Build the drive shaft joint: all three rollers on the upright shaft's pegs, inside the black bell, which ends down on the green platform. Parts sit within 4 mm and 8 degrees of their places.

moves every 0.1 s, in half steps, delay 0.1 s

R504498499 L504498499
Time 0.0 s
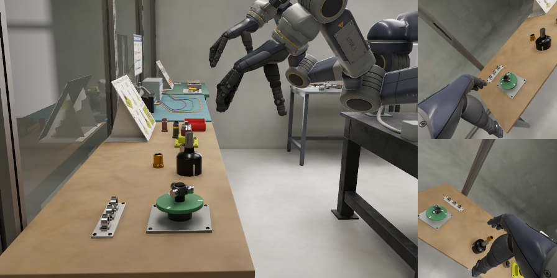C514 R517514543495600493401494488096t515488623i521606624m504606625r487607622l472604602e579521591 L522531446498600503596503471096t515512623i521394624m504394625r487393622l472396602e590524479

B503501499
B512505497
B524510494
L493504492 B535514491
B543517489
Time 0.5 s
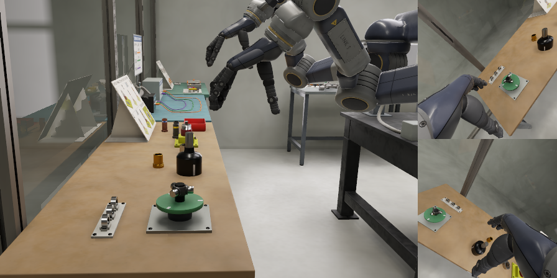C514 R513513541495600493401494489096t515488623i521606624m504606625r487607622l472604602e575521589 L517530444498600503595503470096t515512623i521394624m504394625r487393622l472396602e585524476

B547518488
L502500499 B547519487
B545518488
B539515490
B529511492
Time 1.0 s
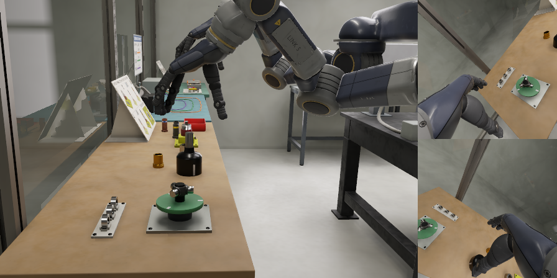C514 R491514532495600494400494493096t515488623i521606624m504606625r487607622l472604602e558521578 L491531435499600504594502466096t515512623i521394624m504394625r487393622l472396602e563524465

B518507495
hold
R509496501
hold
hold
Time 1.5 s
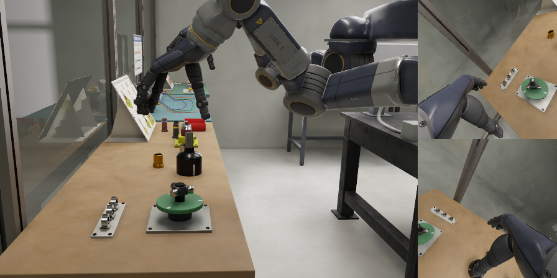C514 R487514531494600494400494495096t515488623i521606624m504606625r487607622l472604602e552521575 L486531434498600503593503464096t515512623i521394624m504394625r487393622l472396602e555524462

hold
hold
hold
hold
hold
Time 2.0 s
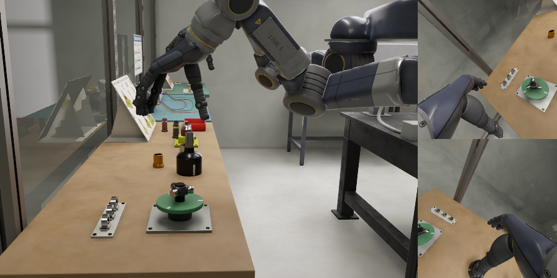C514 R486514530495600494400495495096t515488623i521606624m504606625r487607622l472604602e551521574 L485531433499600503593502465096t515512623i521394624m504394625r487393622l472396602e554524462

hold
hold
Ri499500500m500491500r500498500
Ri497500500m500470494r500475500l501490505
Ri495500500m501447474r501445484l504460505
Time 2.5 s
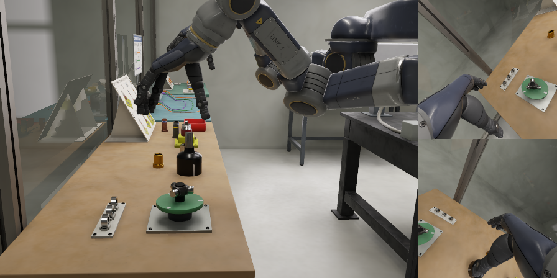C514 R486514531495600494400494495096t515488623i521606624m504601625r487605622l472604602e552521575 L485531434499600503593502465096t515512623i521394624m504394625r487393622l472396602e554524462

Ri495500500m502449453r502441459l507438484
Rm502470457r502461446l506448457
Rr501487462l503475456
Rr501498484l500497475
Rm500499498r501500496l500500493
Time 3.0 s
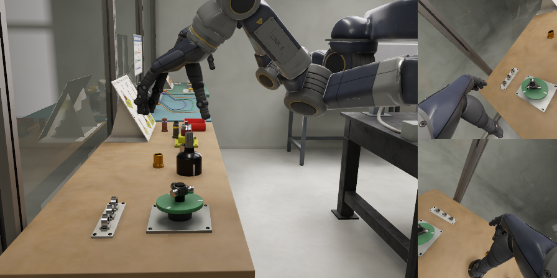C514 R486514531495600494400494495072t515488623i515605624m506544576r489540569l479538566e552521575 L485531434499600503593503465096t515512623i521394624m504394625r487393622l472396602e554524462

R501500497t500503501i500492502l501501495 L502500495
R496508489504492500500t500511502i500483502e503496503 L503500475500494500500
R488520477508484503500t500511501i500484501e506494504 L504500447500488500500
R482532466512478504500t500512500i500489500e500504500 L505498421500482500500
R477542460515472505500t500510500i500490500e490516491 L506498401502478499500
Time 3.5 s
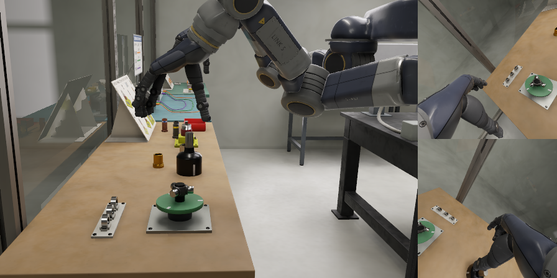C514 R484517528494600497401493487053t515498625i515589626m506543575r490540567l479539560e552520575 L485531426498600503595502470096t515512623i521394624m504394625r487393622l472396602e553524460

R477546458516468507500t500511500i500488500 L507500394502476499500
R477546458516468507500t500513500i500489500 L507500394500474500500
R475546460516468507500t500511500i500495500 L508498396498474501500
R475546460516468507500t500510500i500496500e478534477 L508498396498476501500e465490451
R477546460516470509500t500503500i500492499m500500499r500500499 L507498394500476500500e466486447
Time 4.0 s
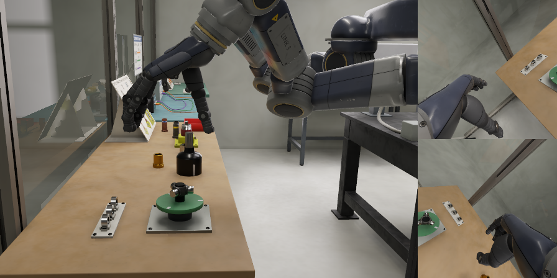C514 R477529518489599509409493460031t515514625i515576626m506543574r490540567l479539559e549525572 L486531401498600503600502491096t515512623i521394624m504394625r487393622l472396602e543523449

R477546458514470509500t500499500i500498500m500501500 L507500394500474500500e468488446
R477546458514468509500t500502499i500497499 L512500396500474500500
R477546460514468509500t501513498i501490498m500500498r500501498l500500498 L519500397498476501500
R475544460513468512500t500502500i500499500m500499500r499500500l500499500 L533498399498474501500
R475546460512468513500t499500501i499504501m500500501l500500501 L543500403500474500500e482496445
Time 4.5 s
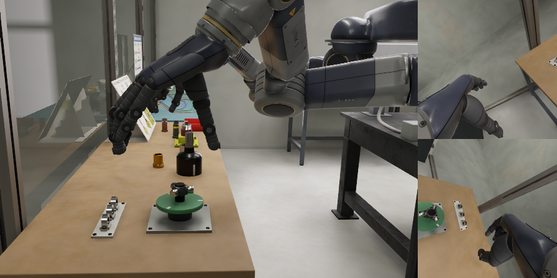C514 R469543507476595518427494432016t516524624i516566624m506544573r491540565l479539558e544533566 L489531370497600502599502517096t515512623i521394624m504394625r487393622l472396602e534520434

R478548461512468513500r500500501 L552500408500474500500e485490446
R478548461510470513500 L557500410500476500500e487492445
R478546461510470513500i500501500 L558498412498476501500e488494444
R477546464510468515500 L557498410498474501500e491494439
R477548464509468516500 L559500410500474500500e493494438
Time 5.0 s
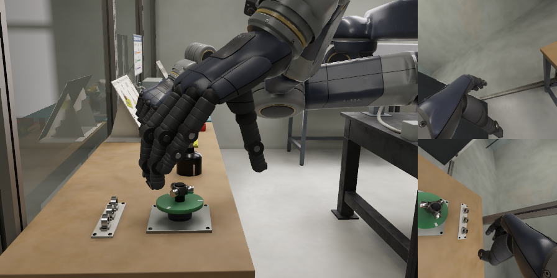C514 R461556497459589518451496413023t515521625i515573626m506544575r490540566l479539560e543540562 L503531345497600502592502540096t515512623i521394624m504394625r487393622l472396602e530518419

R477550464509468516500 L559500412500476500500e496494435
R478554468509468516500 L558500412500476500500e499492434
R478560472509468516500 L555500416500476500500e501492439
R477568479506470515500 L544498433498480501500
R477576486504470516500 L533498452498486501500
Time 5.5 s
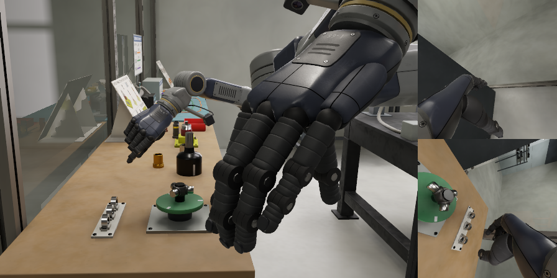C514 R453571487442581510480498402023t515521625i515573626m506544575r490540566l479539560e543547557 L518532321496600502580502560096t515512623i521394624m504394625r487393622l472396602e529515401

R479578491504470516500 L518498475
R481580497503472514500e509530479
R486568501501478513500e505524481
R490552502500484511500
R496528501500490506500 L503498501
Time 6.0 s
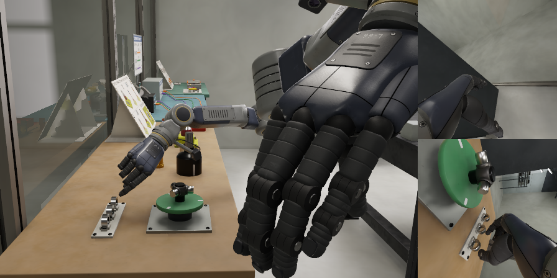C514 R448590485433574498502499400023t515521625i515573626m506544575r490540566l479539560e545555552 L521531317496600501578503563096t515512623i521394624m504394625r487393622l472396602e530515396

hold
hold
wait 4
L504498500
R503496501
hold
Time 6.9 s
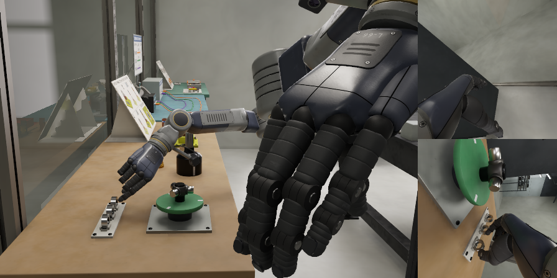C514 R447593485431572495507500400023t515521625i515573626m506544575r490540566l479539560e545557550 L521531317496600501578503563096t515512623i521394624m504394625r487393622l472396602e530515396

hold
hold
R494506500
R486514501
R484518502
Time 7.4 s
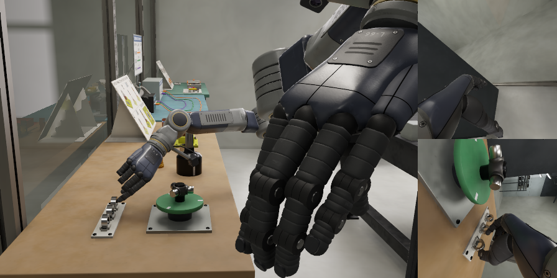C514 R446594485431572495507500400023t515521625i515573626m506544575r490540566l479539560e545557550 L521531317496600501578503563096t515512623i521394624m504394625r487393622l472396602e530515395

R484518502500502500500
R484516504
R486514503
hold
R500502500
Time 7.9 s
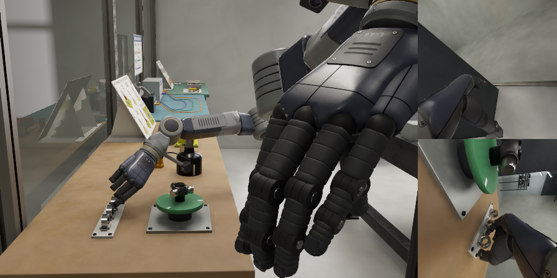C514 R441599486431572496506500400023t515521625i515573626m506544575r490540566l479539560e542557546 L521531317496600501578503563096t515512623i521394624m504394625r487393622l472396602e530515395

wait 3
Rt501507500i500491500
Ri500489500
Rt500507500i500494500
Rt500502499
Rt500508498i501491498m500500499r500500499l500500499
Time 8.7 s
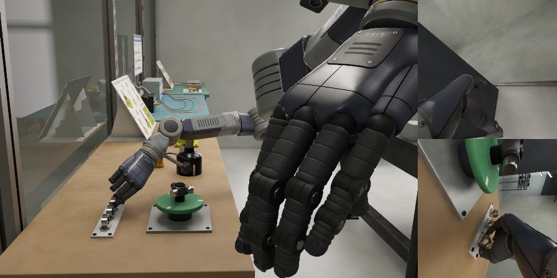C514 R441599486431572496506500400016t515525625i515568626m506544575r490540566l479539560e542557546 L521531317496600501578503563096t515512623i521394624m504394625r487393622l472396602e530515395

Rt501513496i502485496m500500497r500500497l500500497
Rt502517495i503481494
Rm500500497r500500497l501500497
R503486501t501516496m500500497r500500497l501501498
R503464501m500500497l501501498
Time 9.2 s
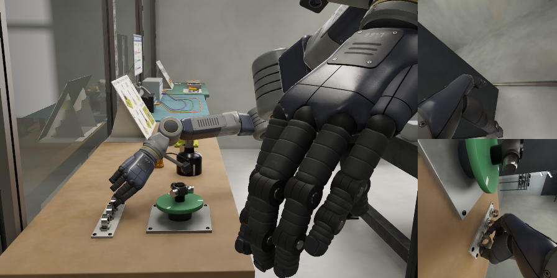C514 R441599486431572496506500400014t515527624i515567626m506544572r490540563l479539557e542557546 L521531317496600501578503563096t515512623i521394624m504394625r487393622l472396602e530515395

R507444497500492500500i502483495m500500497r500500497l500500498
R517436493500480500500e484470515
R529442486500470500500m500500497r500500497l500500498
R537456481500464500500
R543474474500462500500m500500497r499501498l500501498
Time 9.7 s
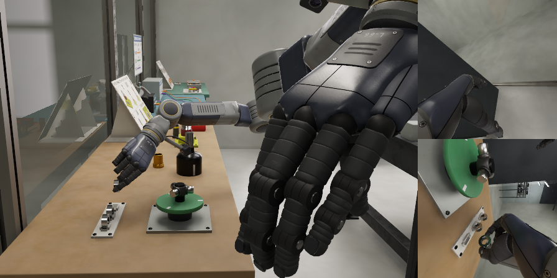C514 R444586484432572487519500402014t515526625i515566626m506544567r491540559l479540554e540552550 L521531317496600501578503563096t515512623i521394624m504394625r487393622l472396602e530515395

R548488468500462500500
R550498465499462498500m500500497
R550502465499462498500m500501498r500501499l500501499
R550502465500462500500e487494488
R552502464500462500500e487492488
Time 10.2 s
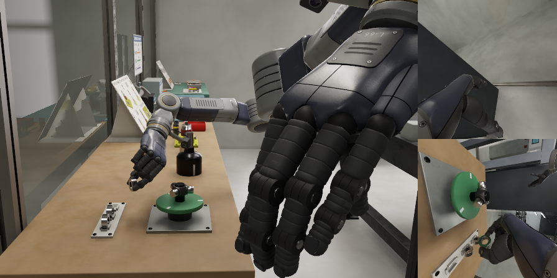C514 R457583475441572464552500415014t515526624i515566626m506544563r490541557l478541552e539552548 L521531317496600501578503563096t515512623i521394624m504394625r487393622l472396602e530515395

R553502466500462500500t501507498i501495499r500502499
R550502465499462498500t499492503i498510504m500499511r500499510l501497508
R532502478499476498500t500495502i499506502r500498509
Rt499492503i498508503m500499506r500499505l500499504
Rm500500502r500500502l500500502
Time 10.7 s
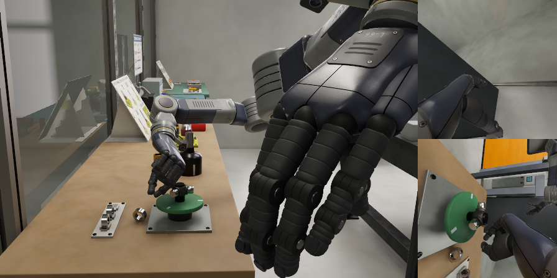C514 R469584466455572447576500435000t516537623i517556624m507544568r490541561l479540555e536551545 L521531317496600501578503563096t515512623i521394624m504394625r487393622l472396602e530515395

R503498501i499503501m500500502r500500502
Rt500490500i500510500r500500502
Rt500487500i500514500
hold
hold
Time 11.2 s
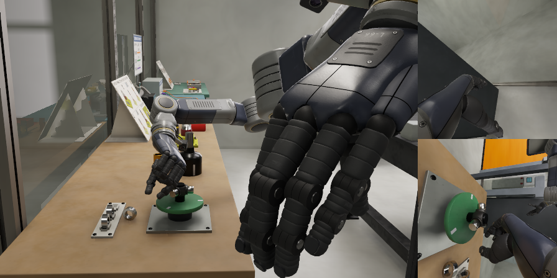C514 R470584466456572447576499436016t515525625i515569626m507544574r490540566l479539559e536551545 L521531317496600501578503563096t515512623i521394624m504394625r487393622l472396602e530515395

hold
hold
hold
hold
hold
R493490503500508500500t500502500i500498500
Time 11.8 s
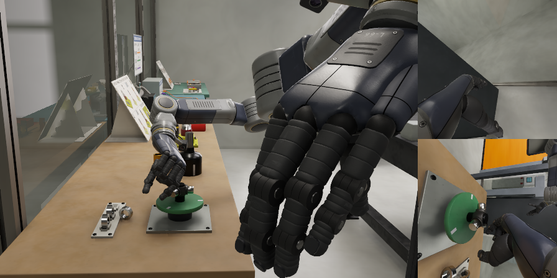C514 R470584466456572447576499435026t515519625i515575626m507544574r490540566l479539559e536551545 L521531317496600501578503563096t515512623i521394624m504394625r487393622l472396602e530515395

R481482506500518500500
R473478509502528499500
R468480511502534499500
R465486510502536499500
R465492510499536498500
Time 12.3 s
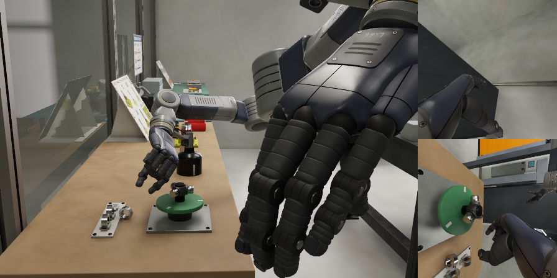C514 R463580468447573457563500422023t515520625i515573626m507544574r490540566l479539559e537551546 L521531317496600501578503563096t515512623i521394624m504394625r487393622l472396602e530515395

R465500510499536498500e500496506
R467504509502536499500
R467508509502536499500
R469516508502536499500
R473530507502536499500
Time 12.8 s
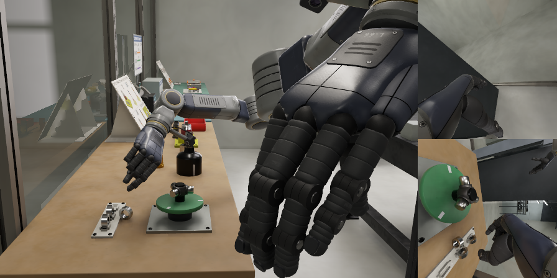C514 R453581471437575478533499406023t515520625i515573626m507544574r490540566l479539559e537550548 L521531317496600501578503563096t515512623i521394624m504394625r487393622l472396602e530515395

R478542504500534500500
R487546501500524500500
R497544499500514500500e505512491
R501526502500508500500
hold
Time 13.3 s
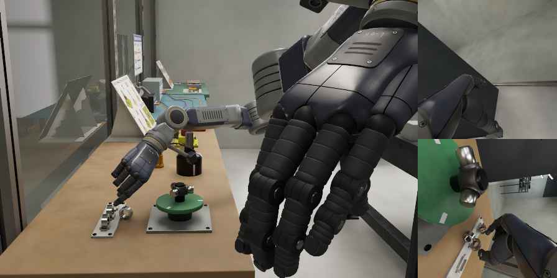C514 R447592472435575495508500400023t515520625i515573626m507544574r490540566l479539559e538554546 L521531317496600501578503563096t515512623i521394624m504394625r487393622l472396602e530515395

hold
hold
R502498499
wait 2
R503498501
R503500501
R496508501
R487516501
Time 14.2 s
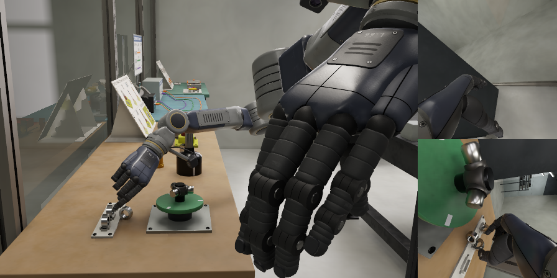C514 R447593472435575496506500400023t515520625i515573626m507544574r490540566l479539559e539554546 L521531317496600501578503563096t515512623i521394624m504394625r487393622l472396602e530515395

R485518500
R486518501
R486518501
R487516501
R494508502
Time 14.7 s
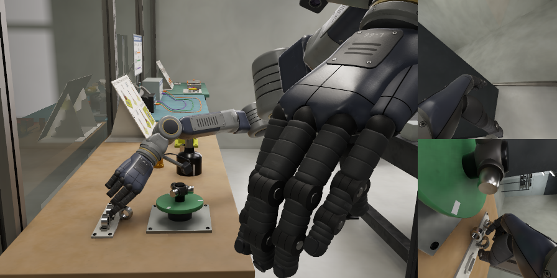C514 R443598473435576496507500400023t515520625i515573626m507544574r490540566l479539559e537555542 L521531317496600501578503563096t515512623i521394624m504394625r487393622l472396602e530515396

hold
R503498501
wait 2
Rt500509500i500491500
Rt500503499i500496499
Rt501509498i501491498m500500498r500500499l500500499
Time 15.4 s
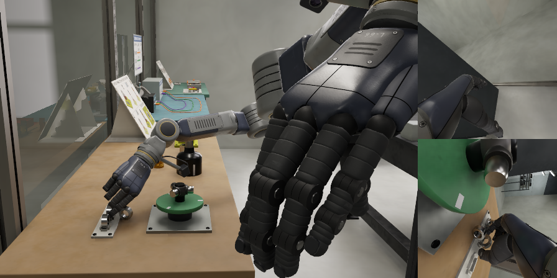C514 R441599473435575496506500400017t515524625i515570626m507544574r490540566l479539559e537555541 L521531317496600501578503563096t515512623i521394624m504394625r487393622l472396602e530515395

Rt501512497i501487497m500500497r500500497l501500497
Rt501515496i502485496m500500497
Rm500500497r500500497
R503486501t501512497i502487497m500500497r500500497l501500497
R503466501t500507499i500492498m500500497
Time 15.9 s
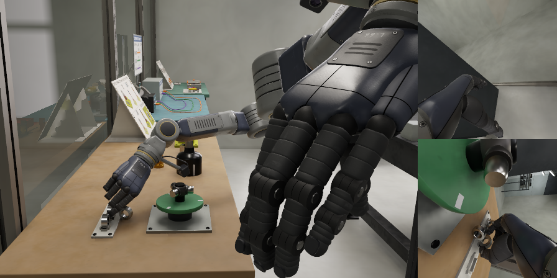C514 R441599473435575496506500400014t515527624i516568625m507544571r490540563l479539557e537555541 L521531317496600501578503563096t515512623i521394624m504394625r487393622l472396602e530515395

R507446501500508500500t500506499i500494499m500500497r500500497
R519434503500520500500m500500497r500500497l500501498e500474532
R531440507500530500500m500500497r500501498
R539458510500536500500i501493498m500500497
R544476513499538498500m500501498r499501499l500501499
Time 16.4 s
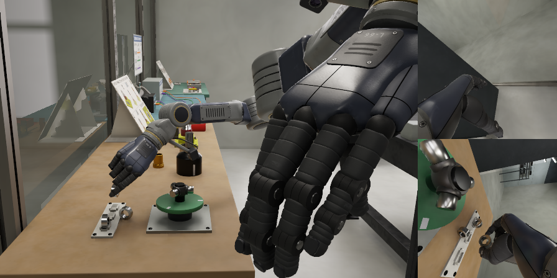C514 R446585474435575507490500401015t515526624i515568625m507544566r491541559l479540553e537550547 L521531317496600501578503563096t515512623i521394624m504394625r487393622l472396602e530515395

R547490516499538498500t500508498i501492498r499501499
R548496517500538500500t501510498i502491498m500501499r499501498
R549500519500540500500t501512497i502489497l500501499
R547500520500540500500t501513497i502488497m500500499r500501499
R547502520500538500500t501514496i501486496r500501499l500501499
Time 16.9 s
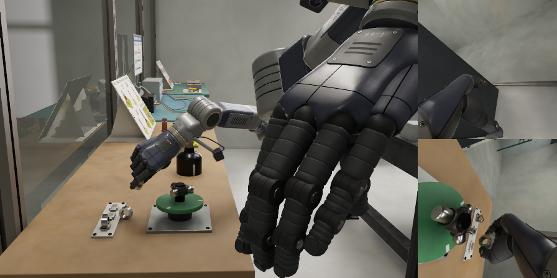C514 R459584480442576529456500410015t515526624i516567625m507545564r490542557l479541551e545558549 L521531317496600501578503563096t515512623i521394624m504394625r487393622l472396602e530515395

R547502520500538500500t501515496i501485496
R547504520502540499500r500501499
R547504516502540499500
R547504509502538499500
R542504498502532499500
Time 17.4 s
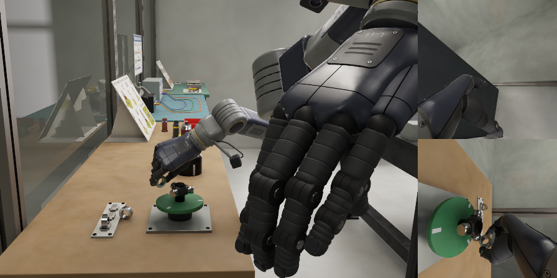C514 R470584485454576546429499430014t515527624i515567625m507545563r490543556l478542551e552568542 L521531317496600501578503563096t515512623i521394624m504394625r487393622l472396602e530515395

R533504485502526499500
R519502484502516499500t501512497i502488497m500500499
R510502492t500507499i501492499
Rt500506499i501494499
Rm500500501r500500501l500499501
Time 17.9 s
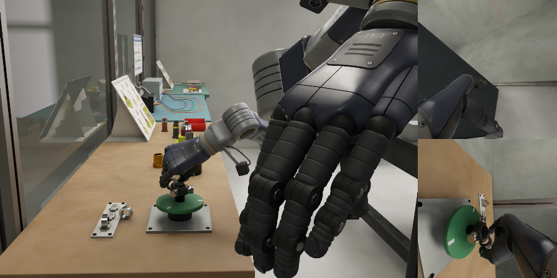C514 R477585483464576554417500445015t515526624i515568625m507545562r490543556l478542551e551571535 L521531317496600501578503563096t515512623i521394624m504394625r487393622l472396602e530515396

hold
Rm500500502
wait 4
R503500501
hold
hold
hold
R502500499
R505500496e494496500
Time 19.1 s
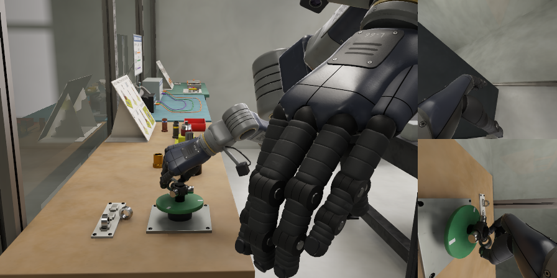C514 R478585483464576554417500445015t515526624i515568625m507545564r490543557l478541552e551571535 L521531317496600501578503563096t515512623i521394624m504394625r487393622l472396602e530515395

R506500493498502501500e493496499
R508498493
R508498493
R508498493
R508500493
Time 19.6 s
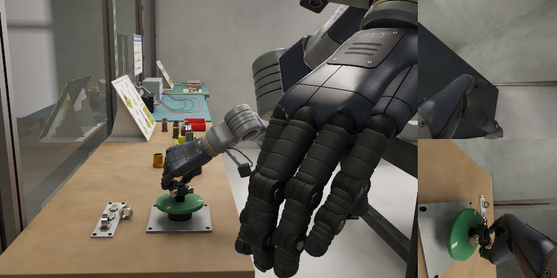C514 R479585481464576554416499445015t515526624i515568625m507545564r490543557l478541552e550570535 L521531317496600501578503563096t515512623i521394624m504394625r487393622l472396602e530515395

R509500494
R507498495
R506498493
R506500493
hold
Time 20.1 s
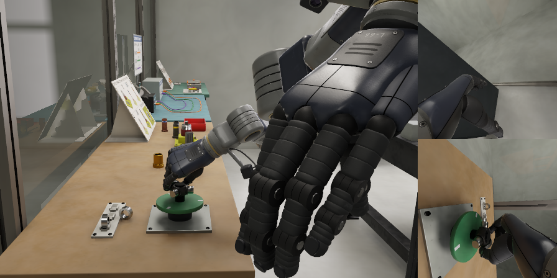C514 R480585479464576554416500445015t515526624i515568625m507545564r490543557l478541552e549570534 L521531317496600501578503563096t515512623i521394624m504394625r487393622l472396602e530515395

hold
Rt501508498i502492498
Rt501510498i502490498m500500499
Rt501505499i501495499
Rt500499500i499500500m500500501
Rt500498500i499502500m500500501
Rt500497500i500503500
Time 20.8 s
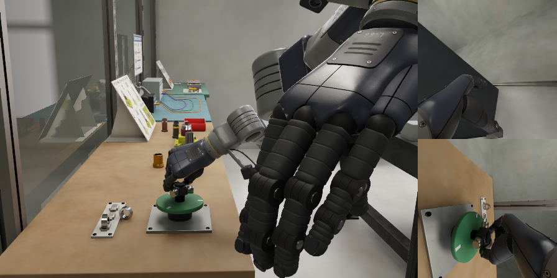C514 R480586479464576554416500445016t514526624i515568625m507545564r490543557l478541552e549571533 L521531317496600501578503563096t515512623i521394624m504394625r487393622l472396602e530515396

Rt500496500i500504500
Rt500495500i500504500m500499502r500500502l500500502
Rt501496500i500503500m500499505r500498503l501499504
Rm499500506r500499503l500499503
Rm499500506r500497504l501498503
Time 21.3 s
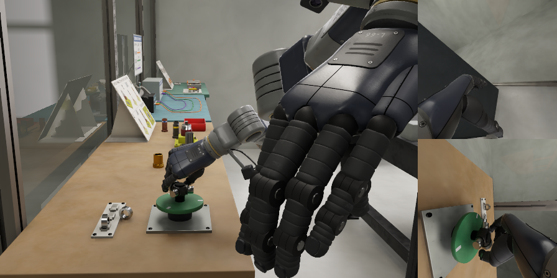C514 R480586478464576554416500445023t513521624i515573626m507544566r490543558l478541553e549571533 L521531317496600501578503563096t515512623i521394624m504394625r487393622l472396602e530515395

Rm500500505r500498504l501499503
R498484505m500500502l501499503
R494460511497500499500m500500502r500500502
R488448513490504496500r500500502l500500502
R480452510477508492500
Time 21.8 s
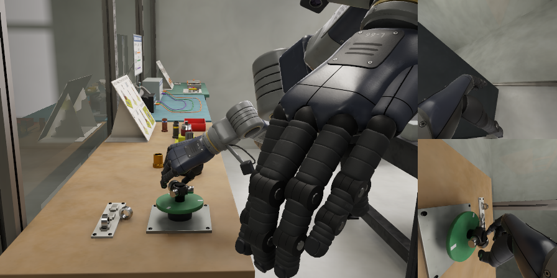C514 R479582479465577554416499445025t514519624i515574626m506544573r490540564l479539558e548569533 L521531317496600501578503563096t515512623i521394624m504394625r487393622l472396602e530515395

R474466506470512488500
R475478503467514487500r500501501
R477486503465514488500
R477490503466514490500e494494500
R479494502466512490500
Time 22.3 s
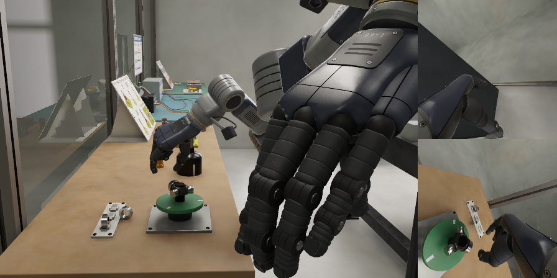C514 R474574480477590537411496454025t514519624i515574626m506543574r490540566l479539559e544567532 L521531317496600501578503563096t515512623i521394624m504394625r487393622l472396602e530515395

R478496504465512493500
R478498504465514494500
R479500506465514494500
R481504506464514497500
R481506506463514500500
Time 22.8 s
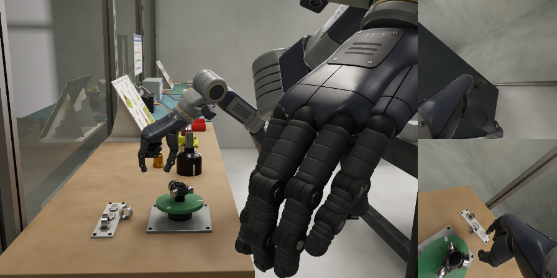C514 R467574479488599505405490470025t514519624i515574626m506543574r490540566l479539559e545568532 L521531317496600501578503563096t515512623i521394624m504394625r487393622l472396602e530515395

R481508506464514502500
R479508506466514501500
R479510506467514503500
R481514506465516503500
R483516507465516503500
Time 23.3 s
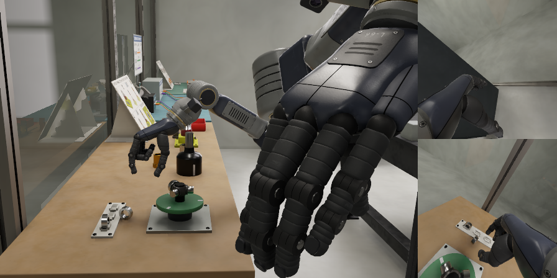C514 R461576479486595473402482487025t514519624i515574626m506543574r490540566l479539559e552573530 L521531317496600501578503563096t515512623i521394624m504394625r487393622l472396602e530515395

R483518507465516503500
R483522507465516505500
R484528504465516505500
R486538503466514507500
R491550504471514507500
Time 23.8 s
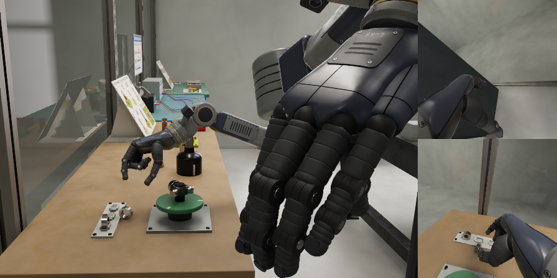C514 R456581480478583449403479506025t514519624i515574626m506543574r490540566l479539559e561579527 L521531317496600501578503563096t515512623i521394624m504394625r487393622l472396602e530515395

R498556505476512505500
R501554504483508505500
R501538504489506504500
R503518501
hold
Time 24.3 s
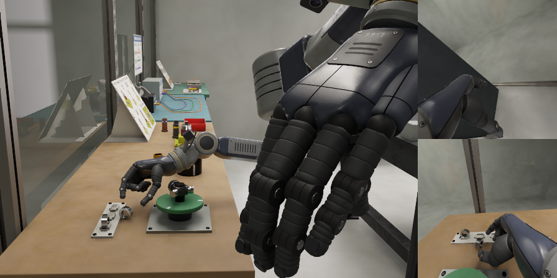C514 R454594480469568434405477521025t514519624i515574626m506543574r490540566l479539559e570583523 L521531317496600501578503563096t515512623i521394624m504394625r487393622l472396602e530515395

hold
hold
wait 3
R500496500
hold
hold
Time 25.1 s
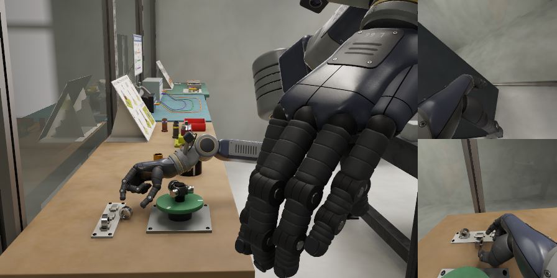C514 R454595480468568434405477522025t514519624i515574626m506543574r490540566l479539559e571583523 L521531317496600501578503563096t515512623i521394624m504394625r487393622l472396602e530515395

hold
R500506494
R495514487
R491516482
R491518482500502500500
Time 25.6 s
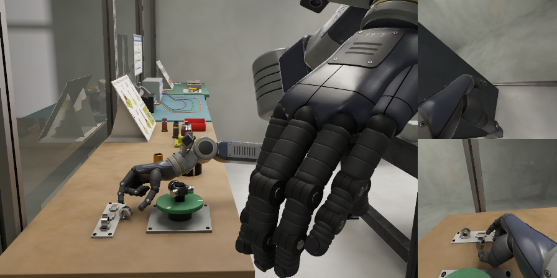C514 R452597478468568434405477522025t514519624i515574626m506543574r490540566l479539559e570583523 L521531317496600501578503563096t515512623i521394624m504394625r487393622l472396602e530515395

R492516486
R495514487e491496504
R497508493e491496506
hold
hold
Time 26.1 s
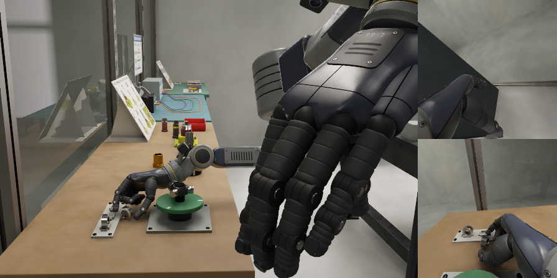C514 R450600474467568434406477523025t514519624i515574626m506543574r490540566l479539559e567582523 L521531317496600501578503563096t515512623i521394624m504394625r487393622l472396602e530515395

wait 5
R501500502
hold
hold
hold
Rt500508500i500491500
Rt500512500i500487500
Rt500511500
R503498501t501504499i501495498
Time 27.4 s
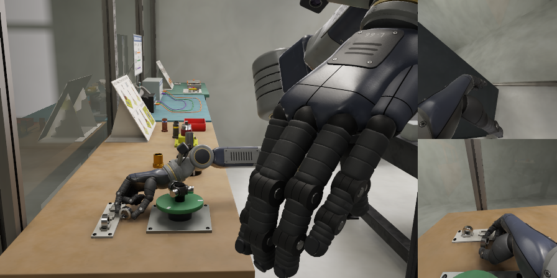C514 R450600475467568434406477523015t515525625i515568626m506543574r490540566l479539559e567582523 L521531317496600501578503563096t515512623i521394624m504394625r487393622l472396602e530515395

Rt501510497i502490496m500500497r500500497l500501498
Rt502515495i503485494l501500497
R503488501i502486496m500500497r500500497l501501497
R503466501t502516496i502486496m500500497r500500497l501501498
R508444499500506500500m500500497r500500497l500500498
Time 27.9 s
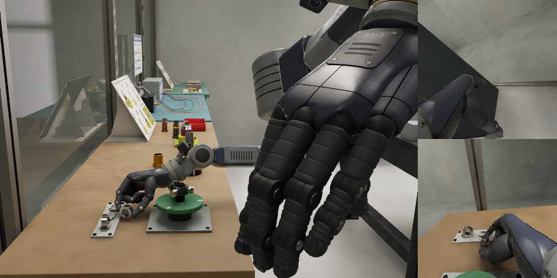C514 R450599475467568434405477523014t515526624i516566625m506544571r490540563l479540556e567582523 L521531317496600501578503563096t515512623i521394624m504394625r487393622l472396602e530515395

R519428499499516498500m500500497r500500497l500500498
R532424498499526496500
R537422500496532495500m500500497r500501497l500501498
R543432500495536493500
R548446500496536495500
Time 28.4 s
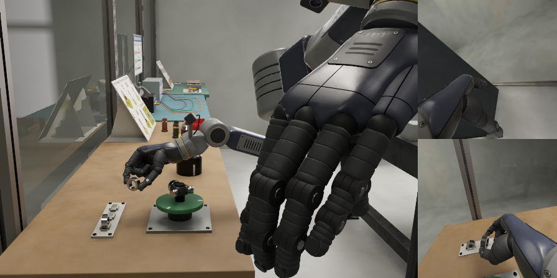C514 R457580475456568441412480543014t515526624i516566625m506544567r490541559l479540553e570584518 L521531317496600501578503563096t515512623i521394624m504394625r487393622l472396602e530515395

R551460499496536495500m500500497r499501498l500501498
R556474499496536495500
R559484498494536496500
R561492497494536496500m500501499r500501499
R563494496494534496500
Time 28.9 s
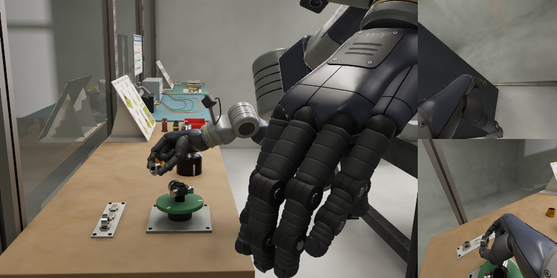C514 R471572475441567455431487571014t515526624i516566625m506544563r490542556l478542551e576585513 L521531317496600501578503563096t515512623i521394624m504394625r487393622l472396602e530515396

R563498496494534496500
R564500498496536495500
R564500498495536493500
R561502497493536494500
R561504497494534496500
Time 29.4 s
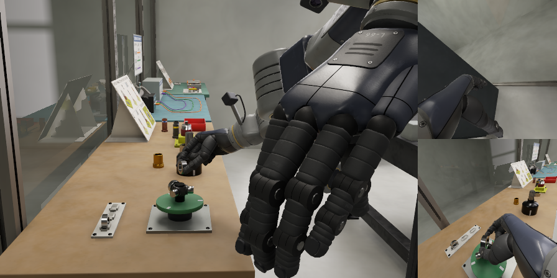C514 R487571476431568473458493591015t515526624i516566625m506545563r490542556l478542551e578586510 L521531317496600501578503563096t515512623i521394624m504394625r487393622l472396602e530515396

R557512497496534495500
R548526496496534495500
R533542496494530496500
R514556497495524498500
R496554500497518497500
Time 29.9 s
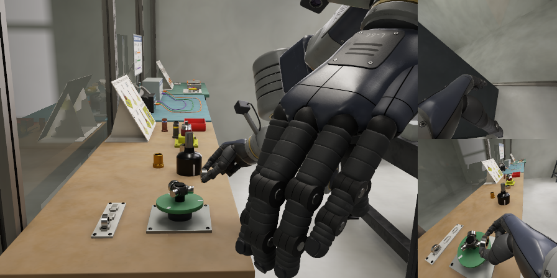C514 R499578475428568491487499599015t515526624i516566625m506545563r490542556l478542551e575585507 L521531316496600501578503563096t515512623i521394624m504394625r487393622l472396602e530515396

R483536500499510498500
R483516500499504498500
R492506501
hold
hold
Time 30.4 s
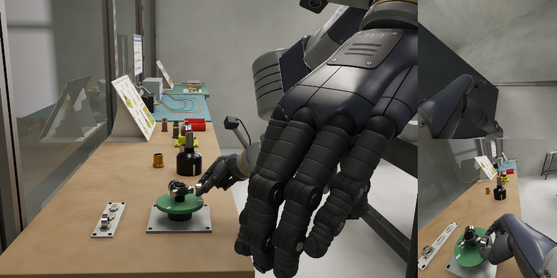C514 R495585475428569496494501600015t515526624i516566625m506545563r490542556l478542551e574585506 L521531317496600501578503563096t515512623i521394624m504394625r487393622l472396602e530515396

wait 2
R501498502
R496498501
R493498503e488498503
R493498503
R493496503
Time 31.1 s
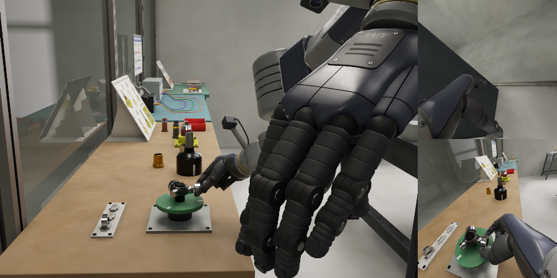C514 R494585475428569495494501600015t515526624i516566625m506545563r490542556l478542551e573585506 L521531317496600501578503563096t515512623i521394624m504394625r487393622l472396602e530515396

R492498501
R492498501
R491498499
R491498499
R492498501t504516496r500501500
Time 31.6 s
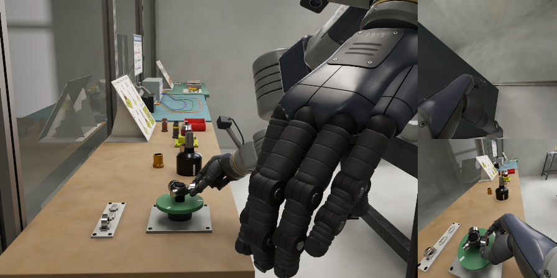C514 R491585475428570496494500600015t514526624i515567625m506545563r490542556l478542551e571584506 L521531317496600501578503563096t515512623i521394624m504394625r487393622l472396602e530515396

R492496501
hold
hold
hold
R501498502500500500500
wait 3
Rt503514497i501488497
Rt501506499i500495499
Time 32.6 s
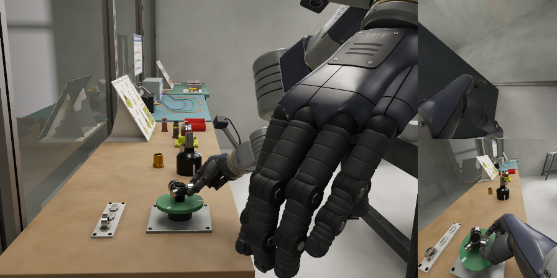C514 R490585475429570496494500600015t515526624i515567625m506545563r490543556l478542551e570584505 L521531317496600501578503563096t515512623i521394624m504394625r487393622l472396602e530515396

Rt500499500i500501500
Rt500498500i500502500
R501500502t501497500i501503500
Rt501497500i501503500
Rt500497500
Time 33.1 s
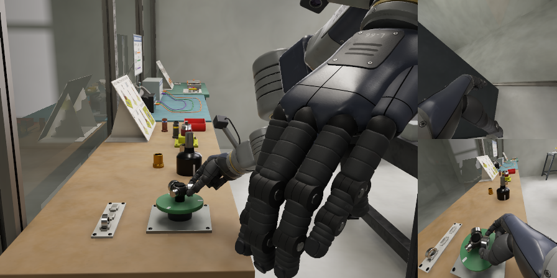C514 R490585475428570496494500600019t515523624i515570625m506545563r490543556l478542551e570584505 L521531317496600501578503563096t515512623i521394624m504394625r487393622l472396602e530515396

Ri500502500m500499505r500498503l500499501
R503498503m500498507r500499503l501498505
R507478501500498500500t500499500i499501500m500498508r500498506l500499504
R512454502502494499500m500500506l500499503
R507450501503484497500i500501500m500501504l500500502
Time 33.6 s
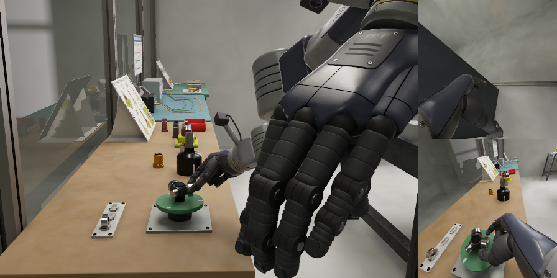C514 R490583475429570495494500600021t515521624i515572625m506543569r490542560l478540555e569584505 L521531317496600501578503563096t515512623i521394624m504394625r487393622l472396602e530515395

R498460501505472491500m500500502r500500502
R490472502508466488500m500500502r500500502l501500502
R486480501508466488500r500500502
R485486500508466488500r500500502l500500502
R485488500507464486500
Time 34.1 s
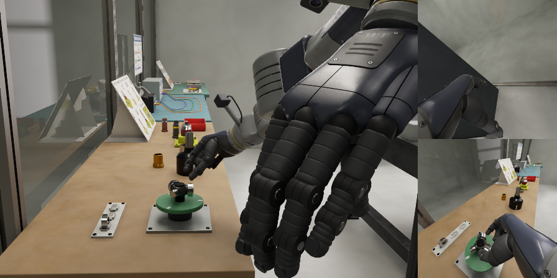C514 R489574474439577481466496594023t515521624i515573625m506543574r490541564l479540558e568583506 L521531317496600501578503563096t515512623i521394624m504394625r487393622l472396602e530515395

R485490500507464486500r500499501
R482490499508464488500
R482492499509464490500l501499501
R482492499509464490500
R481494497510466492500
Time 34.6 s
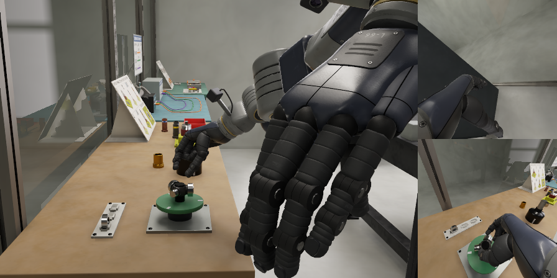C514 R485572473457585470436495577023t515521624i515573625m506543574r490540566l479539559e566583508 L521531317496600501578503563096t515512623i521394624m504394625r487393622l472396602e530515395

R481494497510466494500
R481496497512464493500
R479496496513464495500
R479498496512464497500
R480498493513464499500e478490515
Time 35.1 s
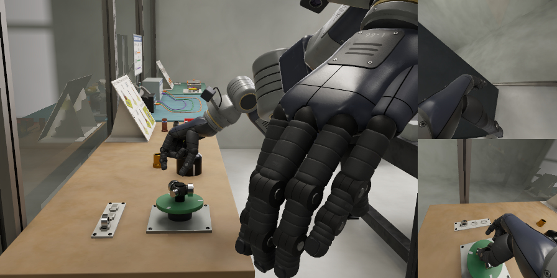C514 R479571471473591468414492550023t515521624i515573625m506543574r490540566l479539560e561581510 L521531317496600501578503563096t515512623i521394624m504394625r487393622l472396602e530515395

R480500493515466500500
R478500494515466500500
R478500494514464503500
R477500492515464505500
R479504491515466505500
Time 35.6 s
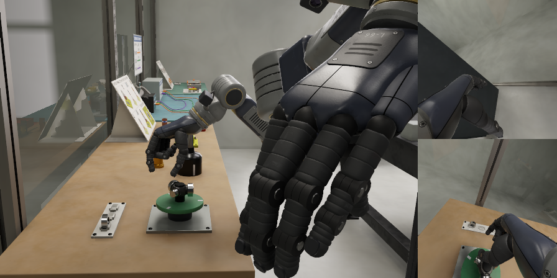C514 R473571469483595474402487518023t515521624i515573625m506543574r490540566l479539560e555578514 L521531317496600501578503563096t515512623i521394624m504394625r487393622l472396602e530515395

R479504491516466507500
R479504491516466507500
R479502491514468507500
R487500494509478505500
hold
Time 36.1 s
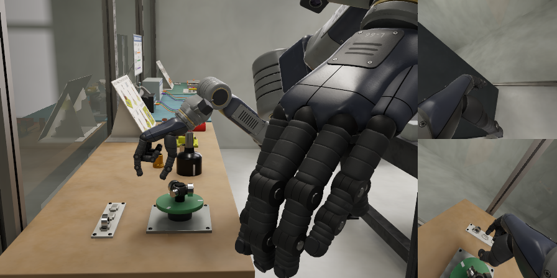C514 R467573466484597483403481485023t515521624i515573625m506543574r490540566l479539560e551576516 L521531317496600501578503563096t515512623i521394624m504394625r487393622l472396602e530515395

hold
hold
R501500502500500500500
R501500502
R496500500503490503500
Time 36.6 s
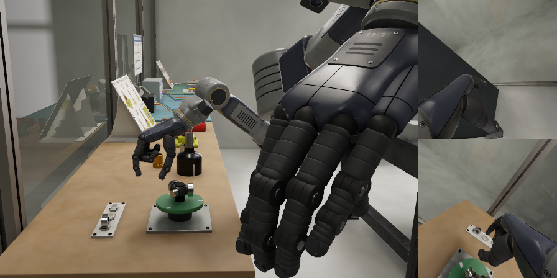C514 R467573466484597483403481483023t515521624i515573625m506543574r490540566l479539560e551575517 L521531317496600501578503563096t515512623i521394624m504394625r487393622l472396602e530515395

R487502494510476504500
R481504490515468505500
R479504491516466507500
R479502491516466507500
R479502491516466507500
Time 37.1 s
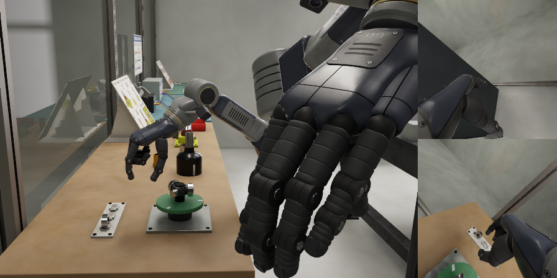C514 R462574465483598491411481458023t515521624i515573625m506543574r490540566l479539560e547573518 L521531317496600501578503563096t515512623i521394624m504394625r487393622l472396602e530515395

R479504491516466507500
R479504491514466507500
R479502491514466507500
R480504493516466507500
R480504493516466507500
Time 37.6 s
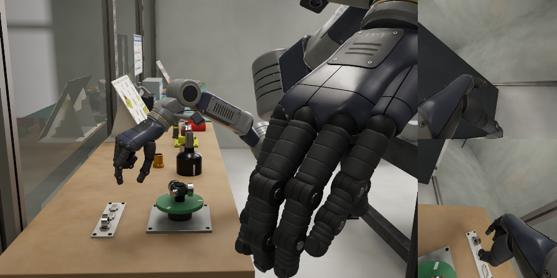C514 R455575462479598499431484429023t515521624i515573625m506543574r490540566l479539560e540567520 L521531317496600501578503563096t515512623i521394624m504394625r487393622l472396602e530515395

R481506490514466507500
R482508492514464507500e474470504
R484510493514464507500
R483512496514466507500
R486516493513466510500
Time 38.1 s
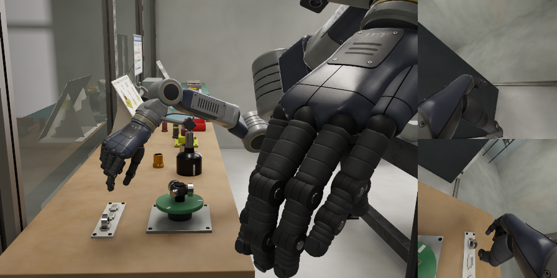C514 R450578460472596505459492409023t515521624i515573625m506543574r490540566l479539560e533559521 L521531317496600501578503563096t515512623i521394624m504394625r487393622l472396602e530515395

R487520494511466511500
R490526497509464512500
R494532500507464512500
R498538501505464513500
R501538502504470511500
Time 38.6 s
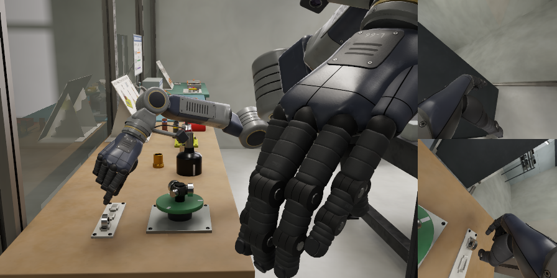C514 R446585459461592502492499400023t515521624i515573625m506543574r490540566l479539560e530556519 L521531317496600501578503563096t515512623i521394624m504394625r487393622l472396602e530515395

R503532501501478508500
R503520501500486506500
hold
hold
hold
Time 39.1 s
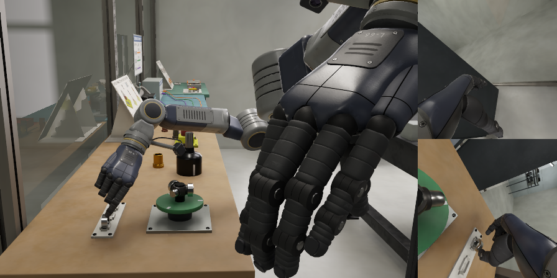C514 R445591458455589497507500400023t515521624i515573625m506543574r490540566l479539560e531557519 L521531317496600501578503563096t515512623i521394624m504394625r487393622l472396602e530515395

hold
hold
R499510503
R493520505499500498500
R491524504
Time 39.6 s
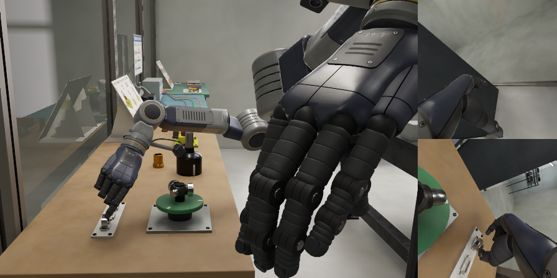C514 R445593459456590497506500400023t515521624i515573625m506543574r490540566l479539560e531557519 L521531317496600501578503563096t515512623i521394624m504394625r487393622l472396602e530515395

R491524504
R493524503
R495520504
R497510503
hold
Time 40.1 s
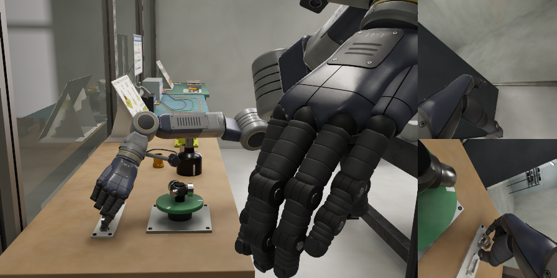C514 R442599459456590497506500400023t515521624i515573625m506543574r490540566l479539560e530557516 L521531317496600501578503563096t515512623i521394624m504394625r487393622l472396602e530515395

R503498501499500498500
hold
hold
hold
Rt501509500i500492500
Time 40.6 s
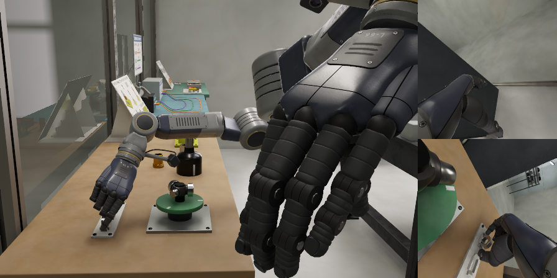C514 R442599459457590497507500400023t515521624i515573625m506543574r490540566l479539560e530556516 L521531317496600501578503563096t515512623i521394624m504394625r487393622l472396602e530515395

Rt500511500i500489500
Rt500502500i500496500
Rt500504499i500495499m500500499l500500499
Rt501511497i501490497m500500497r500500497l500500497
Rt502516496i502486496l501500497
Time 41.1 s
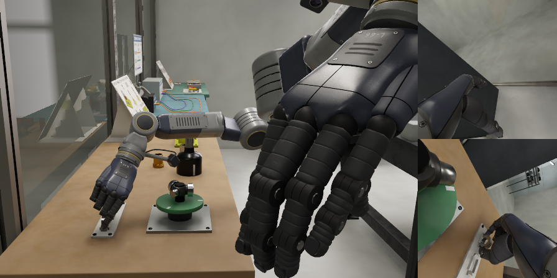C514 R442599459457590497507500400016t515525624i515568626m506543574r490540566l479539560e530556516 L521531317496600501578503563096t515512623i521394624m504394625r487393622l472396602e530515395

R501484502t501514496m500500497r500500497
R501462504t501515496i502484495m500500497r500500497l501501497
R510442504501492502500m500500497
R524436506500480500500m500500497r500500497
R533442506500470500500m500500497r500500497l500500498
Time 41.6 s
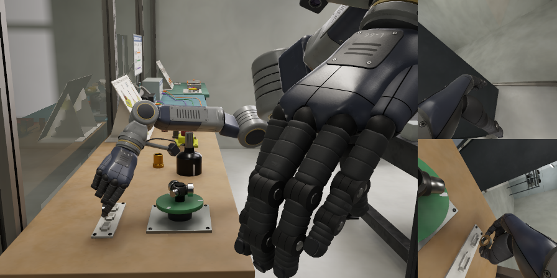C514 R443592459457590496509500400013t515527624i515567625m507543569r490540561l479540555e529555517 L521531317496600501578503563096t515512623i521394624m504394625r487393622l472396602e530515395

R539458506500464500500
R543478506500462500500i503485496m500500497r500501498l500500498
R547490505499462498500e498492512
R549496504499462498500
R549500504500462500500m500501498r499501499l500501499
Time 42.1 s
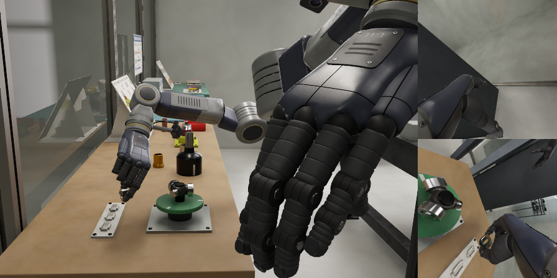C514 R454583460461590481543500410013t515527624i516567625m507543565r491540558l479540552e528553521 L521531317496600501578503563096t515512623i521394624m504394625r487393622l472396602e530515395

R551504503500462500500
R551504503500462500500
R551502503499462498500m500501499r500501499l500501499
R548502502499462498500
R548502507500462500500
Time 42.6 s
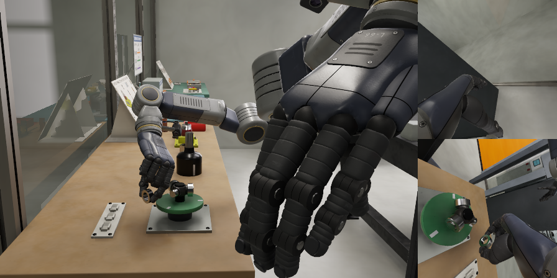C514 R468584460470590468572500431014t515527624i516567625m507545563r490541557l478541551e529554522 L521531317496600501578503563096t515512623i521394624m504394625r487393622l472396602e530515395

R546504512500464500500r500502499
R540504519500470500500
R529502525502476499500
R517500521502486499500
R506500510499494498500
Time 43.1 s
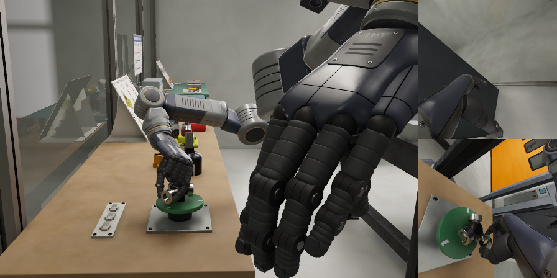C514 R478585464479590461589501454014t515527624i516567625m507545562r490543556l478542551e530555523 L521531317496600501578503563096t515512623i521394624m504394625r487393622l472396602e530515395

hold
hold
hold
hold
R503498503
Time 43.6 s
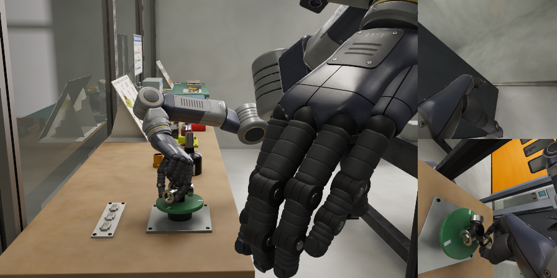C514 R478585465481590461589500455014t515527624i516567625m507545562r490543556l478542551e530554523 L521531317496600501578503563096t515512623i521394624m504394625r487393622l472396602e530515395

R504498505
R506500509
R508500510
R509500512
R507500512503500501500t502516496i501485496
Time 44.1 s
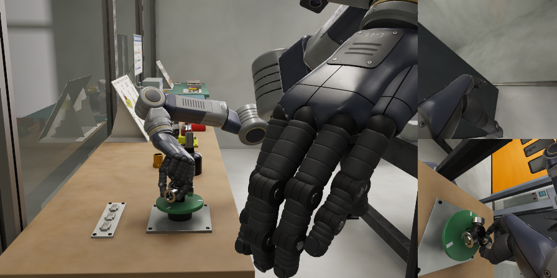C514 R479585466480590461589500455014t515527624i516567625m507545562r490543556l478542551e530555524 L521531317496600501578503563096t515512623i521394624m504394625r487393622l472396602e530515395

R506498510
R507498508
R506498510
R506498510
R506498510
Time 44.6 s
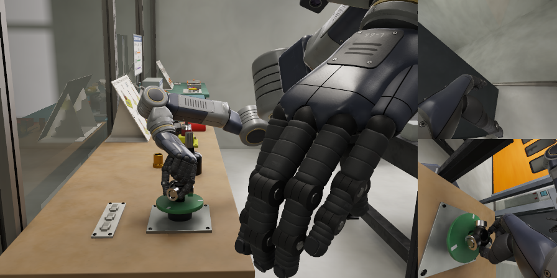C514 R480585469480590462589501455014t516527624i515567625m507545562r490543556l478542551e532556526 L521531317496600501578503563096t515512623i521394624m504394625r487393622l472396602e530515395

hold
hold
hold
R503498503
Rt501509498i501491498
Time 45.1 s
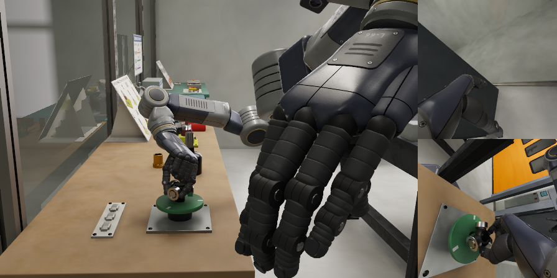C514 R481585470480590462589501455014t515527624i515568625m507545562r490543556l478542551e532557527 L521531317496600501578503563096t515512623i521394624m504394625r487393622l472396602e530515395

Rt500501500i500499500
Rt500499500i500501500
Rt500498500i500503500
Rt500497500i500503500
Rt500496500i500504500
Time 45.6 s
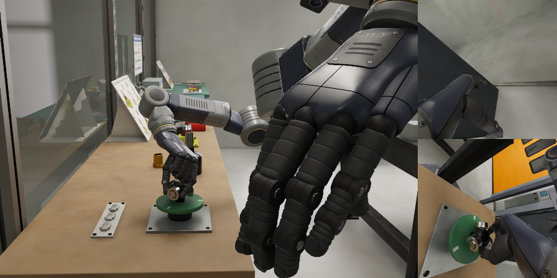C514 R481585470480590462589501455018t514525624i514570625m507545562r490543556l478542551e532557527 L521531317496600501578503563096t515512623i521394624m504394625r487393622l472396602e530515395

Rt501496500i500502500m500500501
Rm500499505r500499502l500499501
Rm500499506r500498506l500498505
Rm500500506r500498504l500499504
R501488497m500500506r500498507l501499506
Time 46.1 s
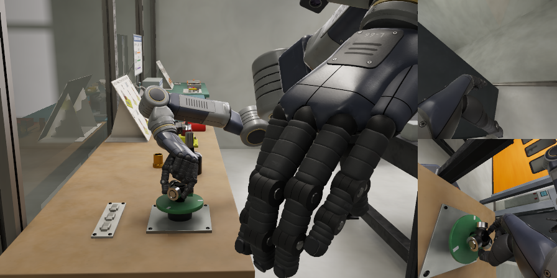C514 R481585470480590462589501455023t515521624i514573625m507544567r490542559l478540554e532557527 L521531317496600501578503563096t515512623i521394624m504394625r487393622l472396602e530515395

R499462492498500501500m500500505
R498444501496508501500m500500502r500499505l501499504e489480515
R504444520495522504500m499500502l500500502e507492545
R511454539494532507500e529514551
R517468549492534507500e543532543
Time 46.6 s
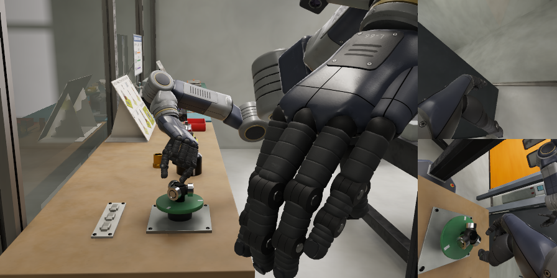C514 R480574472474589462584501446023t515521624i515573625m506544573r490540566l479539559e532554531 L521531316496600501578503563096t515512623i521394624m504394625r487393622l472396602e530515395

R518478551492536507500m500500501e551538536
R516480552492536507500
R516480552492536507500
R516482552492536507500
R517484553493536509500
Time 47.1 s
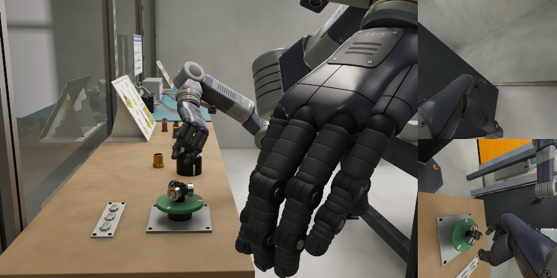C514 R484568486455583468560502420023t515521624i515573625m506544574r490540566l479539559e545564540 L521531317496600501578503563096t515512623i521394624m504394625r487393622l472396602e530515395

R519484557495536509500
R519486559497536508500
R517490560497536510500
R518494562497536510500
R517496564500536511500
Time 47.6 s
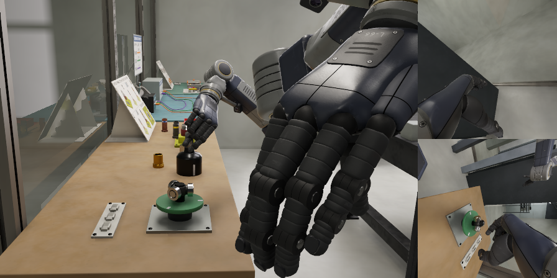C514 R488564502439578483530502405023t515521624i515573625m506544574r490540566l479539559e560573542 L521531317496600501578503563096t515512623i521394624m504394625r487393622l472396602e530515395

R518498566500536511500
R519500568502536510500
R517500571502536510500
R517500569503536512500
R517500569503536512500
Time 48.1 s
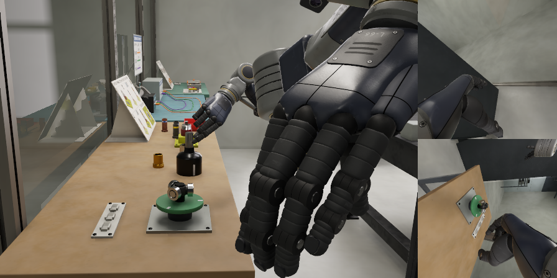C514 R492564522430571506495503400023t515521624i515573625m506544574r490540566l479539559e574580537 L521531317496600501578503563096t515512623i521394624m504394625r487393622l472396602e530515396

R519500568502536510500
R517500569500538511500
R517500569503538512500
R517500569503536512500
R516500567502536510500
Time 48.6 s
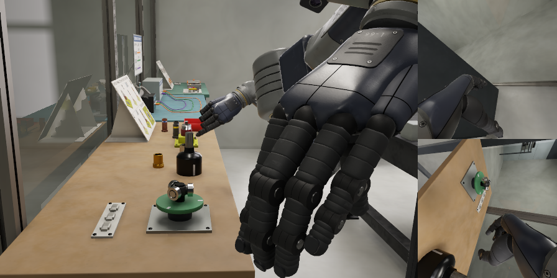C514 R496564541429563532461503408023t515521624i515573625m506544574r490540566l479539559e583584528 L521531317496600501578503563096t515512623i521394624m504394625r487393622l472396602e530515396

R514500561501532508500
R510500548501524508500
R507500529500516506500
R505498513501508502500
hold
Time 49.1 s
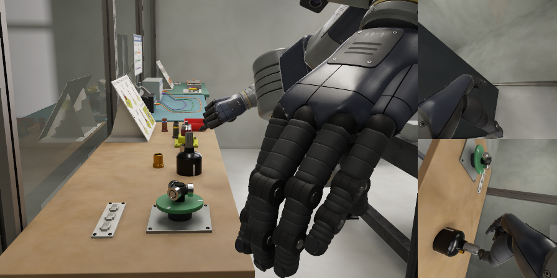C514 R498564554434558547442499419023t515521624i515573625m506544574r490540566l479539559e587586522 L521531317496600501578503563096t515512623i521394624m504394625r487393622l472396602e530515396

hold
hold
hold
hold
hold
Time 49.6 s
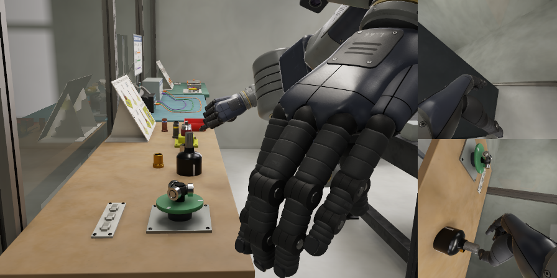C514 R498564555434558548441500419023t515521624i515573625m506544574r490540566l479539559e587586522 L521531317496600501578503563096t515512623i521394624m504394625r487393622l472396602e530515396

R499510503505500507500t500495500i500505500
R493522503510500515500
R489530504515500522500
R485536506519500525500
R484540509519500527500
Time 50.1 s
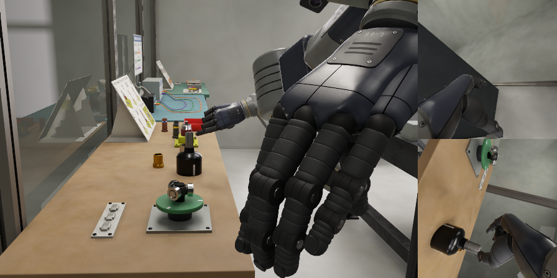C514 R496568556428545552441500419030t515516624i515578626m506544574r490540566l479539559e591587513 L521531317496600501578503563096t515512623i521394624m504394625r487393622l472396602e530515396

R482542509519500527500
R477540513519502525500
R473534517515502522500
R472524522510500513500
R472514522507500506500
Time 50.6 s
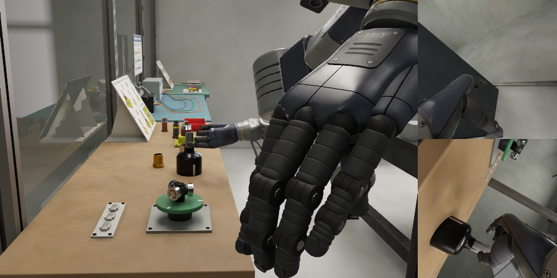C514 R489578560421520558440499420030t515516624i515578625m506544574r490540566l479539559e597586501 L521531317496600501578503563096t515512623i521394624m504394625r487393622l472396602e530515396

R472508522503500503500
R473506519
R476504520
R480502519
R487500512
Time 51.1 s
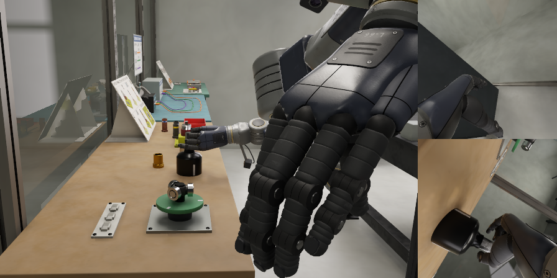C514 R482580565421518559440500420030t515516624i515578625m506544574r490540566l479539559e593587509 L521531317496600501578503563096t515512623i521394624m504394625r487393622l472396602e530515396

hold
hold
hold
hold
Rt500506500i500495500
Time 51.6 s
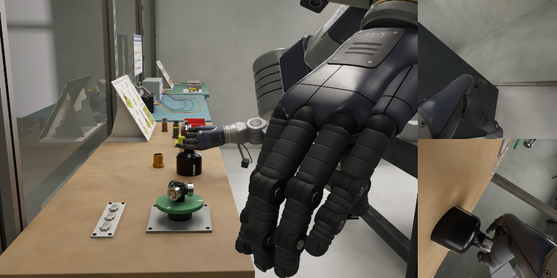C514 R480580566421518559440500420030t515516624i515578625m506544574r490540566l479539559e592587511 L521531317496600501578503563096t515512623i521394624m504394625r487393622l472396602e530515396

hold
Rt500506500i500495500
Rt500504500i500494500
Rt500504500i500494500
Rt500504500i500494500
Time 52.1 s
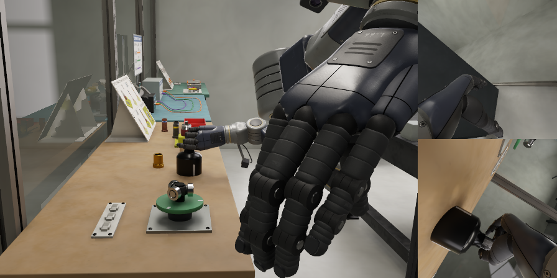C514 R480580566421518559440500420020t515523624i515571626m506544574r490540566l479539559e592587511 L521531317496600501578503563096t515512623i521394624m504394625r487393622l472396602e530515396

Rt500504500i500494500
Rt500499500i500494500
Ri500494500
Ri501494500
Ri501494500
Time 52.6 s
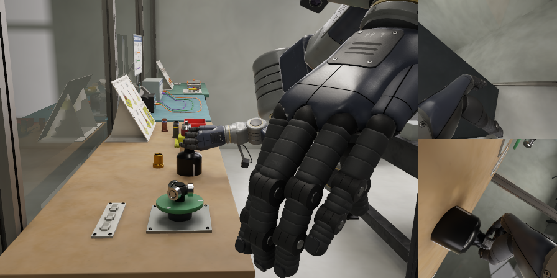C514 R480580566421518559440500420015t515523625i515563626m506544574r490540566l479539559e592587511 L521531317496600501578503563096t515512623i521394624m504394625r487393622l472396602e530515396

Ri501494500
Ri500494500
Ri500494500
Rt500503499
Rt501513498i502490496m500500499r500501499l500500499
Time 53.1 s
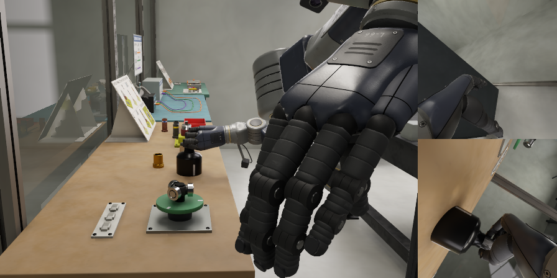C514 R480580566421518559440500420012t515523625i516555626m506544574r490540566l479539559e592587511 L521531317496600501578503563096t515512623i521394624m504394625r487393622l472396602e530515396

Rt502524494i504479490m500500497r500500497l500500497
Rt503533489i506470483l501500497
Rt503532488i506472484m500500497r500500497
R504490499i505474485m500500497r500500497l501501498
R504482499i505475486m500500497r500500497l501501498
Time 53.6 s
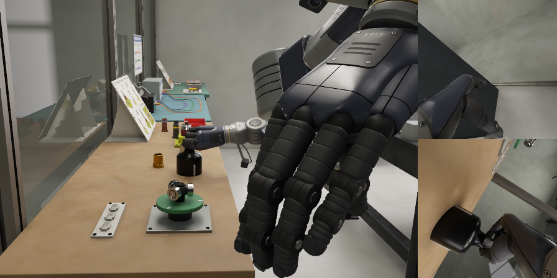C514 R480580566421518559440500420005t515527624i517550624m506545570r490540563l479539556e592587511 L521531317496600501578503563096t515512623i521394624m504394625r487393622l472396602e530515396

R504474499m500500497r500500497l500500498
R504468499m500500498r500500497l500500498
R504462500m500500498l500500498
R506462500
R506468500t497527490i504478488m500499499r500501498l500501498
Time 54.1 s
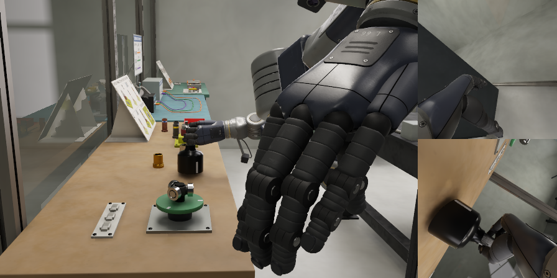C514 R480576566421518558441500420001t520530623i518547623m506546564r491540559l479540553e592587512 L521531317496600501578503563096t515512623i521394624m504394625r487393622l472396602e530515396

hold
hold
Rt496527490i504480489r499501499l500501499
hold
R505492496499500498500
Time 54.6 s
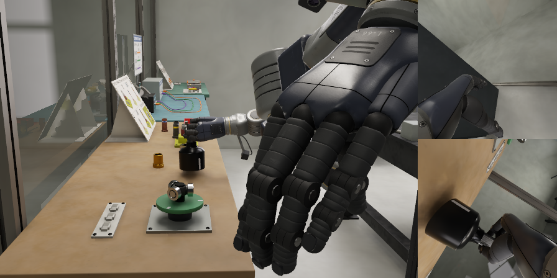C514 R480573566421517559440500420000t520531623i518546623m506546562r490541556l478542551e591587513 L521531317496600501578503563096t515512623i521394624m504394625r487393622l472396602e530515395

Rr500502499
hold
R504494499
hold
R504490494
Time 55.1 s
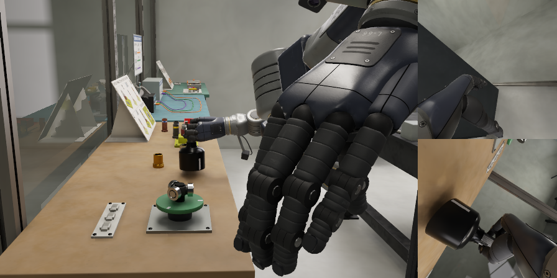C514 R480573566421517559440500420000t520531623i518546623m506546562r490543556l478542551e591587513 L521531317496600501578503563096t515512623i521394624m504394625r487393622l472396602e530515395

R505478481499494498500t495527489
R505466464499490498500
R504456447499484498500
R504454429499480498500
R503452417499476498500
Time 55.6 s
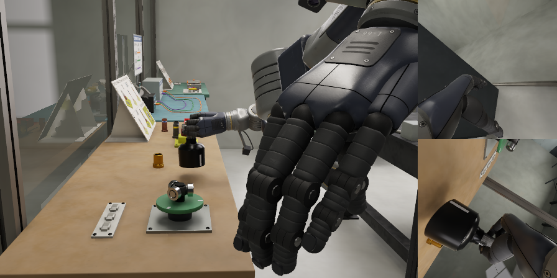C514 R480567557416517551448500415000t519531623i518546623m506546561r490543556l478542551e591587513 L521531317496600501578503563096t515512623i521394624m504394625r487393622l472396602e530515396

R504454408499472498500
R503454406499472498500
R503454406499472498500e494502522
R504454408499472498500e491500527
R505456410499472498500e484500530
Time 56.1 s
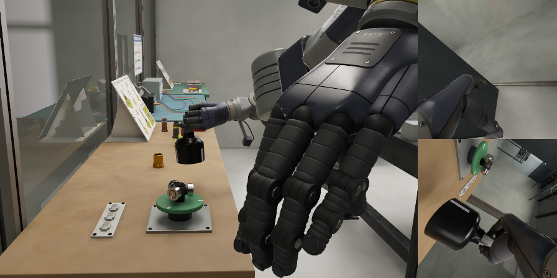C514 R479556532406518528471499404000t519532623i518546623m506546561r490543556l478542551e591587515 L521531317496600501578503563096t515512623i521394624m504394625r487393622l472396602e530515395

R503458406499470498500e479498534
R503462404499470498500e474498536
R503466406499468498500t495527490i504481490m500499501e470496538
R503474404499468498500e467494537
R501482405499466498500e467494535
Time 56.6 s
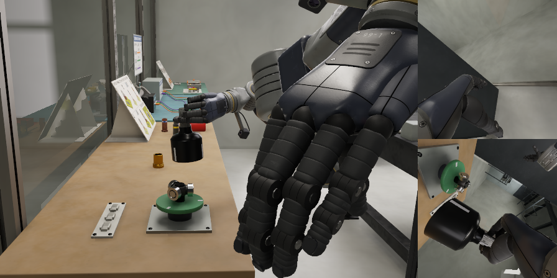C514 R479549508402518504496499400000t518532623i518546623m506546561r490543556l478542551e585586522 L521531317496600501578503563096t515512623i521394624m504394625r487393622l472396602e530515395

R501488405500466500500e463490532
R502492409502468499500e460490529
R503494415501472497500e460488525
R501494428499478498500e466490518
R503496443500486500500e474492510
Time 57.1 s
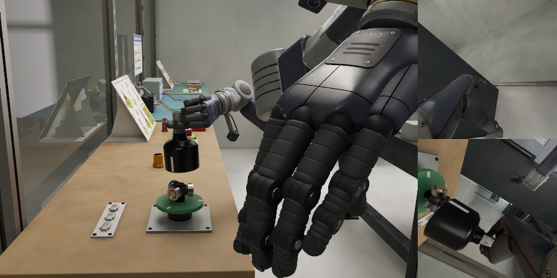C514 R478547481405518475525499403000t517531623i518546623m506546561r490543556l478542551e577583528 L521531317496600501578503563096t515512623i521394624m504394625r487393622l472396602e530515395

R504502462502494499500e484498504
R504506479501496497500e494500500
R503510492e502502499
R504508499e503502501
R505502502e499500503
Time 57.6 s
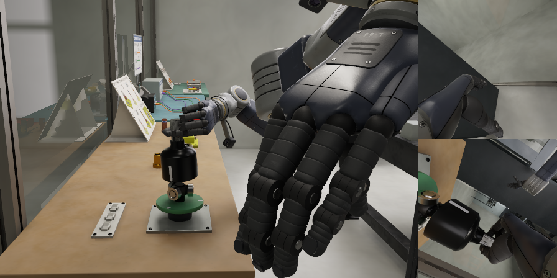C514 R477550471407517468532498405000t517532623i518546623m506546561r490543556l478542551e575583528 L521531317496600501578503563096t515512623i521394624m504394625r487393622l472396602e530515395

R505496502504500499500e496500506
Re492500507
hold
Rt497527489
hold
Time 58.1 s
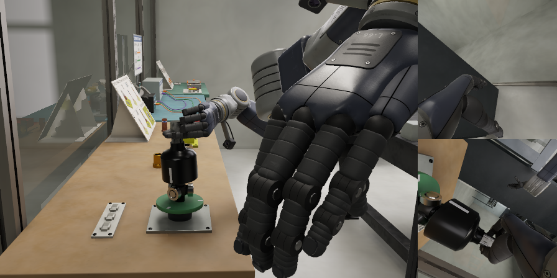C514 R478551471407517468532499405000t517532623i518546623m506546561r490543556l478542551e575584527 L521531317496600501578503563096t515512623i521394624m504394625r487393622l472396602e530515395

hold
hold
hold
R506492500
hold
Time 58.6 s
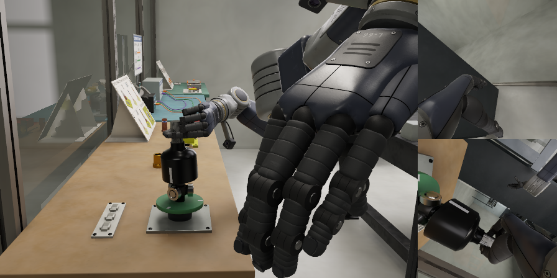C514 R478551471407517468532499405000t517532623i518546623m506546561r490543556l478542551e575584527 L521531317496600501578503563096t515512623i521394624m504394625r487393622l472396602e530515395

hold
hold
hold
R504498500502502499500
R504502499504506499500t497528488i504482490
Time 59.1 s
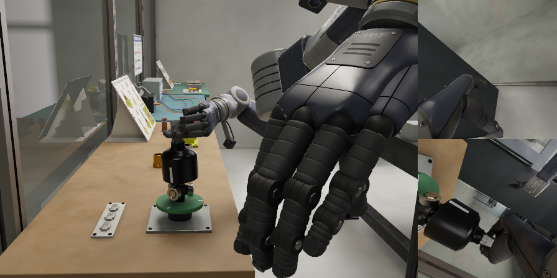C514 R478551471407517469532499405000t517532623i518546623m506546561r490543556l478542551e575583527 L521531317496600501578503563096t515512623i521394624m504394625r487393622l472396602e530515395

R504504499504506499500
R504504499502506499500
R502504499501506497500
R504504499501504497500
R504504500
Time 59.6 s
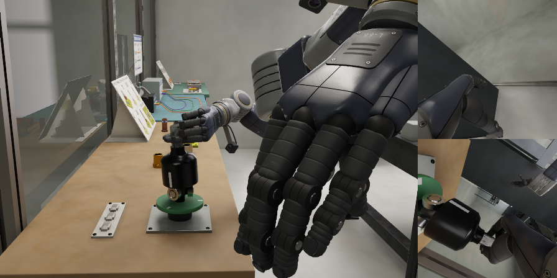C514 R477553470405518474527500404000t517532622i518546623m506546561r490543556l478542551e578584525 L521531317496600501578503563096t515512623i521394624m504394625r487393622l472396602e530515395

R505504502
R505504502
R504506500
R503506501
R504504500t496527488i503483491
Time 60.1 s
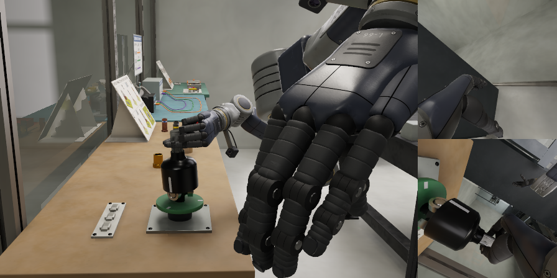C514 R477557470405518474526500403000t517532622i518546623m506546561r490543556l478542551e580585523 L521531317496600501578503563096t515512623i521394624m504394625r487393622l472396602e530515395

R505504502
R505504502
R504506500
R504504500
R505504502
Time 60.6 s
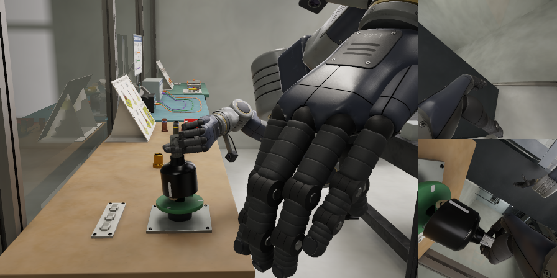C514 R477559470405518474526500403000t516532622i518546623m506546561r490543556l478542551e582586522 L521531317496600501578503563096t515512623i521394624m504394625r487393622l472396602e530515395

R505504502t497528488i502484492
R507506501
R506504500
R504504500
R505504502
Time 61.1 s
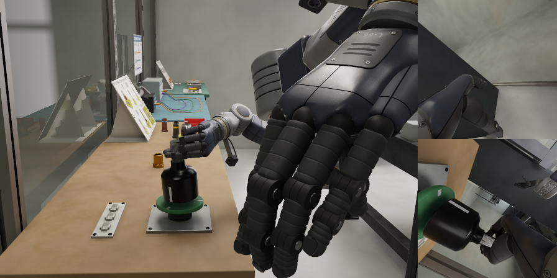C514 R477562470405518474526500403000t516532622i518547623m506546561r490543556l478542551e584586521 L521531317496600501578503563096t515512623i521394624m504394625r487393622l472396602e530515395

R505506502
R505506502
R505504502
R504506500
R503510501
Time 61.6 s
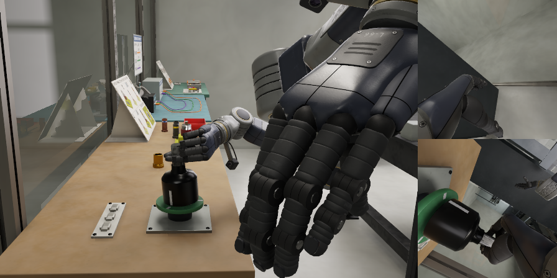C514 R478564470405517474526500403000t516532622i518547623m506546561r490543556l478542551e586586519 L521531317496600501578503563096t515512623i521394624m504394625r487393622l472396602e530515395

R503494501
R499494498
R499494498
hold
Rt499528488
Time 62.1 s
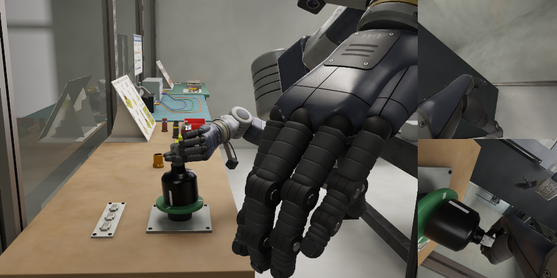C514 R477564470405518474526500404000t515532622i518547623m506546561r490543556l478542551e585586520 L521532317496600501578503563096t515512623i521394624m504394625r487393622l472396602e530515396

hold
hold
R502502499500500500500t499519493i501489495m500499501
R502506499t500505499i500497499m500500501
R503508501t500499500i500501500
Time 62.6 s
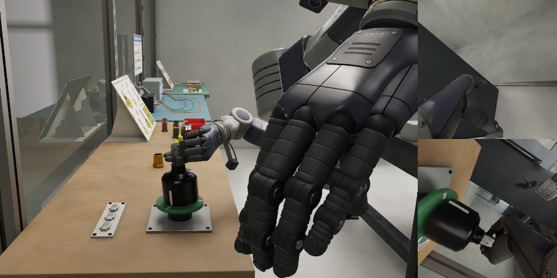C514 R478564470405517474526500404000t516532622i519547623m506546561r490543556l478542551e586586519 L521531317496600501578503563096t515512623i521394624m504394625r487393622l472396602e530515395

R500508500t500498500i500502500m500500501
Rt500498500i500503500
R502504499t499497500i499508501m500500502r500499501l500500501
R519498505t499486501i498522502m500500505r500498504l500498504
R541490511t499479501i497525502m500497511l500499503
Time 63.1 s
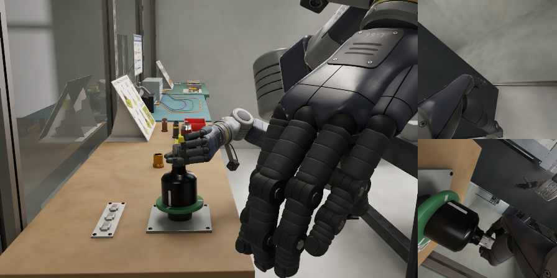C514 R479565471405517474526500404009t516526623i518554624m506547561r490542556l478542551e586586519 L521531317496600501578503563096t515512623i521394624m504394625r487393622l472396602e530515396

R555484519501500497500i498520501m500497510r500499507l501498505
R561480527501500493500t500495501i498510500m500500506r500499505l500500503
R557480546504498483500t500505500m500500504r500500504l500500503
R550480566509496473500t500508500r500500502l500500502
R539480577510496466500i500501500r500500502
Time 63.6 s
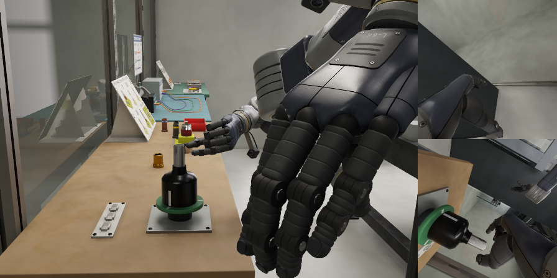C514 R492561477406523474527500404036t515510624i515577626m506545572r490540564l478540557e595587511 L522531316496600501578503563096t515512623i521394624m504394625r487393622l472396602e530515395

R535480581511496463500
R534480579511496463500l500500501
R534480575510496466500r500500501
R527484562508496471500
R518488545506498478500e471478557
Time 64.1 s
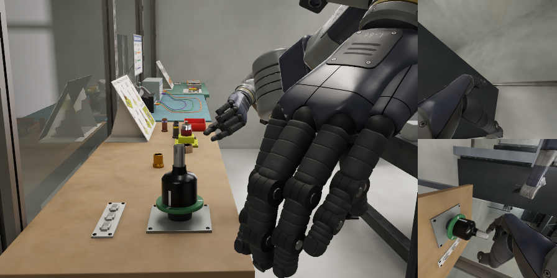C514 R503556499420555475531501405031t515515624i515578626m506544574r490540566l478540559e581584528 L521531317496600501578503563096t515512623i521394624m504394625r487393622l472396602e530515396

R510494524l501499501e486486534
R506498509500500496500
R503500501
hold
hold
hold
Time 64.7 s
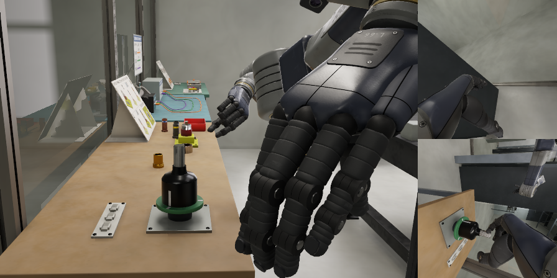C514 R505556503425561475531500405031t515515624i515578626m506544574r490540566l479539560e577581535 L521531317496600501578503563096t515512623i521394624m504394625r487393622l472396602e530515396

hold
R500500500
hold
R502500499
hold
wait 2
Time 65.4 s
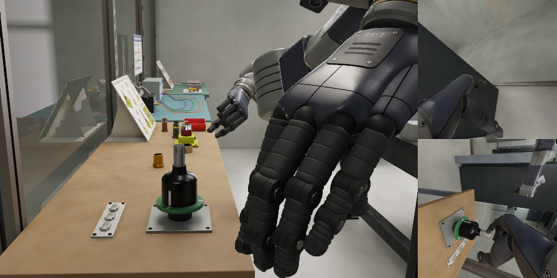C514 R504556503425561475531500405031t515515624i515578626m506544574r490540566l479539560e577582535 L521531317496600501578503563096t515512623i521394624m504394625r487393622l472396602e530515396

hold
hold
hold
hold
hold
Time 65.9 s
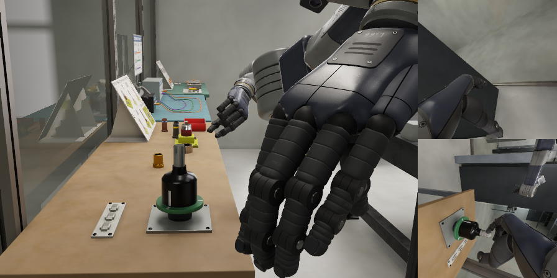C514 R504556503425561475531500405031t515515624i515578626m506544574r490540566l479539560e577582535 L521531317496600501578503563096t515512623i521394624m504394625r487393622l472396602e530515396

done
